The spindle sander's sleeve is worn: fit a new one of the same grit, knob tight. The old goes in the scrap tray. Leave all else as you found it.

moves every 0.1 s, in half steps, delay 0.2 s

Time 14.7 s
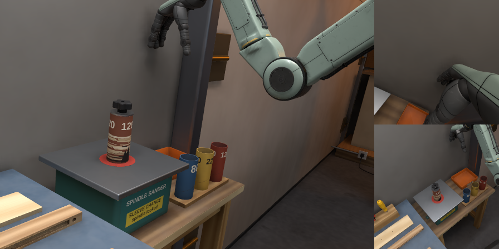C516 R490519515500600500426500567115t519487648i527625649m505626650r484626645e565524466

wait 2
Ri501500500m501500500r500488501
Ri502500500m502500500r500451492
Ri503500500m502500500r502430465
Rm502500500r503441438
Rr503473445
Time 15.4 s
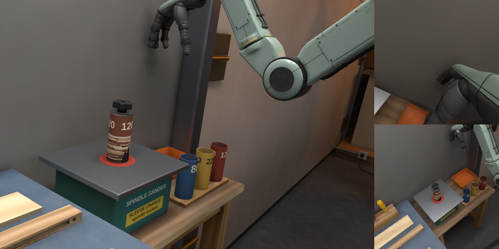C516 R490519515500600500426500567115t519487648i529625649m507626650r483575635e565524466

hold
Rr500500491
Ri500499500
R495504486t500504501i500494501m500496500
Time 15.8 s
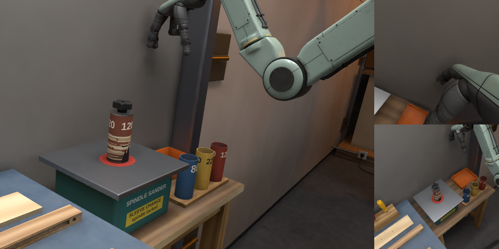C516 R490519515500600500426500567115t519487647i530625649m508626650r486548580e565524466

R490510467500502500500t500507501i500491501m500493500
R483516443500506500500t500510501i500489500m500490500
R475522419500508500500t500510500i500490500m500490500
R470528406500508500500t500510500i500490500m500489500
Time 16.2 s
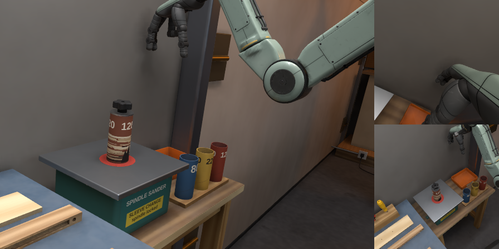C516 R488521508500600500427500568103t520494649i530615650m508619650r487548580e564526461

R468528402500506500500t500510500i500490500m500489500
R468530402500506500500t500510500i500496500m500489500
R468530402500508500500t500505500i500496500m500495500
R468530402500508500500t500504500m500496500
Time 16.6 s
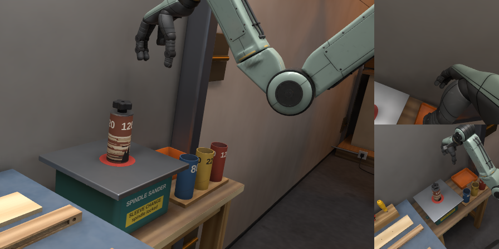C516 R481527486500600500431500572078t520507649i530603650m508605650r487548580e563530448

R468528402500508500500i500498500
R470532406500508500500t500510500i500495500m500494499r500501498
R473536411500506500500t500501500i501499500m500499500r500501500
R478534429498504500500t500506500i500497500m500497500r500500499
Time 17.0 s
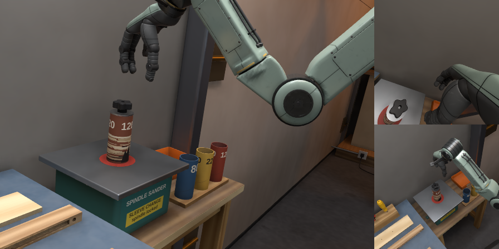C516 R474534465500600501436499577069t520512649i530600650m508600650r487548579e563531436

R485528451498504500500t500497500i500502500m500502501r500500501
R492518472m500502500
Rr500500501
hold
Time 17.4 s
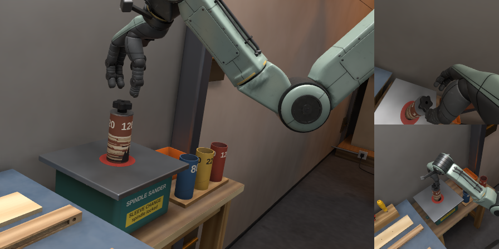C516 R471540453500600500438500579067t520514649i530600650m508600650r487549579e563532429

Rt500499500
Rt500501500
R500512496t500504500i500497500m500496500
R497530490t500508500i500493500m500493500
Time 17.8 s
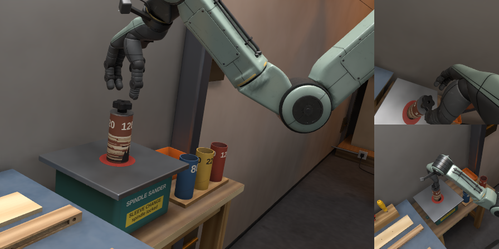C516 R471540453500600500438500579069t520512649i530601650m508601650r487549580e563532429

R497538490t500510500i500490500m500490500
R498538494t500511500i500489500m500489500
R500528498t500510500i500489500m500489500
Rt500509500i500489500m500489500
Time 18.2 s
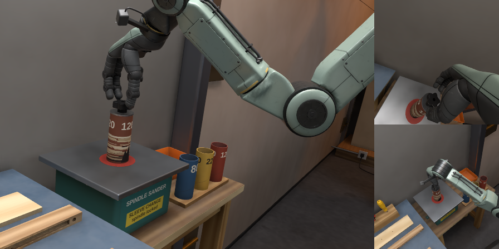C516 R470547451500600500438500579049t520523649i530590650m508590650r487549580e566534429

Rt500500499i500499500m500500499
Rt500509498i500498499m500499499r500500498
R500502502t501519495i499495498m500495497r500500496
Rt502526493i499490497m500490497
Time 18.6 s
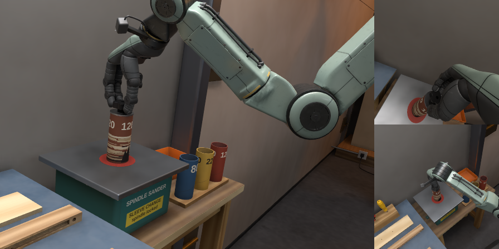C516 R470549451500600500438500579039t520526649i530583650m508584649r487549579e567534429

Rm500492497r500500497
Rt502526493i499488497m500488497r500500497
Rt501526493r500500497
Rr500501497
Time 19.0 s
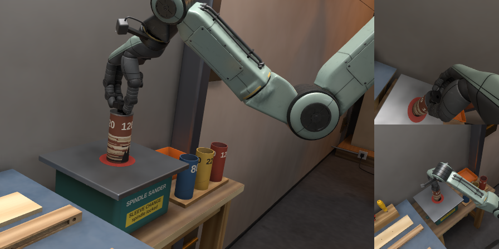C516 R470549451500600500438500579033t521529648i530580649m508582649r487549574e567534429

Rr500501497
Ri499490497r500501497
R498498502500486500500
R498498502500466500500r500501497
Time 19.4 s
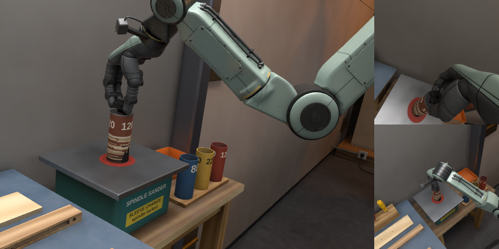C516 R470549451500600500438500579033t521528648i531580649m508581649r487550571e567534429

R498500502500446500500
R498500502500430500500
R498500502500420502500t495527492m500491497r500501499
R498500502500416502500
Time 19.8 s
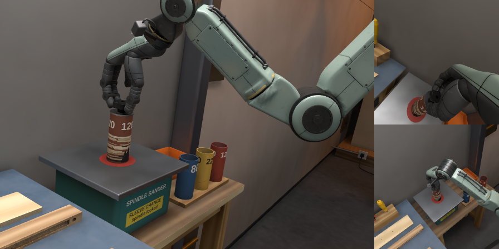C516 R471549451501600500414501552033t525528648i531581649m508580649r486551568e571537433

R498500502498416502500
R496500504498416500500
R496500504498418500500
R496500504498424502500
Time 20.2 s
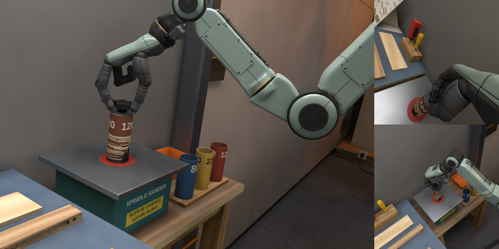C516 R471549450501600500400501491033t521528648i531580649m508581649r486552567e571536440

R496500504498438502500
R494500504500456502500
R494498504500478500500
hold
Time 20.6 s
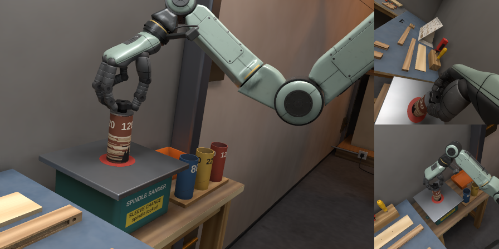C516 R471549450500600500415500447033t522528648i531580649m508581649r486552567e566531447

R494500504
hold
R494500502t498515497i499495499m500494498
R492502500t500501500i500499500m500499500
R486502503500508502500t500499500i500501500m500501500
R475504509500522502500
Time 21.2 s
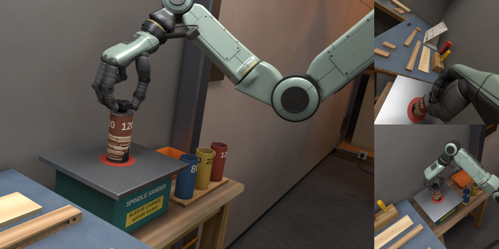C516 R471549450500600500416500445034t522528649i531580649m508581649r486552567e565531447

R463506512500526500500t499502499i500502500m500502500
R450506505500518500500t499504499i500502500m500502500
R445504491500510502500t500505499i500505500m500505500
R450502471500506502500t501505500i500509501m500509501r500498505
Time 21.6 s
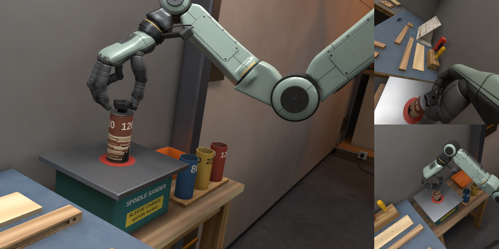C516 R466549453501600500409501458046t521517649i531582649m508582649r486552567e562529447

R467502454500506502500t505503500i500512501m500512501r500499506
R491500444500508502500t509498501i500513501m500512501r500499506
R515500447500508500500t511491501i500512500m500512500r500499507
R538502466500510500500t512480502i500512500m500511500
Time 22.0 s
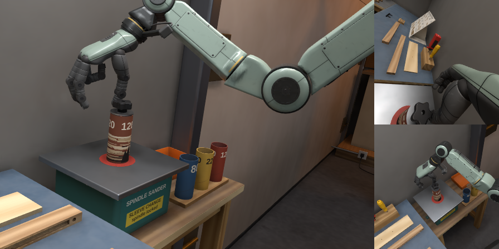C516 R456549448500600500408500462053t510521647i531593650m508593650r486550572e559527444

R550504495500510500500t512471501i500510500m500510500r500499505
R545506525500510500500t507468499
R525502545498508502500t501477497
R501502548498506500500t497495499
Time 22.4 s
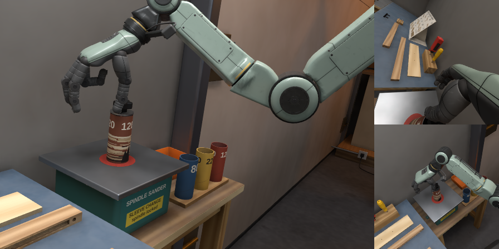C516 R463549442500600501406501467082t526506649i531607650m509607650r487549579e565532441

R480500537500506498500t494507501
R461498524500506500500t494511502
R454498509500506500500t496508501
R449498491500508502500t498511501
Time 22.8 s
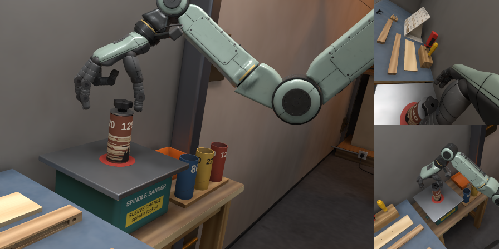C516 R461550452501600500404500473096t521494648i531608650m509609650r487549580e563530445

R454498471500508502500t502513502
R471500454502506500500t507513502
R497500448502508500500t512509502
R525500456500510502500t513503501
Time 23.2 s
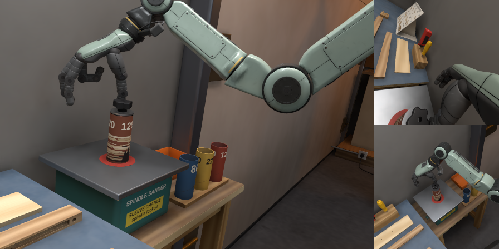C516 R452549451500600500403500476086t510504648i531609650m509609650r487549580e557525443

R543500479500510502500t510497500
R548502505500508500500t506493499
R542502526500506500500t501491499
R526502543500506500500t496489499
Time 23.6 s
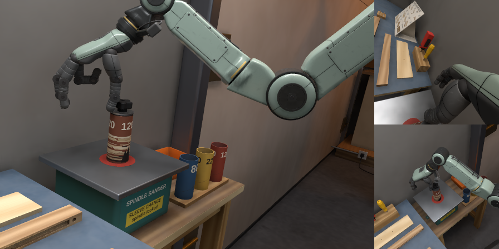C516 R459549443500600500402500483076t528513649i531609650m509609650r487549580e562530439

R507502552500506500500t493490500
R483500553500506500500t487493500
R464500540500506500500t483501500
R447500517500504500500t484509501
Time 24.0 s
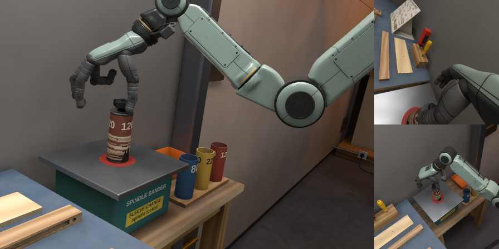C516 R462549450500600500401500488095t534495648i531609650m509609650r487549580e564531442

R443500489500504500500t490514501
R460502464502506500500t499512501
R485498453502508502500t503511501
R513496453500508502500t508507501
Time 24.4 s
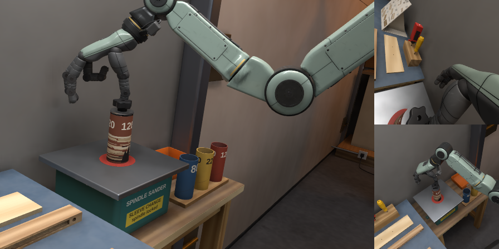C516 R452549454501600499400501492090t511500647i531609650m509609650r487549580e558526443

R532500466500508502500t509500501
R545504487500508500500t509492501
R549506509500508500500t506486500
R544506532500508500500t500482499
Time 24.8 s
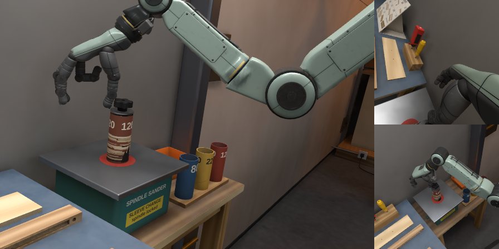C516 R455548445500600500400500496071t519519649i531609650m509609650r487549580e561530438

R529502546500506500500t494482499
R505502558500506500500t491485499
R479500553500504500500t490494499
R458500534500504500500t489503500
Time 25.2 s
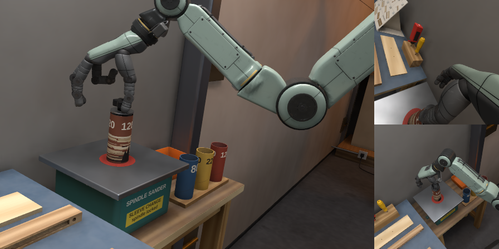C516 R462549450500600500400500503093t531497648i531609650m509609650r487549580e566532440

R446500507502504502500t488510500
R451500479502506500500t496512501
R468498460500508500500t501510501
R493498452500508502500t507507501
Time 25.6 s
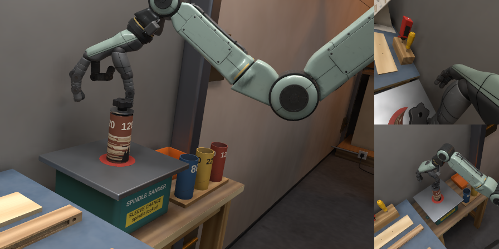C516 R454549457500600500400500507093t512496647i531609650m509609650r487549580e559528442

R517500455500508502500t510502501
R538502468500508500500t511495501
R549506489500508500500t510487501
R553506513500508500500t505482500
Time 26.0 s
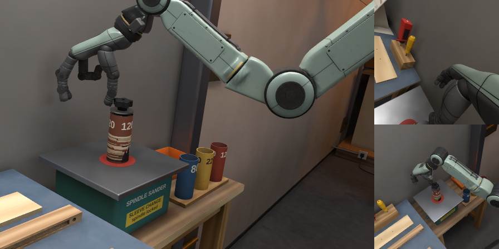C516 R454548448500600500401500512071t518519648i531609650m509609650r487549580e560529438

R542504536500508500500t498482499
R521502553500508500500t493486499
R497502556500506500500t492493499
R472502544502504500500t491502500
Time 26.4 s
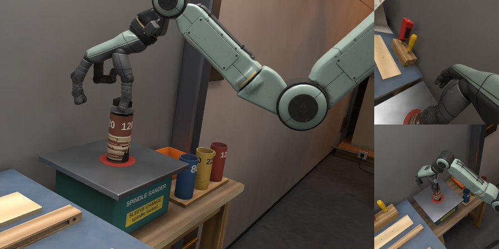C516 R462548451500600500402500518093t530497648i531609650m509609650r487549580e566533438

R455502521502504500500t493507500
R450500497500506500500t498509501
R461500476500508502500t503508501
R478500459502508502500t506506501
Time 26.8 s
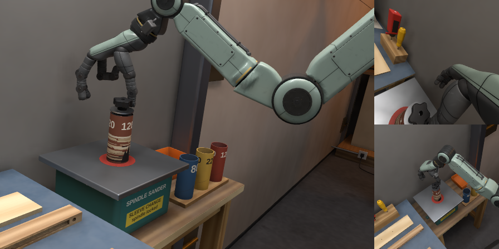C516 R456548460501600500402501521093t513497647i531609650m509609650r487549580e560528441

R501500452500508502500t509503501
R523502457500508502500t510497501
R541506476500508500500t507492500
R550504497500508500500t502491500
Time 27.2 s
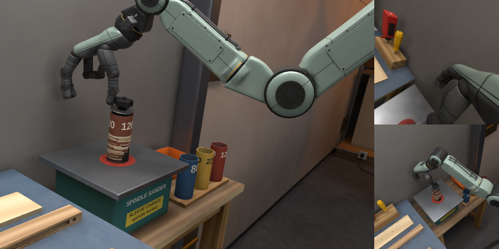C516 R452548452500600500403500526078t519511649i531609650m509609650r487549580e560529437

R547504515500506500500t497492499
R531502524500506500500t494494499
R523500521t492499500
R530498504502502500500t491503500
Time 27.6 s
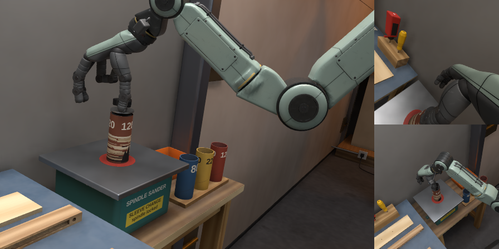C516 R462548451500600500405500532091t527499648i531609650m509609650r487549580e566533436

R538496492t493505500
R537496486t498504500
R527498488t501503501
R512500495
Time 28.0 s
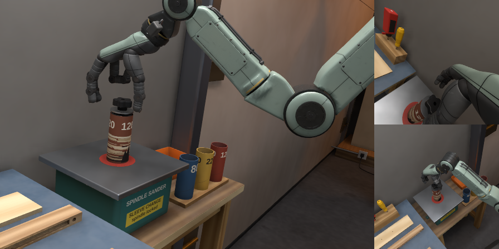C516 R468548452499600500406499534088t518501648i531609650m509609650r487549580e571537435

hold
Rt501500500
hold
R502498500500492500500t501501500i499498500m500497500
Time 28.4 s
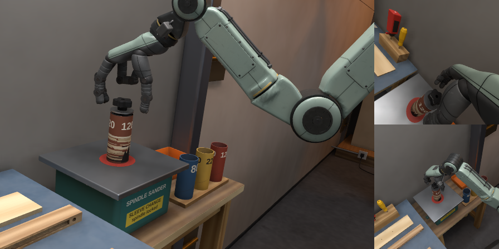C516 R471548451500600501406499533086t519504649i531609650m509609650r487549580e572537435

R502498500500478500500t500505500i499494500m500494500
R500500500500464500500t500508500i500491500m500491500
R498500502498450500500t500510500i500490500m500489500
R500500502498440500500t500510500i500489500m500489500
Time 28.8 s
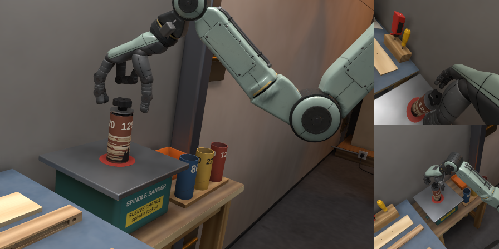C516 R471547451500600501402500522079t520506649i530605650m508605650r487549580e572537437

R502500502500438500500t500510500i500489500m500489500
R500500500500450500500t500509500i500489500m500489500
R498498500498476500500t500509500i500489500m500489500
R500500500t500510500i500493500m500494500
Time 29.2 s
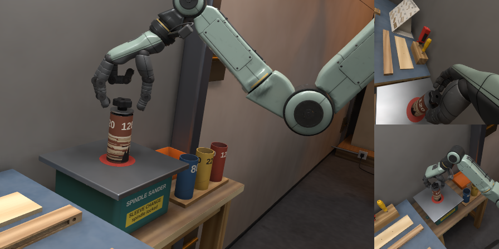C516 R471548451500600501402500479053t520518649i531591650m508590650r487549580e570535443

R502500500500500500500t500510500i500494500m500494500
Rt500502499i500497499m500497499
Rt501511497i499492498m499492497r500500497
Rt502522494i499488497m499487495r500500496
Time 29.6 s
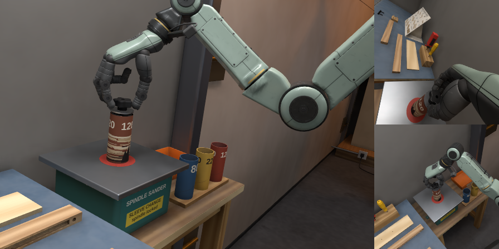C516 R471547451500600500404500473037t520527649i531582651m509583651r487549580e569534443

Rt502526493i498487497m499487495
Rt502528492i498485496m500485495r500500497
Rr500500497
Rr500500497
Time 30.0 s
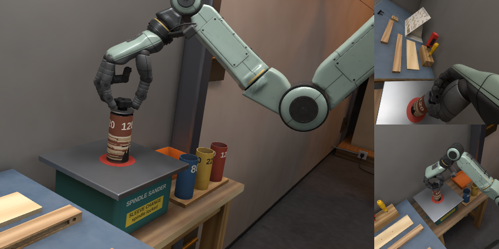C516 R471548451500600500404500473034t520528648i531580650m508581650r487549575e569535443

Rr500501497
Rt502527493r500501497
hold
Rt502526493i498486496r500501497
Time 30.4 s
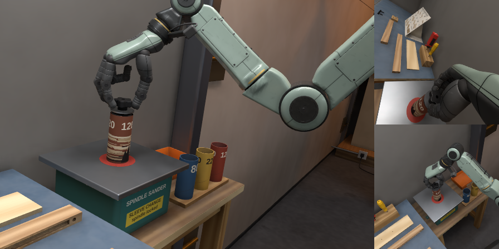C516 R471548451500600500404500473034t520528648i531580650m509581650r487549572e569535443

Rt502525493i498487496m499486495r500501497
R500498500500494500500t502524494
R500498500500482500500i499488497m499487495r500501499
R500498502500464500500
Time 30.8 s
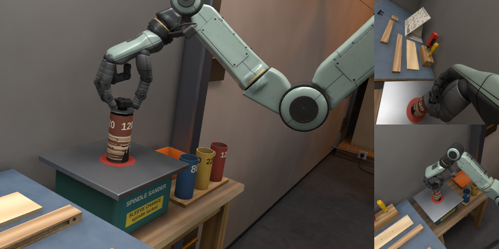C516 R471548451500600500404500472034t520527649i531580650m509581650r487551568e569534444

R500498502500446500500
R500498500500434500500
R500498502500428500500
R500496502500436498500t502523495
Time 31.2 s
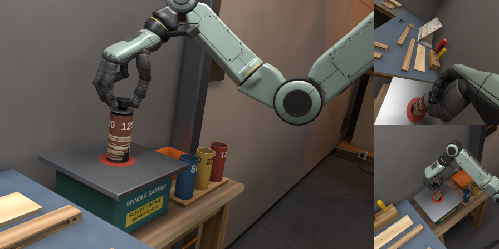C516 R471547451500600500418500443034t520527649i531580650m508581650r487551568e564529448

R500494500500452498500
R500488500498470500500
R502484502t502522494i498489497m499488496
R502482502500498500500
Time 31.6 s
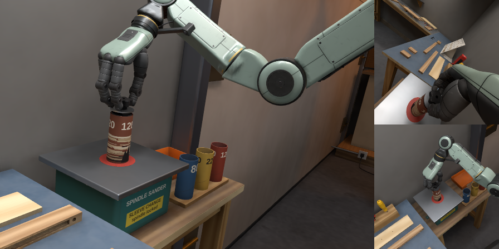C516 R471547451500600500449500414034t520527649i531579650m508580650r487551568e556522452

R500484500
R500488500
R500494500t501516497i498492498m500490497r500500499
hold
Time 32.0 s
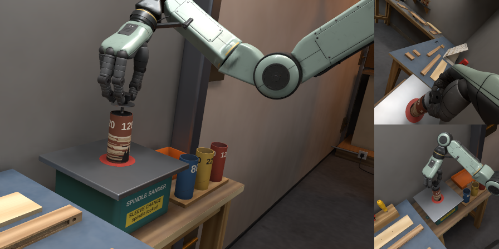C516 R471543451500600500451500413033t520528648i531579650m508581650r487551568e555521453

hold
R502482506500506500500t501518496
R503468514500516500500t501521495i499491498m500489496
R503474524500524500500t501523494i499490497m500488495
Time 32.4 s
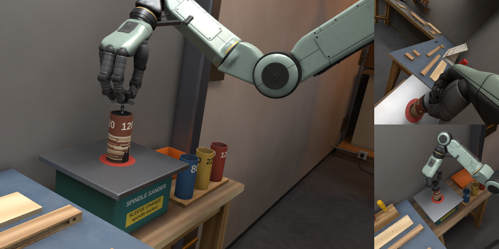C516 R471542451500600500450500413034t520527649i530579650m508580650r487551567e555521453

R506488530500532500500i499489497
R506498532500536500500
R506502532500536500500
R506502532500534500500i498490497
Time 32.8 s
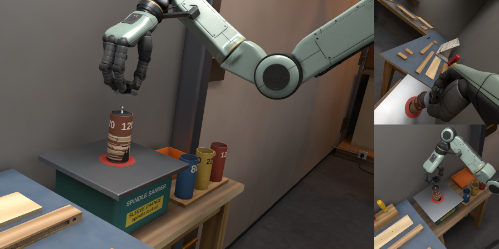C516 R472538456500600500434500425033t520527649i531579650m508580650r487551567e558523455

R506504532500536500500
R506506532500536500500
R506510530500536500500
R503516526502534500500
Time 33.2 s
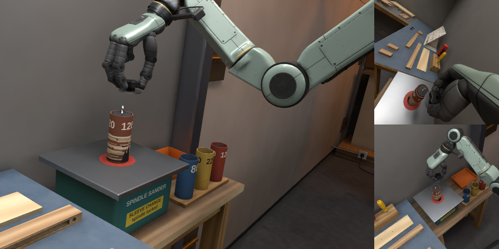C516 R473539463500600499416500446033t520527649i531579650m508580650r487551567e563527455

R503528522502534500500
R503542516502534500500
R503560510500534500500
R500576504500536502500
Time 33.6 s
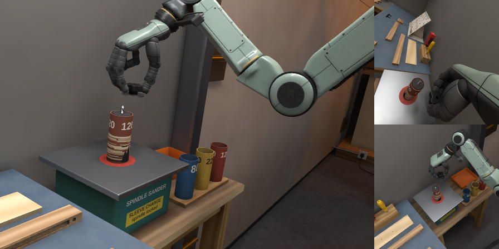C516 R474545470501600500403500474033t520527649i531579650m508580650r487551567e569532452

R500586500502536502500
R502588498502534500500
R502584498500532500500
R500570500502528500500
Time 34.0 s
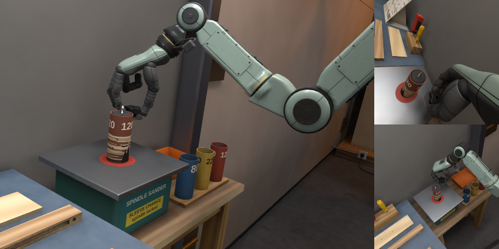C516 R474563470500600500400500501033t520527649i531579650m508580650r487551567e578539446

R500552500502520502500
R500538498
R502528500500502500500t501521495i499491498m500489496
R500514500t500516496i499493498m500491497
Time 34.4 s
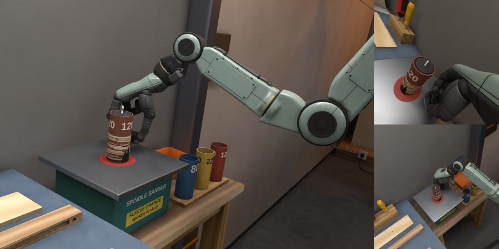C516 R474576470500600500401500516033t520527649i531579650m508580650r487551567e583542442

hold
Rt501519496i498492498m500490497
Rt501522495i498491498m500489496
Rt501519496i499492498m500491497
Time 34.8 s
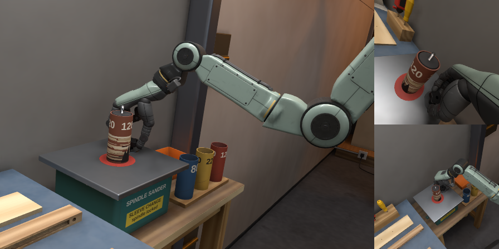C516 R474577470500600500401500516034t520527648i531579650m508580650r487551567e583542442

R500500500500498500500t500506499i500497499m500497499
Rt500499500i500500499m499500500
R500500502500498500500t500499500i500501500m500501500
Rt500499500i500501500
Ri500501500m500501500
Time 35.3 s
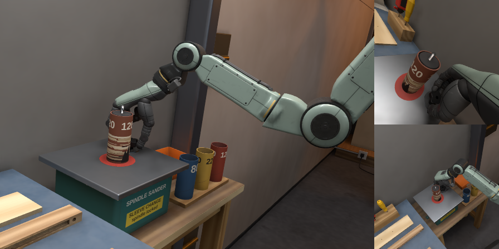C516 R474577470500600500401500515036t519525649i531580650m508581650r487551567e583542442

R500498500t500497500i500503500m500503500
R500480498t500494500i500509500m500509500r500499504
R500456498t500491500i500512500m500512499r500498506
R500436498500502500500t500490500i500513500m500512500r500499506
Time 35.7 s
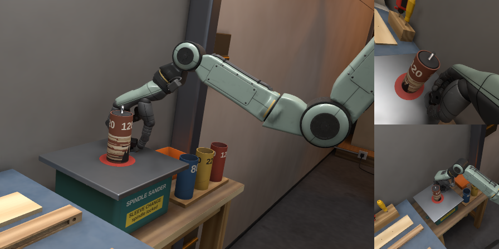C516 R474577470500600500401500515041t519523649i531582650m508584650r487551567e582541442

R500426492500502500500t500490500i500512500m500510500r500499507
R494434468t500493500i500509500m500508500r500499506
R491454446t500497500r500499505
R490478434t501500500m500502500
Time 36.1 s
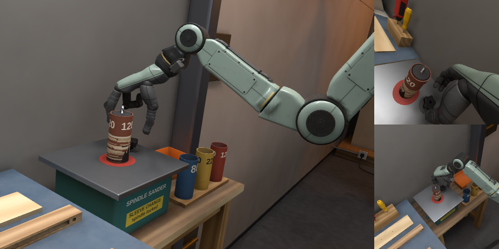C516 R474563469500600500401499516068t519511649i531598650m508598650r487549576e578540442

R488492437t500501500
R491500446r500500501
R494500460
R497500478
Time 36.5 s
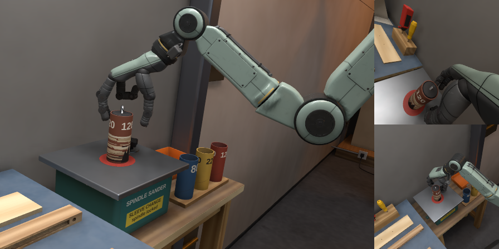C516 R471558455500600500401500516073t520510649i531602650m508602650r487549579e577540438

hold
hold
hold
R500500500
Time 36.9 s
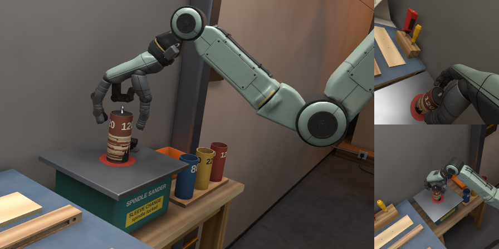C516 R471558451500600500401500516072t519510649i531602650m508602650r487549580e577540436

R500500500500502500500t500502500i500498500m500498500
Rt500505500i500494500m500495500
Rt500508500i500491500m500492500
Rt500510500i500490500m500490500
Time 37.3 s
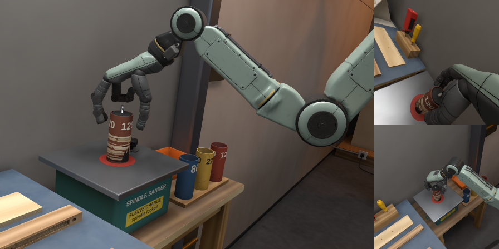C516 R471558451500600500401500517070t519511649i531601650m508601650r487549580e577540436

Rt500511500i500489500m500489500
Rt500510500i500489500m500489500
Rt500509500i500489500m500489500
Rt500502499i499499499m500499499
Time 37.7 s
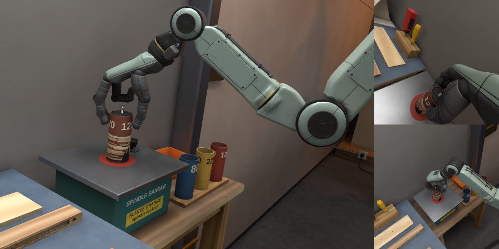C516 R471558451500600500401500517047t519522649i531588650m508589650r487549580e577540436

Rt501510498i499498499m500498498r500500497
Rt501517496i498495498m499495497r500500496
R500496500t501517497i499492499m499493498
R500482500t501518496i499489498m500490497r500500497
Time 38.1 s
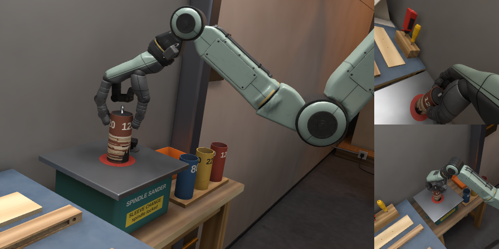C516 R471558451500600500401500517045t520523649i531587650m508587650r487549578e577540436

R500464500t501517497r500500497
R500438500r500500497
R500414500r500501497
R500400500r500501497
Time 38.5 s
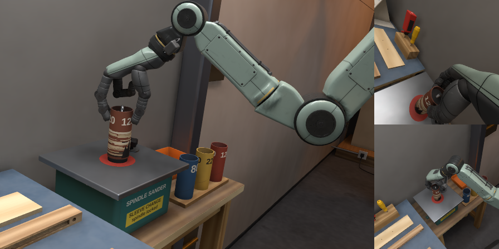C516 R471553451500600500401500517043t520524648i531586650m508586650r487549574e574538437

R500394502
R502392506r500501497
R507402518500502500500
R521444549500510500500
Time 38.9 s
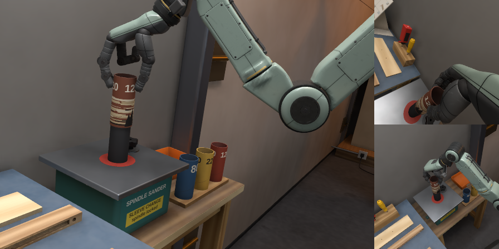C516 R471531451500600500401500517043t520524648i531586650m508586650r487550570e562530439

R533490580500516498500m499491498r500501498
R540522596500518498500
R540532598500518500500
R540538596500520500500
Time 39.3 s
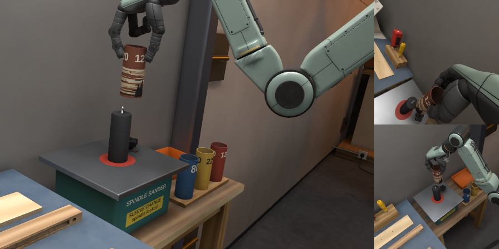C516 R477523466500600500404500527043t520524648i531586650m508586650r487551567e562529446

R537538592500520500500
R537538592500518500500
R539538594502518500500
R539538594502518498500
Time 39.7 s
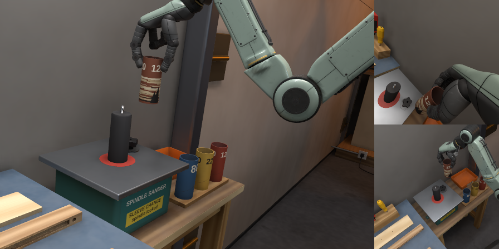C516 R485530485500600499408500539043t520524648i531586650m508586650r487551567e571533453

R539536594502518500500
R537536592502520500500
R537540590500520500500
R535550586500518500500
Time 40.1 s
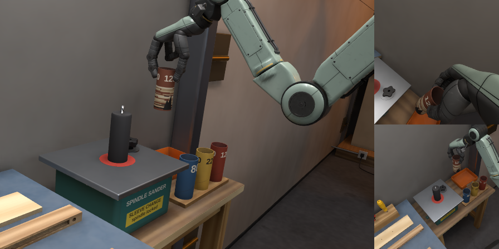C516 R493538506500600500414500551043t520524648i531586650m508586650r487551567e578535459

R533564578502514500500
R526580561502512500500
R516594539502508500500
R507604518502504500500
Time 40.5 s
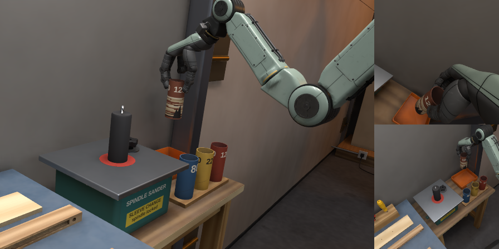C516 R501551524500600499421500562043t520524648i531586650m508586650r487551567e584537461

R502606506
R500606500
R500600496
R498582496
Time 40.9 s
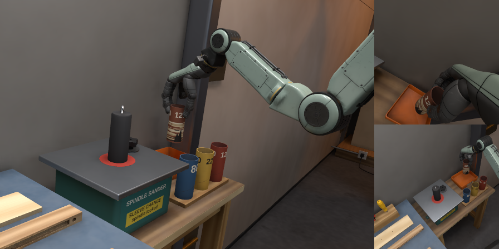C516 R503573528501600499423501564043t520524648i531586650m508586650r487551567e590541457

R498562496
R498540496
R498526498
R500514498
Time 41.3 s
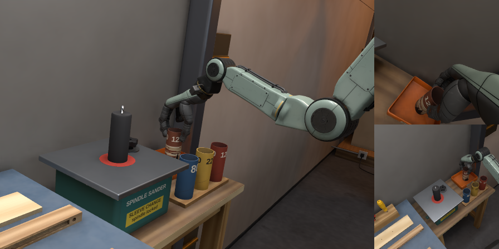C516 R503590528500600500423501564043t520524648i531586650m508586650r487551567e592542455

hold
Rt500518496
hold
Rt500513498i499493499m500494498
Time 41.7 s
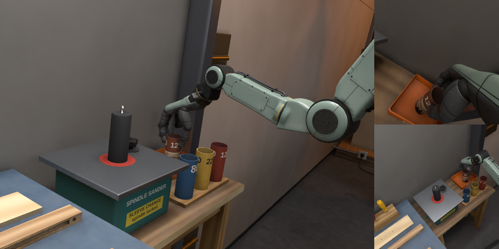C516 R503592528500600500423500564043t520524648i531586650m508586650r487551567e592542455

R500500500500498500500t500504500i500498500m500498500
Rt501500500i500501500m500501500
R500500500500498500500t501500500
Rt501500500i500501500m500501500
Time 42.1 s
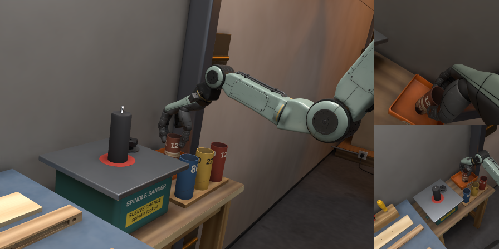C516 R503592528500600500423500563045t519522649i531586650m508586650r487551567e593542455

Rt500499500i500501500m500501500
R500498500t500498500i500503500m500503500
R500480500t500494500i500508500m500508500r500499504
R500460500500502500500t500491500i499510500m500510500r500498506
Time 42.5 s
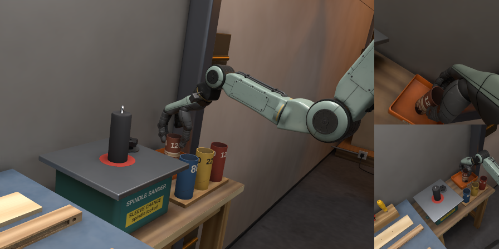C516 R503592528500600500422500563049t520521649i531589650m508589650r487551567e593542455

R506440500t500490500i499511500m500511500r500499506
R516432495500504500500t500494500r500499507
R547454483500506500500t500498500i500503500r500499506
R578484469500508500500r500499505
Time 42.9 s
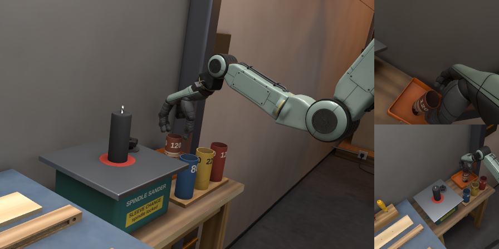C516 R504580527500600500423499564071t520511649i530601650m508601650r487550574e593542455

R594502465498508500500
R596506466498508498500
R590508469500508498500
R582508471500506498500
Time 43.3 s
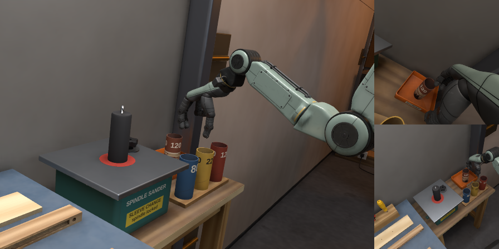C516 R523578520499600500427499569072t520511649i531602650m508602650r487549579e606548445

R565506476498504498500m501500500
R543504483498504498500
R522502493
hold
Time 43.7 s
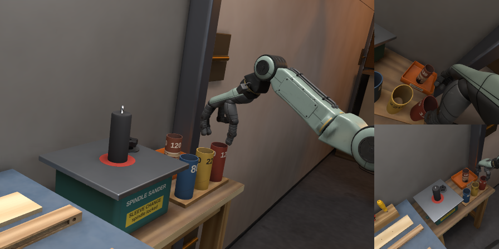C516 R537579515499600500430499571072t520511649i531602650m508602650r487549579e615550436

hold
hold
R500514498t500502500i500499500m500498500
R500526498t500505500i500495500m500494500
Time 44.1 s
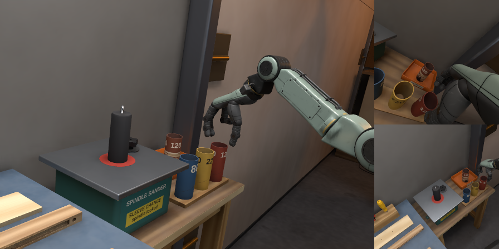C516 R538580515500600500430500572072t520511649i531602650m509602650r487549579e616550436

R500536498t500508500i500492500m500491500
R500540500t500510500i500490500m500490500
R500534500t500511500i500489500m500489500
R500524500t500510500i500489500m500489500
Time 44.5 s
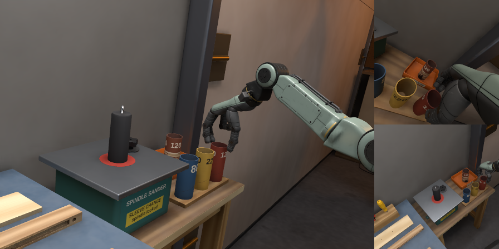C516 R538587515500600500430501572056t520518649i531594650m509593650r487549579e617551434

R500514498t500509500i500489500m500489500
Rt500501499i500499499m500499499
Rt501508498i499499499m499498498r500500498
Rt501515497i499496498m499496497r500500496
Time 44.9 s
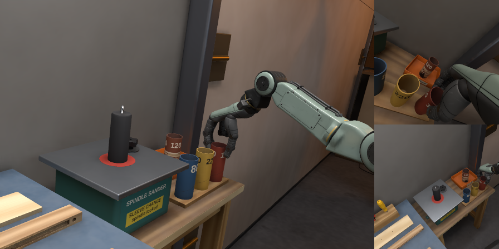C516 R538590515500600500430500572045t519522649i531585651m509585651r487549579e618551433

Rt501515498i499494499m500494498
Rt501515498i499492499m500492498r500500497
Rr500500497
R500498500r500500497
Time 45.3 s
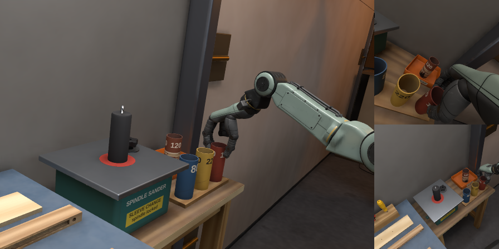C516 R538590514500600500430500572043t520524648i531586650m508586650r487549575e618551433

R500482502r500501497
R500462502r500501497
R498442500
R500426500t500515497r500501497
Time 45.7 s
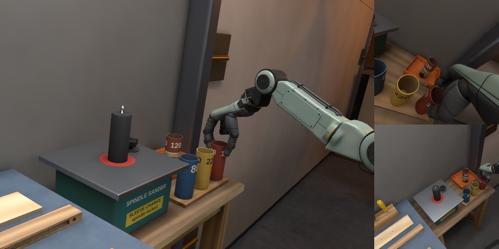C516 R538586515500600500430500572043t520524649i530586650m508586650r487550571e617551434

R500410500
R498400500
R496396498r500501499
R492396492500498500500
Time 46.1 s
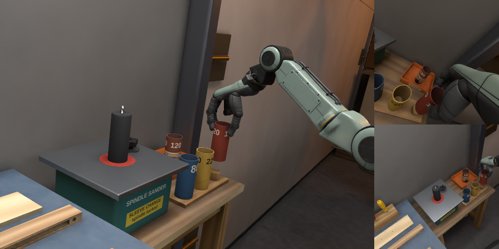C516 R538567515500600500430500572043t519524648i530586650m508586650r487550568e613550439

R477404477500492500500
R460416462500488498500
R443432447498486498500
R432450438498482500500
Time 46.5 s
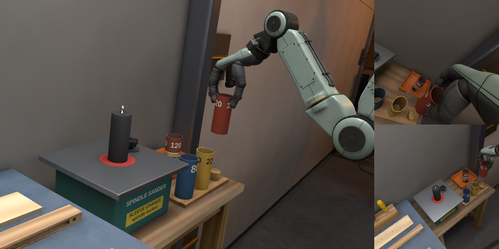C516 R531545508500600501426499567043t519524648i530586650m508586650r487551568e603547447

R430462434498480500500
R428466432500480500500
R428468430500480500500
R428468430498480500500
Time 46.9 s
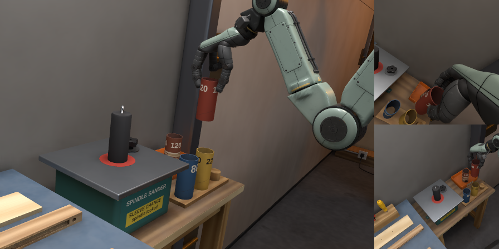C516 R518537496500600501418500557043t519524648i530586650m508586650r487551568e592544449

R428468432498480500500
R428468432498480502500
R428468432498480502500
R428468432500480500500
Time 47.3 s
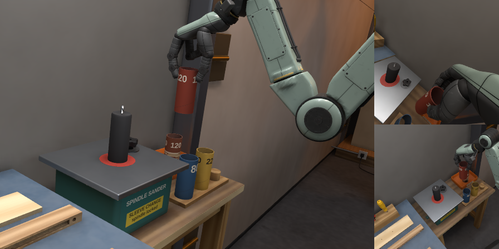C516 R502530480500600500410500544043t519524648i530586650m508586650r487551568e580539448

R428468432500480500500
R428468430498480502500
R430468432498480502500
R432472434500482502500
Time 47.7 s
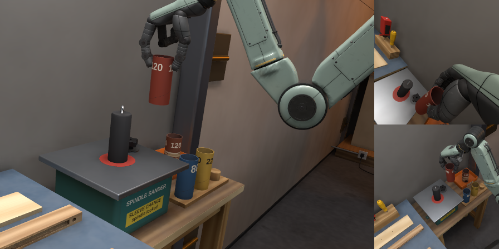C516 R484522463501600500404501528043t519524648i530586650m508586650r487551568e567532445

R439496441500484502500
R451524451498486502500
R472540474498492502500
R492540492
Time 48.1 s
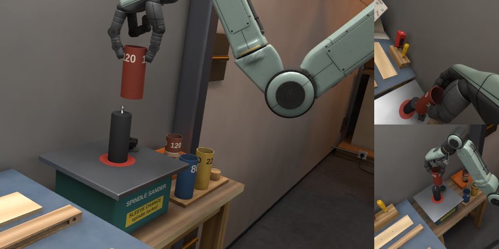C516 R471523451501600500401501517043t519524648i530586650m508586650r487551568e559528440

R500524502
hold
R502502502
hold
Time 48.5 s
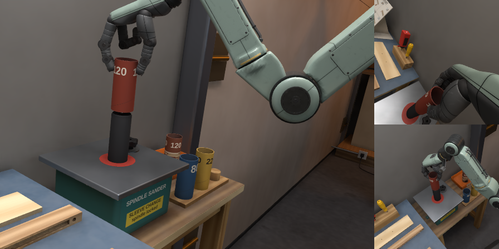C516 R471527451500600500401500516043t519524648i530586650m508586650r487551568e562530439

hold
hold
hold
R500498502
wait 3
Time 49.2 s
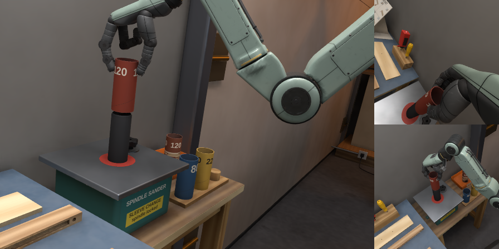C516 R471527451500600500401500517043t519524648i530586650m508586650r487551568e562530439

R502508498
R502514498
R500518498
R500520500
R500530500
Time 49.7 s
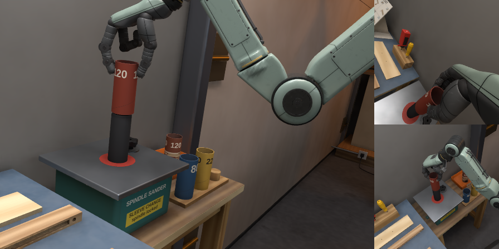C516 R471530451500600500401500517043t519524648i530586650m508586650r487551568e563531439

R500540500
R500552500
R500564498
R500570498
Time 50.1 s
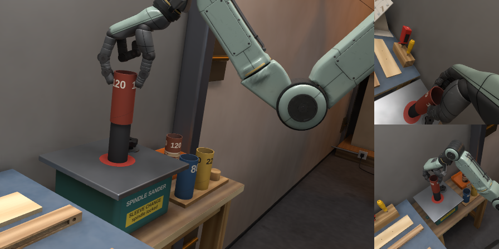C516 R471539451500600500401500517043t519524648i530586650m508586650r487551568e568534438

R500568500
R500558500
R500546500
R502532498
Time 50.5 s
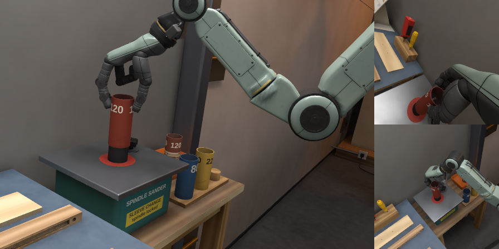C516 R471552451500600500401500517043t519524648i530586650m508586650r487551568e575538437

R500522498
R500512500
Rt503515497i499492498
hold
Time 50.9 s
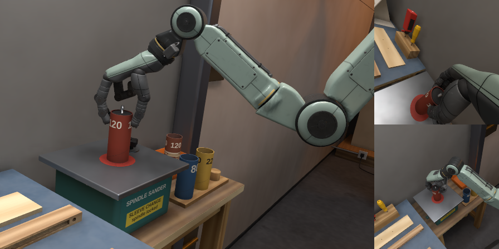C516 R471558451500600500401500517043t518524648i530586650m508586650r487551568e577540436

hold
R502502498500498500500t501508499i500496499m500497499
R502502498500496500500t499500500i500500501m500500501
Rt500499500i500501500m500501500
hold
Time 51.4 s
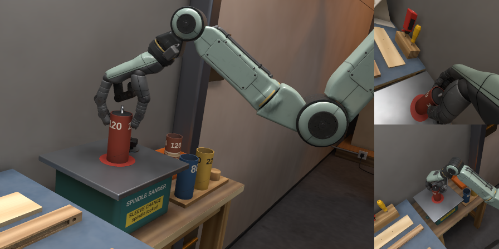C516 R471558451499600500401499516043t519524648i531586650m508586650r487551568e577540436

R500502500t500499500i500501500m500501500
Ri500501500m500501500
Rt500495500i500505500m500505500r500500501
R500500502t501491500i500509500m500509500r500498505
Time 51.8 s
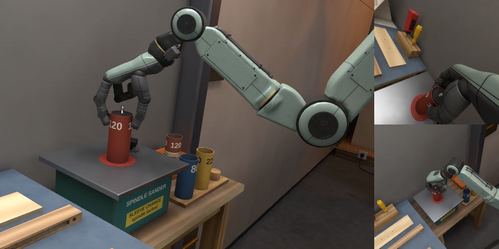C516 R471559450500600500401500515048t518521648i531588650m508588650r487551568e577540436

R503498518t501490500i500511500m500511500r500499506
R508498536t501493500i500509500m500509500r500499507
R511496553500502500500r500499506
R512498563r500499505
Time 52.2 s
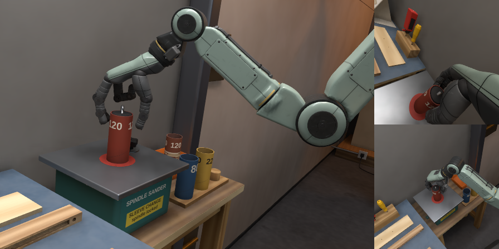C516 R472558454500600500401500515069t519512648i531599650m508600650r487550574e577540438

R512502565r500499503
R512512561500498500500
R508534540500494500500r500500501
R503554518502492500500
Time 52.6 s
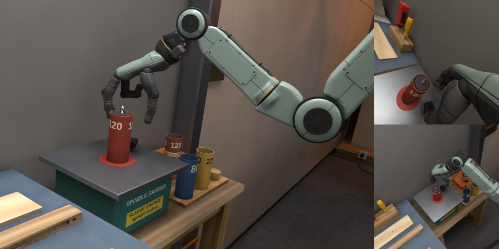C516 R474559468500600500401500515072t519510648i531601650m508602650r487548579e578539443

R500552504502492500500
R500538500500494500500
R500518500
hold
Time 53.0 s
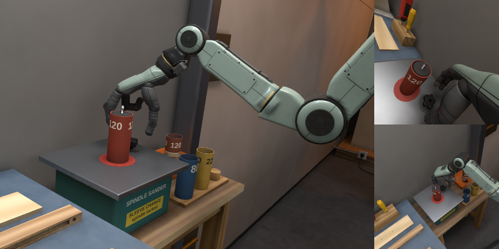C516 R474570470500600500400500509072t519510648i531601650m508602650r487549580e581541444

R500500500
hold
hold
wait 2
R500500498
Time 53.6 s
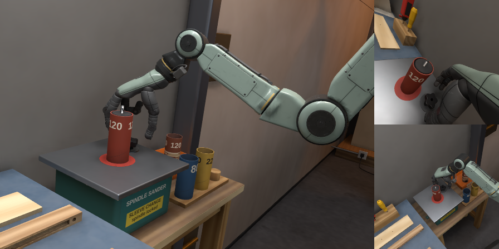C516 R475570470500600500400500509072t519510648i531601650m508602650r487549580e581541444

hold
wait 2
R500514500500496500500t500505500i500497500m500496500
R500528500500494500500t500508500i500493500m500493500
R500532502500494500500t500511500i500490500m500490500
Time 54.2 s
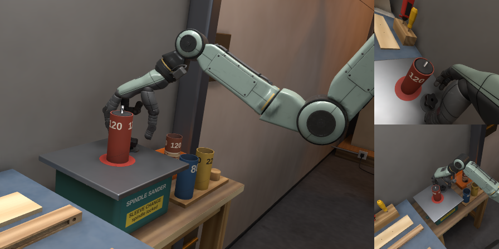C516 R474572470500600500400500508071t519511648i531601650m508601650r487549580e581541444

R500528502500494500500t500511500i500489500m500489500
R502518500t500510500i500489500m500489500
Rt500509500i500489500m500489500
Rt500509500i500495500m500494500
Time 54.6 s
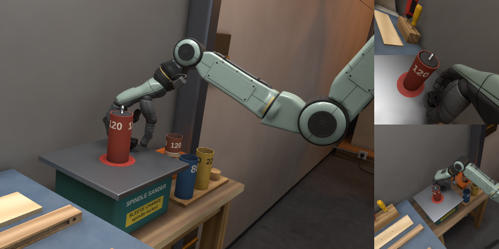C516 R474577470500600500400500504048t519523648i531589650m508589650r487549580e582541444

Rt500504501i500494500m500498500
Rt501507499i499495499m500495498r500500499
Rt502517495i499490497m500490496r500500496
Rt503525492i498487496m500486495
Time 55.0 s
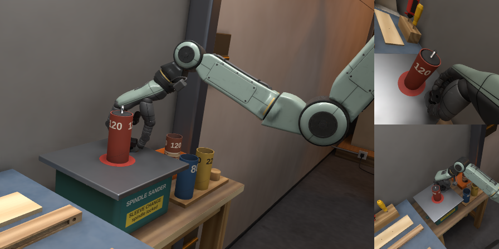C516 R475577470500600500400500504036t519527649i531582651m508583650r487549579e582541444

Rm500488496r500500496
Rt502527492i498485496m499485495r500500497
Rt502524494i499486497m499486496r500500497
Rt501519496i499489498m500489497r500501497
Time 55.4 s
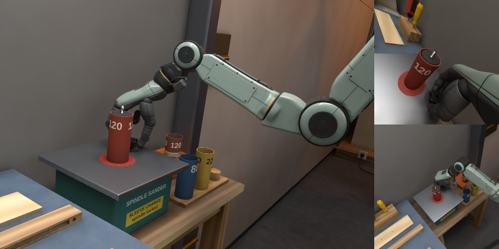C516 R475578470500600500400500504034t520529648i531581650m508582650r487549575e582541444

R500496500r500501497
R500482500500498500500i498490497r500501497
R500462500500494500500t502519496i499491498m499491497r500501497
R500438500500488500500t502518496i499492498r500501497
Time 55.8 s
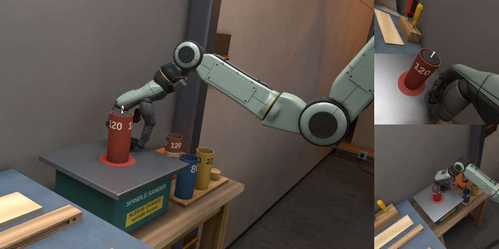C516 R475576470500600500400500504034t519528649i531580650m508581650r487550571e582541444

R500418500500482500500r500501498
R500406500500478500500t502520496i498491498m500490497r500501499
R498402498500476500500t502522494i498490497m500489496
R498400494500474498500t503524494i498489497m500488496
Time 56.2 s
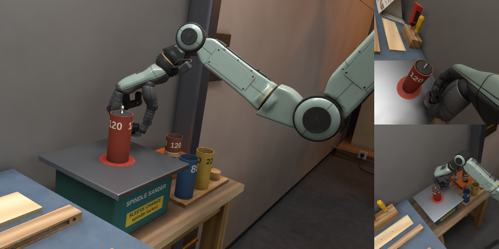C516 R475560470499600500400500491034t519528649i531580650m508581650r487551568e577538447

R497404486500472498500t503523494
R494430464498470498500
R489458441498468500500t502523494
R486486425500468500500
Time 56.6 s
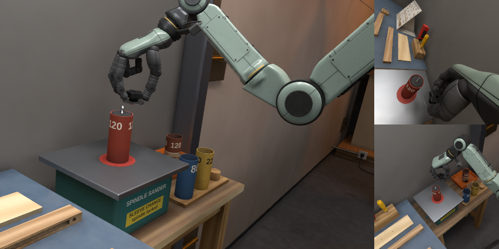C516 R474542468500600501404500474034t520528649i531580650m508581650r487552568e567531452

R486502425500472500500
R491518448498480498500
R495526476498490500500
R500518492
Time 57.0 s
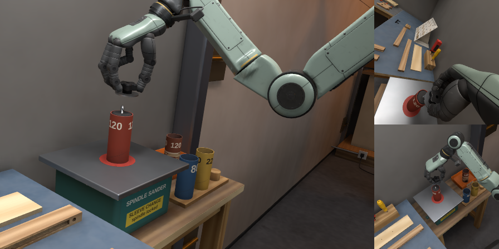C516 R471540453500600501412500453034t520528649i531580650m508581650r487552568e563529448

R502506498500500500500
R500500500
hold
hold
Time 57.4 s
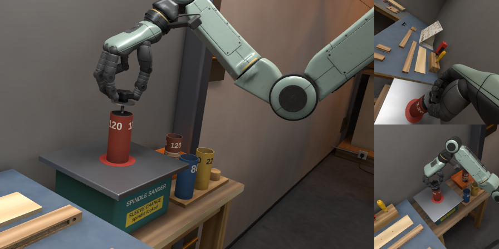C516 R471543451500600500413500451034t520528649i531580650m508581650r487552568e564530447

R500502500
R502504500
R502506500
R500508500
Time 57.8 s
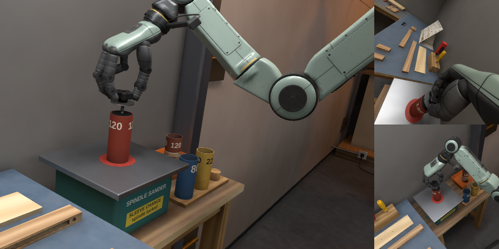C516 R471543451500600500413500451034t520528649i531580650m508581650r487552568e564530447

R500510500
R500508500
hold
hold
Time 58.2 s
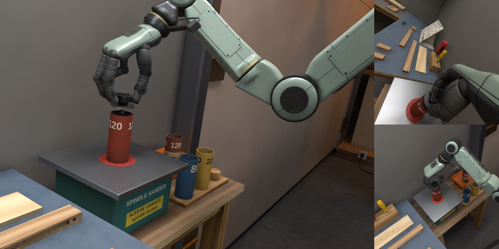C516 R471545451500600500413500451034t520528649i531580650m508581650r487552568e565531447

hold
R500504500
R500510500
R500512500
R500510500500504500500
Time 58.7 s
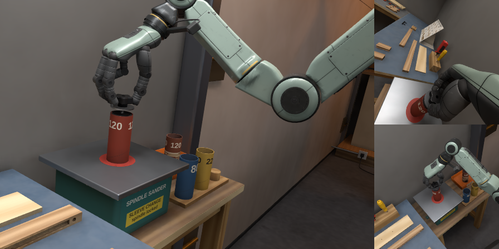C516 R471546451500600500413500451034t520528649i531580650m508581650r487552568e566531447

R500504500500520500500
R500502500500540500500
R500502500500560500500
R500502500500576500500
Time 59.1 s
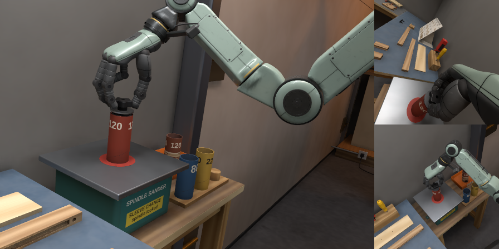C516 R471548451500600500408500460034t519528649i531580650m508581650r487552568e568533444

R500502500500580500500
R500502500502580500500
R502502500502582500500
R502502500500582500500
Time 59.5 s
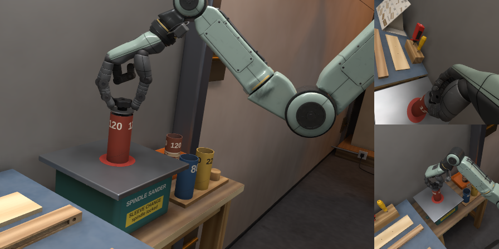C516 R471548451500600499401500515034t519528649i531580650m508581650r487552568e572537436

R500502500500580500500
R502502500502570498500
R502502498502556498500
R502502498502532498500
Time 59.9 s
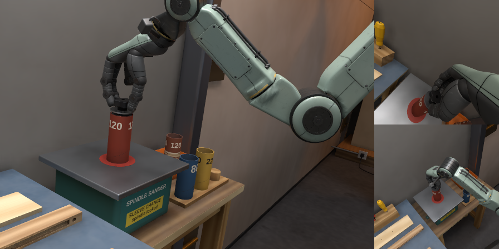C516 R471548451499600500432500573034t519528649i531580650m508581650r487552568e568535430

R502502500500512498500
R502502500500502500500
hold
Rt502520495i499490497m499490496
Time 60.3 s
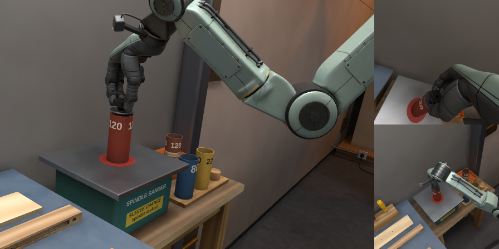C516 R471548451500600500444500583034t519528649i531580650m508581650r487552568e566534428

R498502502t501508499i500496499m500496499
R496502506500498498500t500499500i499500500m501500500
R484502507500488498500i500501500m500501500
R470506502500474500500i500502500
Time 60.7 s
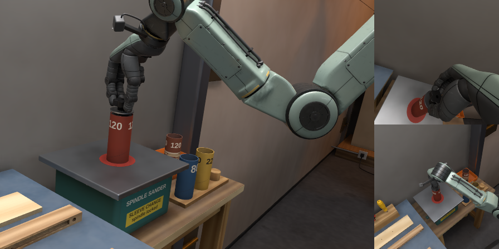C516 R471548451500600500443499582035t519527649i531580650m508581650r487552568e566534428

R458504506500470500500t501502499m500502500
R451502515500474502500t501503499i500503500m500503500
R454500531500480502500t500504499i500507500m500507500r500499502
R466500544500480502500t497504499i500510500m500509500r500498506
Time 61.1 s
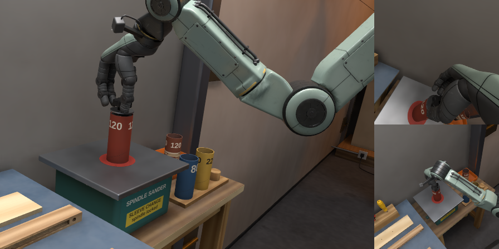C516 R464548451501600500430500571047t520516649i531582650m508583650r487552568e563531430

R487500549500480502500t494501500i500511500m500510500r500499506
R511500545500480500500t490495500i500511500m500510500r500499507
R530502532500478500500t486486500i500511500m500511500r500499506
R543506514500476500500t484475499i500511500m500511500r500499505
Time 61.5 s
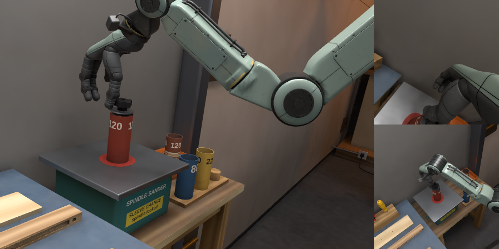C516 R457548458500600500421500561052t530522649i531594650m508594650r487550573e561530436

R545508485500476500500t486466499i500510500m500510500r500499503
R534506462500478502500t495464497i500506500
R509502449502478502500t500478496
R487502451500480500500t505501501
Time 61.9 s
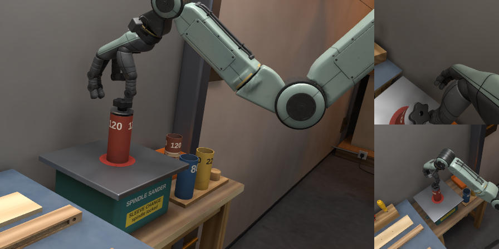C516 R465548460500600499413500549087t512501648i531608650m508607650r487548579e568534437

R470502464500480498500t507512503
R457500478500480500500t506514503
R452498495498482500500
R450498509500482502500t501511501
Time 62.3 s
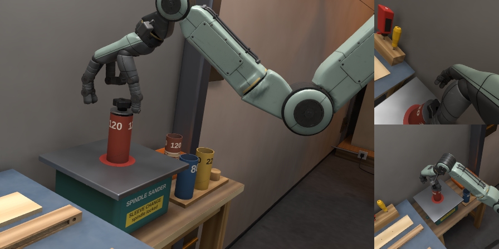C516 R461549450501600501406500534094t517496648i531609650m508609650r487548580e565533435

R459498526500480502500t497513501
R476500541500480500500t493513501
R502502544500480500500t490507500
R526500535498480502500t489501500
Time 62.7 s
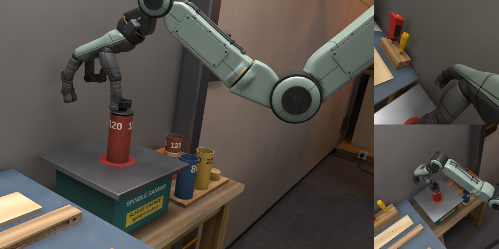C516 R452549451501600500402500521084t527506649i531609650m508609650r487548580e558527439

R541502512498478502500t492495499
R548502491500478500500t496491499
R542504471500480500500t501488499
R531502456500482500500t505488500
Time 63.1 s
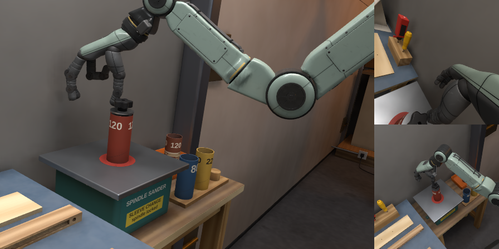C516 R457549457500600500400500506075t513514649i531609650m508609650r487548580e563530442

R511502445500482498500t508491500
R490500440498482500500t512497501
R469500450498482500500t514503502
R450500465500482500500t514509502
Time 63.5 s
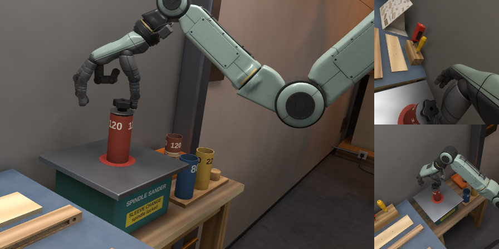C516 R462549449500600501400500491095t508495647i531609650m508609650r487548580e565532440

R448502493500482500500t505512501
R461500518500482500500t500511501
R484498533500482502500t496508500
R502498540498480502500t494504500
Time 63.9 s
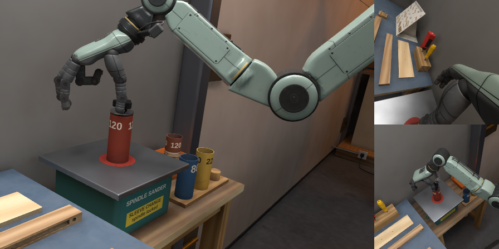C516 R453549442501600501403501477089t527501648i531609650m508609650r487548580e557526441

R522502535498480500500t492498500
R538504528500480500500t490491500
R551506509500480500500t493484500
R558506491498480500500t499480499
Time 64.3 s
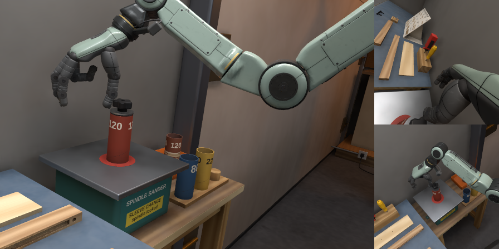C516 R454548449500600500407500463070t521520649i531609650m508609650r487548580e557525445

R548504465498480500500t505481499
R531502448500482500500t510488500
R507502442500482498500t512497501
R483502443500482498500t513503501
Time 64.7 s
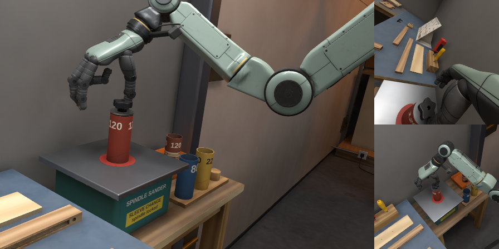C516 R464549445499600500415500448096t510494647i531609650m508609650r487548580e562529445

R466500460500482500500t507510501
R459500482498482500500t500511501
R464500508498480500500t496509501
R476500527500480500500t494507501
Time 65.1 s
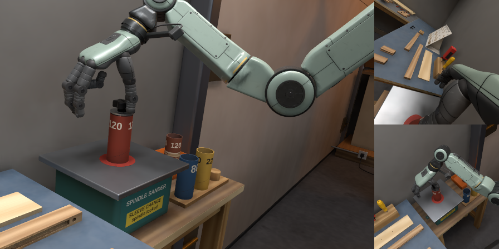C516 R460549436500600501422500438093t528496648i531609650m508609650r487548580e556525442

R494500538500480500500t492502500
R513502545500480502500t490497499
R532504540498480502500t489490499
R550504529498480500500t493483499
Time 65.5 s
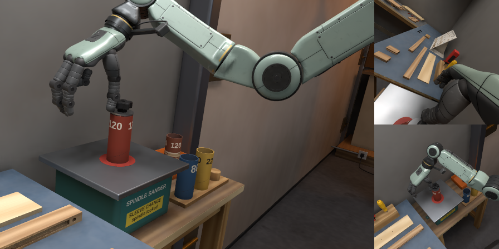C516 R456549440500600501432501427074t525516649i531609650m508609650r487548580e551519446

R555504513500480498500t500480499
R546502493500482498500t506483499
R525502486500490500500t509492500
R510502491t510497501
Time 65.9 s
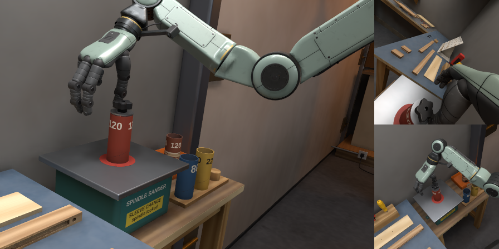C516 R464549445500600501444500417089t510501647i531609650m508609650r487548580e554522449

R502500496498500498500t510502501
R500500498498500498500t509505501
Rt507507501
Rt505508501
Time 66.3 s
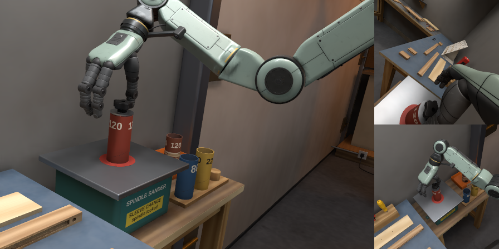C516 R466549444500600500447500415096t518494647i531609650m508609650r487548580e555522449

R500502496t503509501
Rt502510501
Rt501511501
R498500496500502500500t500512501
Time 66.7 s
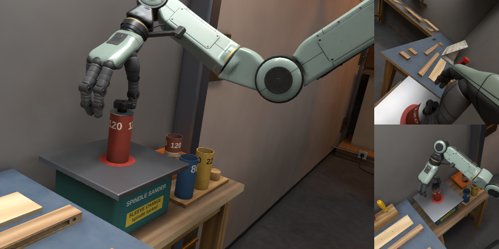C516 R467549444500600500447500415093t523496648i531609650m508609650r487548580e555522449

R496500496500514500500t499513501
R496500494500528500500t499514501
R495500486498534500500t499515501
R495500478498536502500t500516501
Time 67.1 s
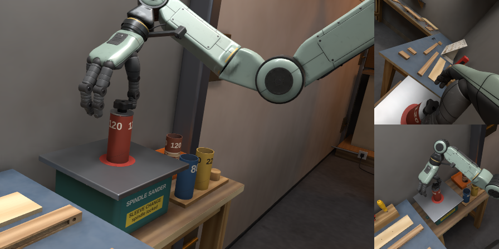C516 R466549444500600500441501419092t521498648i531609650m508609650r487548580e557524448

R488502473500530502500t500517501
R480502471500520500500t498518501
R472502474500510500500t496518501
R469500480t493513500
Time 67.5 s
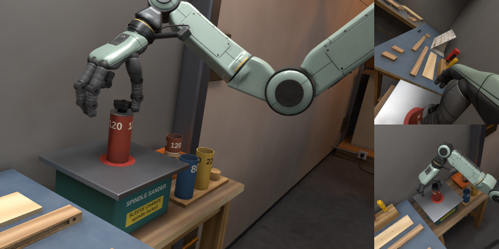C516 R466549440500600500424500435089t525501648i531609650m508609650r487548580e560528444

R475498479
R485492475t494500500
R495476482t499491500
R502460494t501488500
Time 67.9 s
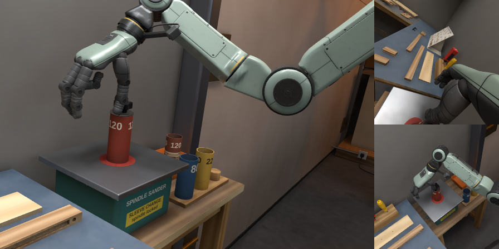C516 R460549435501600500422500438073t519516649i531609650m508609650r487548580e557526441

R520466529
R540482568
R549494583t501498500
R546494575
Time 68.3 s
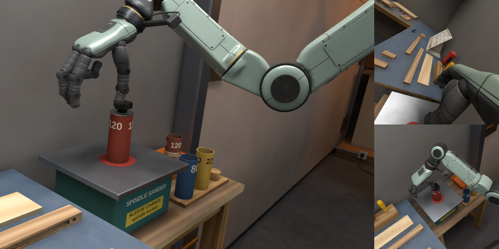C516 R463543437500600500422500437085t519505649i531609650m508609650r487548580e558526444

R531496548
hold
R500502500
hold
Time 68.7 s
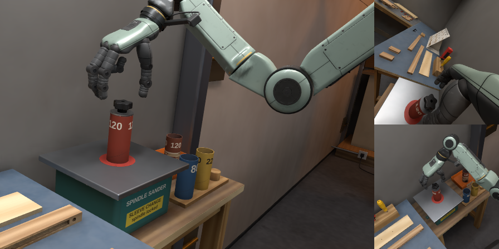C516 R471542451500600500422499438086t519504649i531609650m508609650r487548580e562528449

Rm500499500
R500512502500488500500t500503500i500497500m500496500
R500528500500472500500t500507500i500493500m500492500
R500532500500464500500t500510500i500490500m500490500
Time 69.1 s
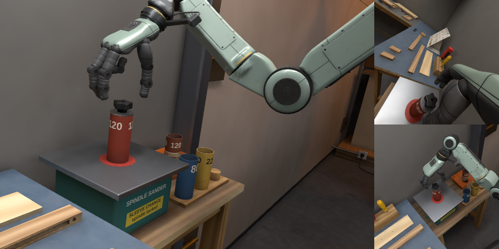C516 R471542451500600500423500436086t519504649i531609650m508608650r487548580e561527450

R500528500500464500500t500510500i500489500m500489500
R500516500500476500500t500510500i500490500m500489500
R500506500t500509500i500490500m500489500
Rt500509500i500489500m500489500
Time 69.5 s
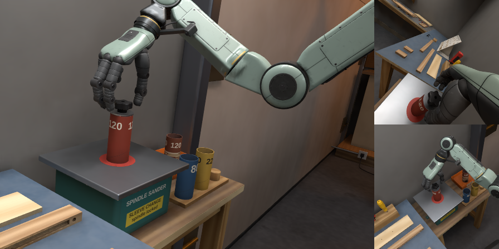C516 R471549451500600500441500419063t520514649i531597650m508596650r487548580e558525451

Rt500509500i500489500m500489500
Rt500510500i500494500m500494500
Rt500510500i500494500m500495500
Rt500506498i499496499m500495498r500500499
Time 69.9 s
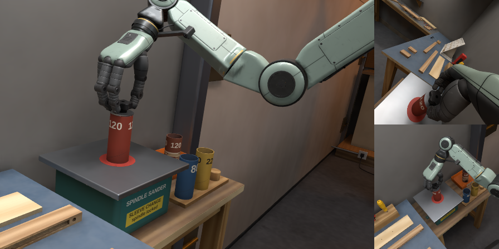C516 R471549451500600500442500418039t520525649i531583650m508583651r487548580e558524451

Rt501515496i499491498m499490496r500500497
Rt502524493i498487496m499486494r500500496
Rt502525493
Rt502526493m500487495r500500497
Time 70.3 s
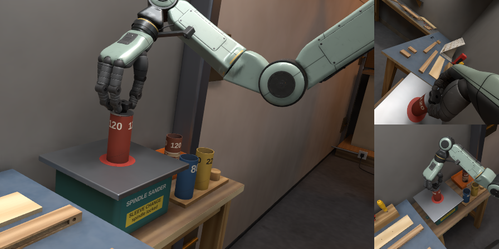C516 R471549451500600500442500418034t520527649i531581650m508581650r487548577e558524451

Rt502524494r500500497
Rt501517496i499492498m500490497r500500497
Rr500501497
Rr500501497
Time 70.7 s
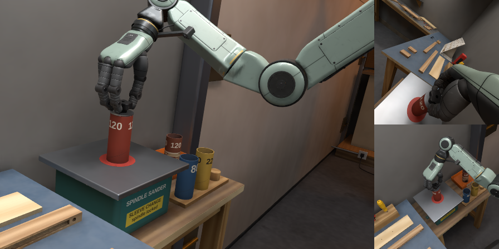C516 R471549451500600500442500418034t520528649i531581650m508581650r487548573e558524451

Rr500501497
hold
Rr500501498
R500498500500510500500
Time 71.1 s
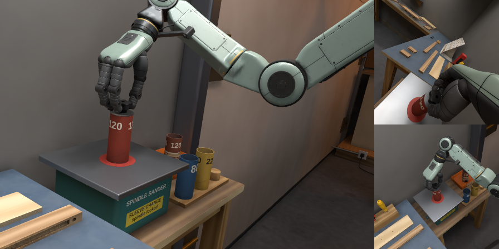C516 R471549451500600500442500418034t520527649i531581650m508581650r487550569e558524451

R500498500500522500500
R500498500500534502500r500502499
R500500502500546500500t502520495i499491498m499489496
R500500502500560500500t503523494i498490497m499488495
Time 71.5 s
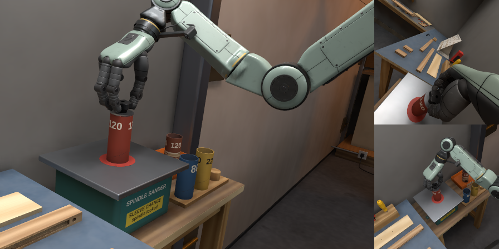C516 R471549451500600500431500428034t519527649i531580650m508581650r487551568e562528450

R500500502500570500500t504525493i498489497m499486495
R500498502502566500500t506525493
R500498502502556500500m499485494
R500498504500548500500t509525493
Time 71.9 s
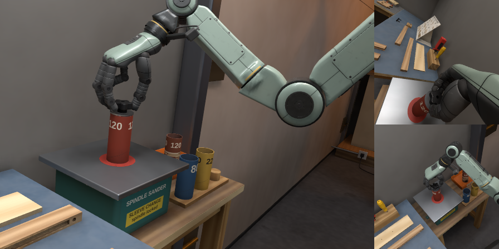C516 R471549450500600500405500468033t515528648i531579650m509582650r487552567e569534444

R500498504500542500500
R500498506502530500500t512523494i498492497
hold
R500498504t514522495
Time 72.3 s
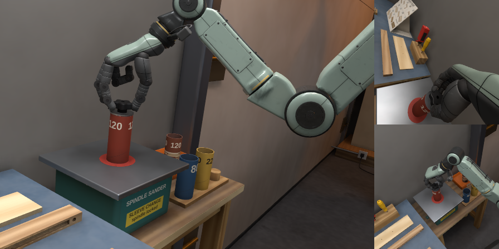C516 R471549450500600499400500496032t512529647i532578649m508582650r487552567e572537440

hold
Rt516523494i497490497
hold
Rt513520495i497492498m499487495
R500498504500498500500t505508498i499497499m500494498
R500498504500494500500t499500500i500501500m501500500
R500498504500496500500t499500500m500501500
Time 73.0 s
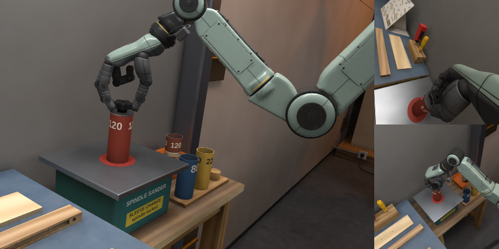C516 R471549450500600500400500496033t514529648i532579649m508582650r487552567e572537440

R500498502500498500500t499500500m500501500
Rt499500500i499500500m500501500
Rt499499500i500502500m500502500
Rt500495500i499507500m500506500r500499502
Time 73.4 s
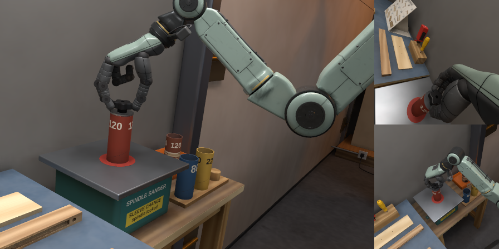C516 R471549451500600500400500493037t514527648i532582650m508584650r487552567e572536440

Rt503490500i499512500m500509500r500497507
R502484500t504490500i499513500m500510499r500497508
R502464500t504490500i499511500m500511499r500498508
R510444505t503492500i499508500m500509500r500499505
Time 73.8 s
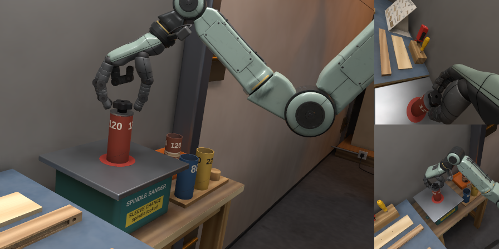C516 R471547451500600500400500493056t516518648i531593650m508593650r487549574e571536441

R525432513r500500503
R550442527r500500502
R575460542
R587474549
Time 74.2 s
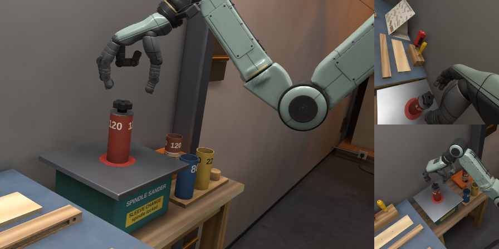C516 R477534454499600500400499493071t519511648i530601650m509601650r487549579e569534443

R585480547
R568486536
R546492525
R525496515
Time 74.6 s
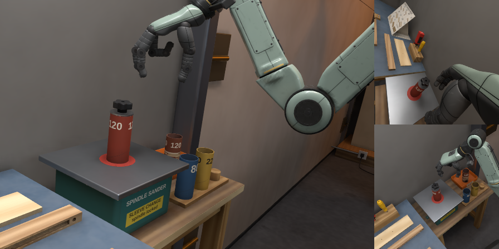C516 R494529463499600500400499493072t519510648i530601650m509601650r487548579e576537448

hold
hold
hold
hold
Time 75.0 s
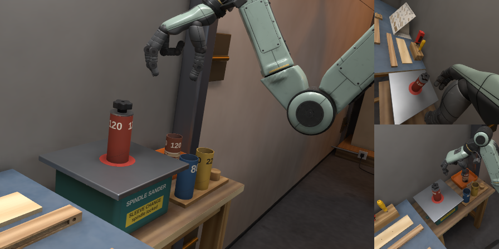C516 R497529465500600500400500493072t519510648i530601650m509601650r487548579e577538449

hold
hold
hold
hold
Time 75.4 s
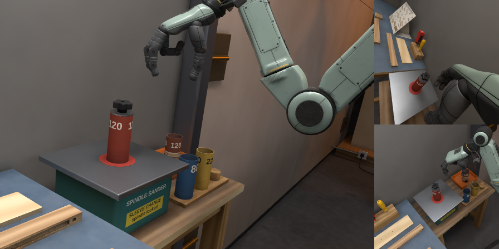C516 R497529465500600500400500493072t519510648i530601650m509601650r487548579e577537449

hold
hold
hold
hold
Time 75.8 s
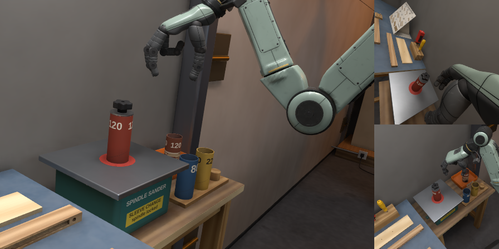C516 R497529465500600500400500493072t519510648i530601650m509601650r487548579e577537449

done
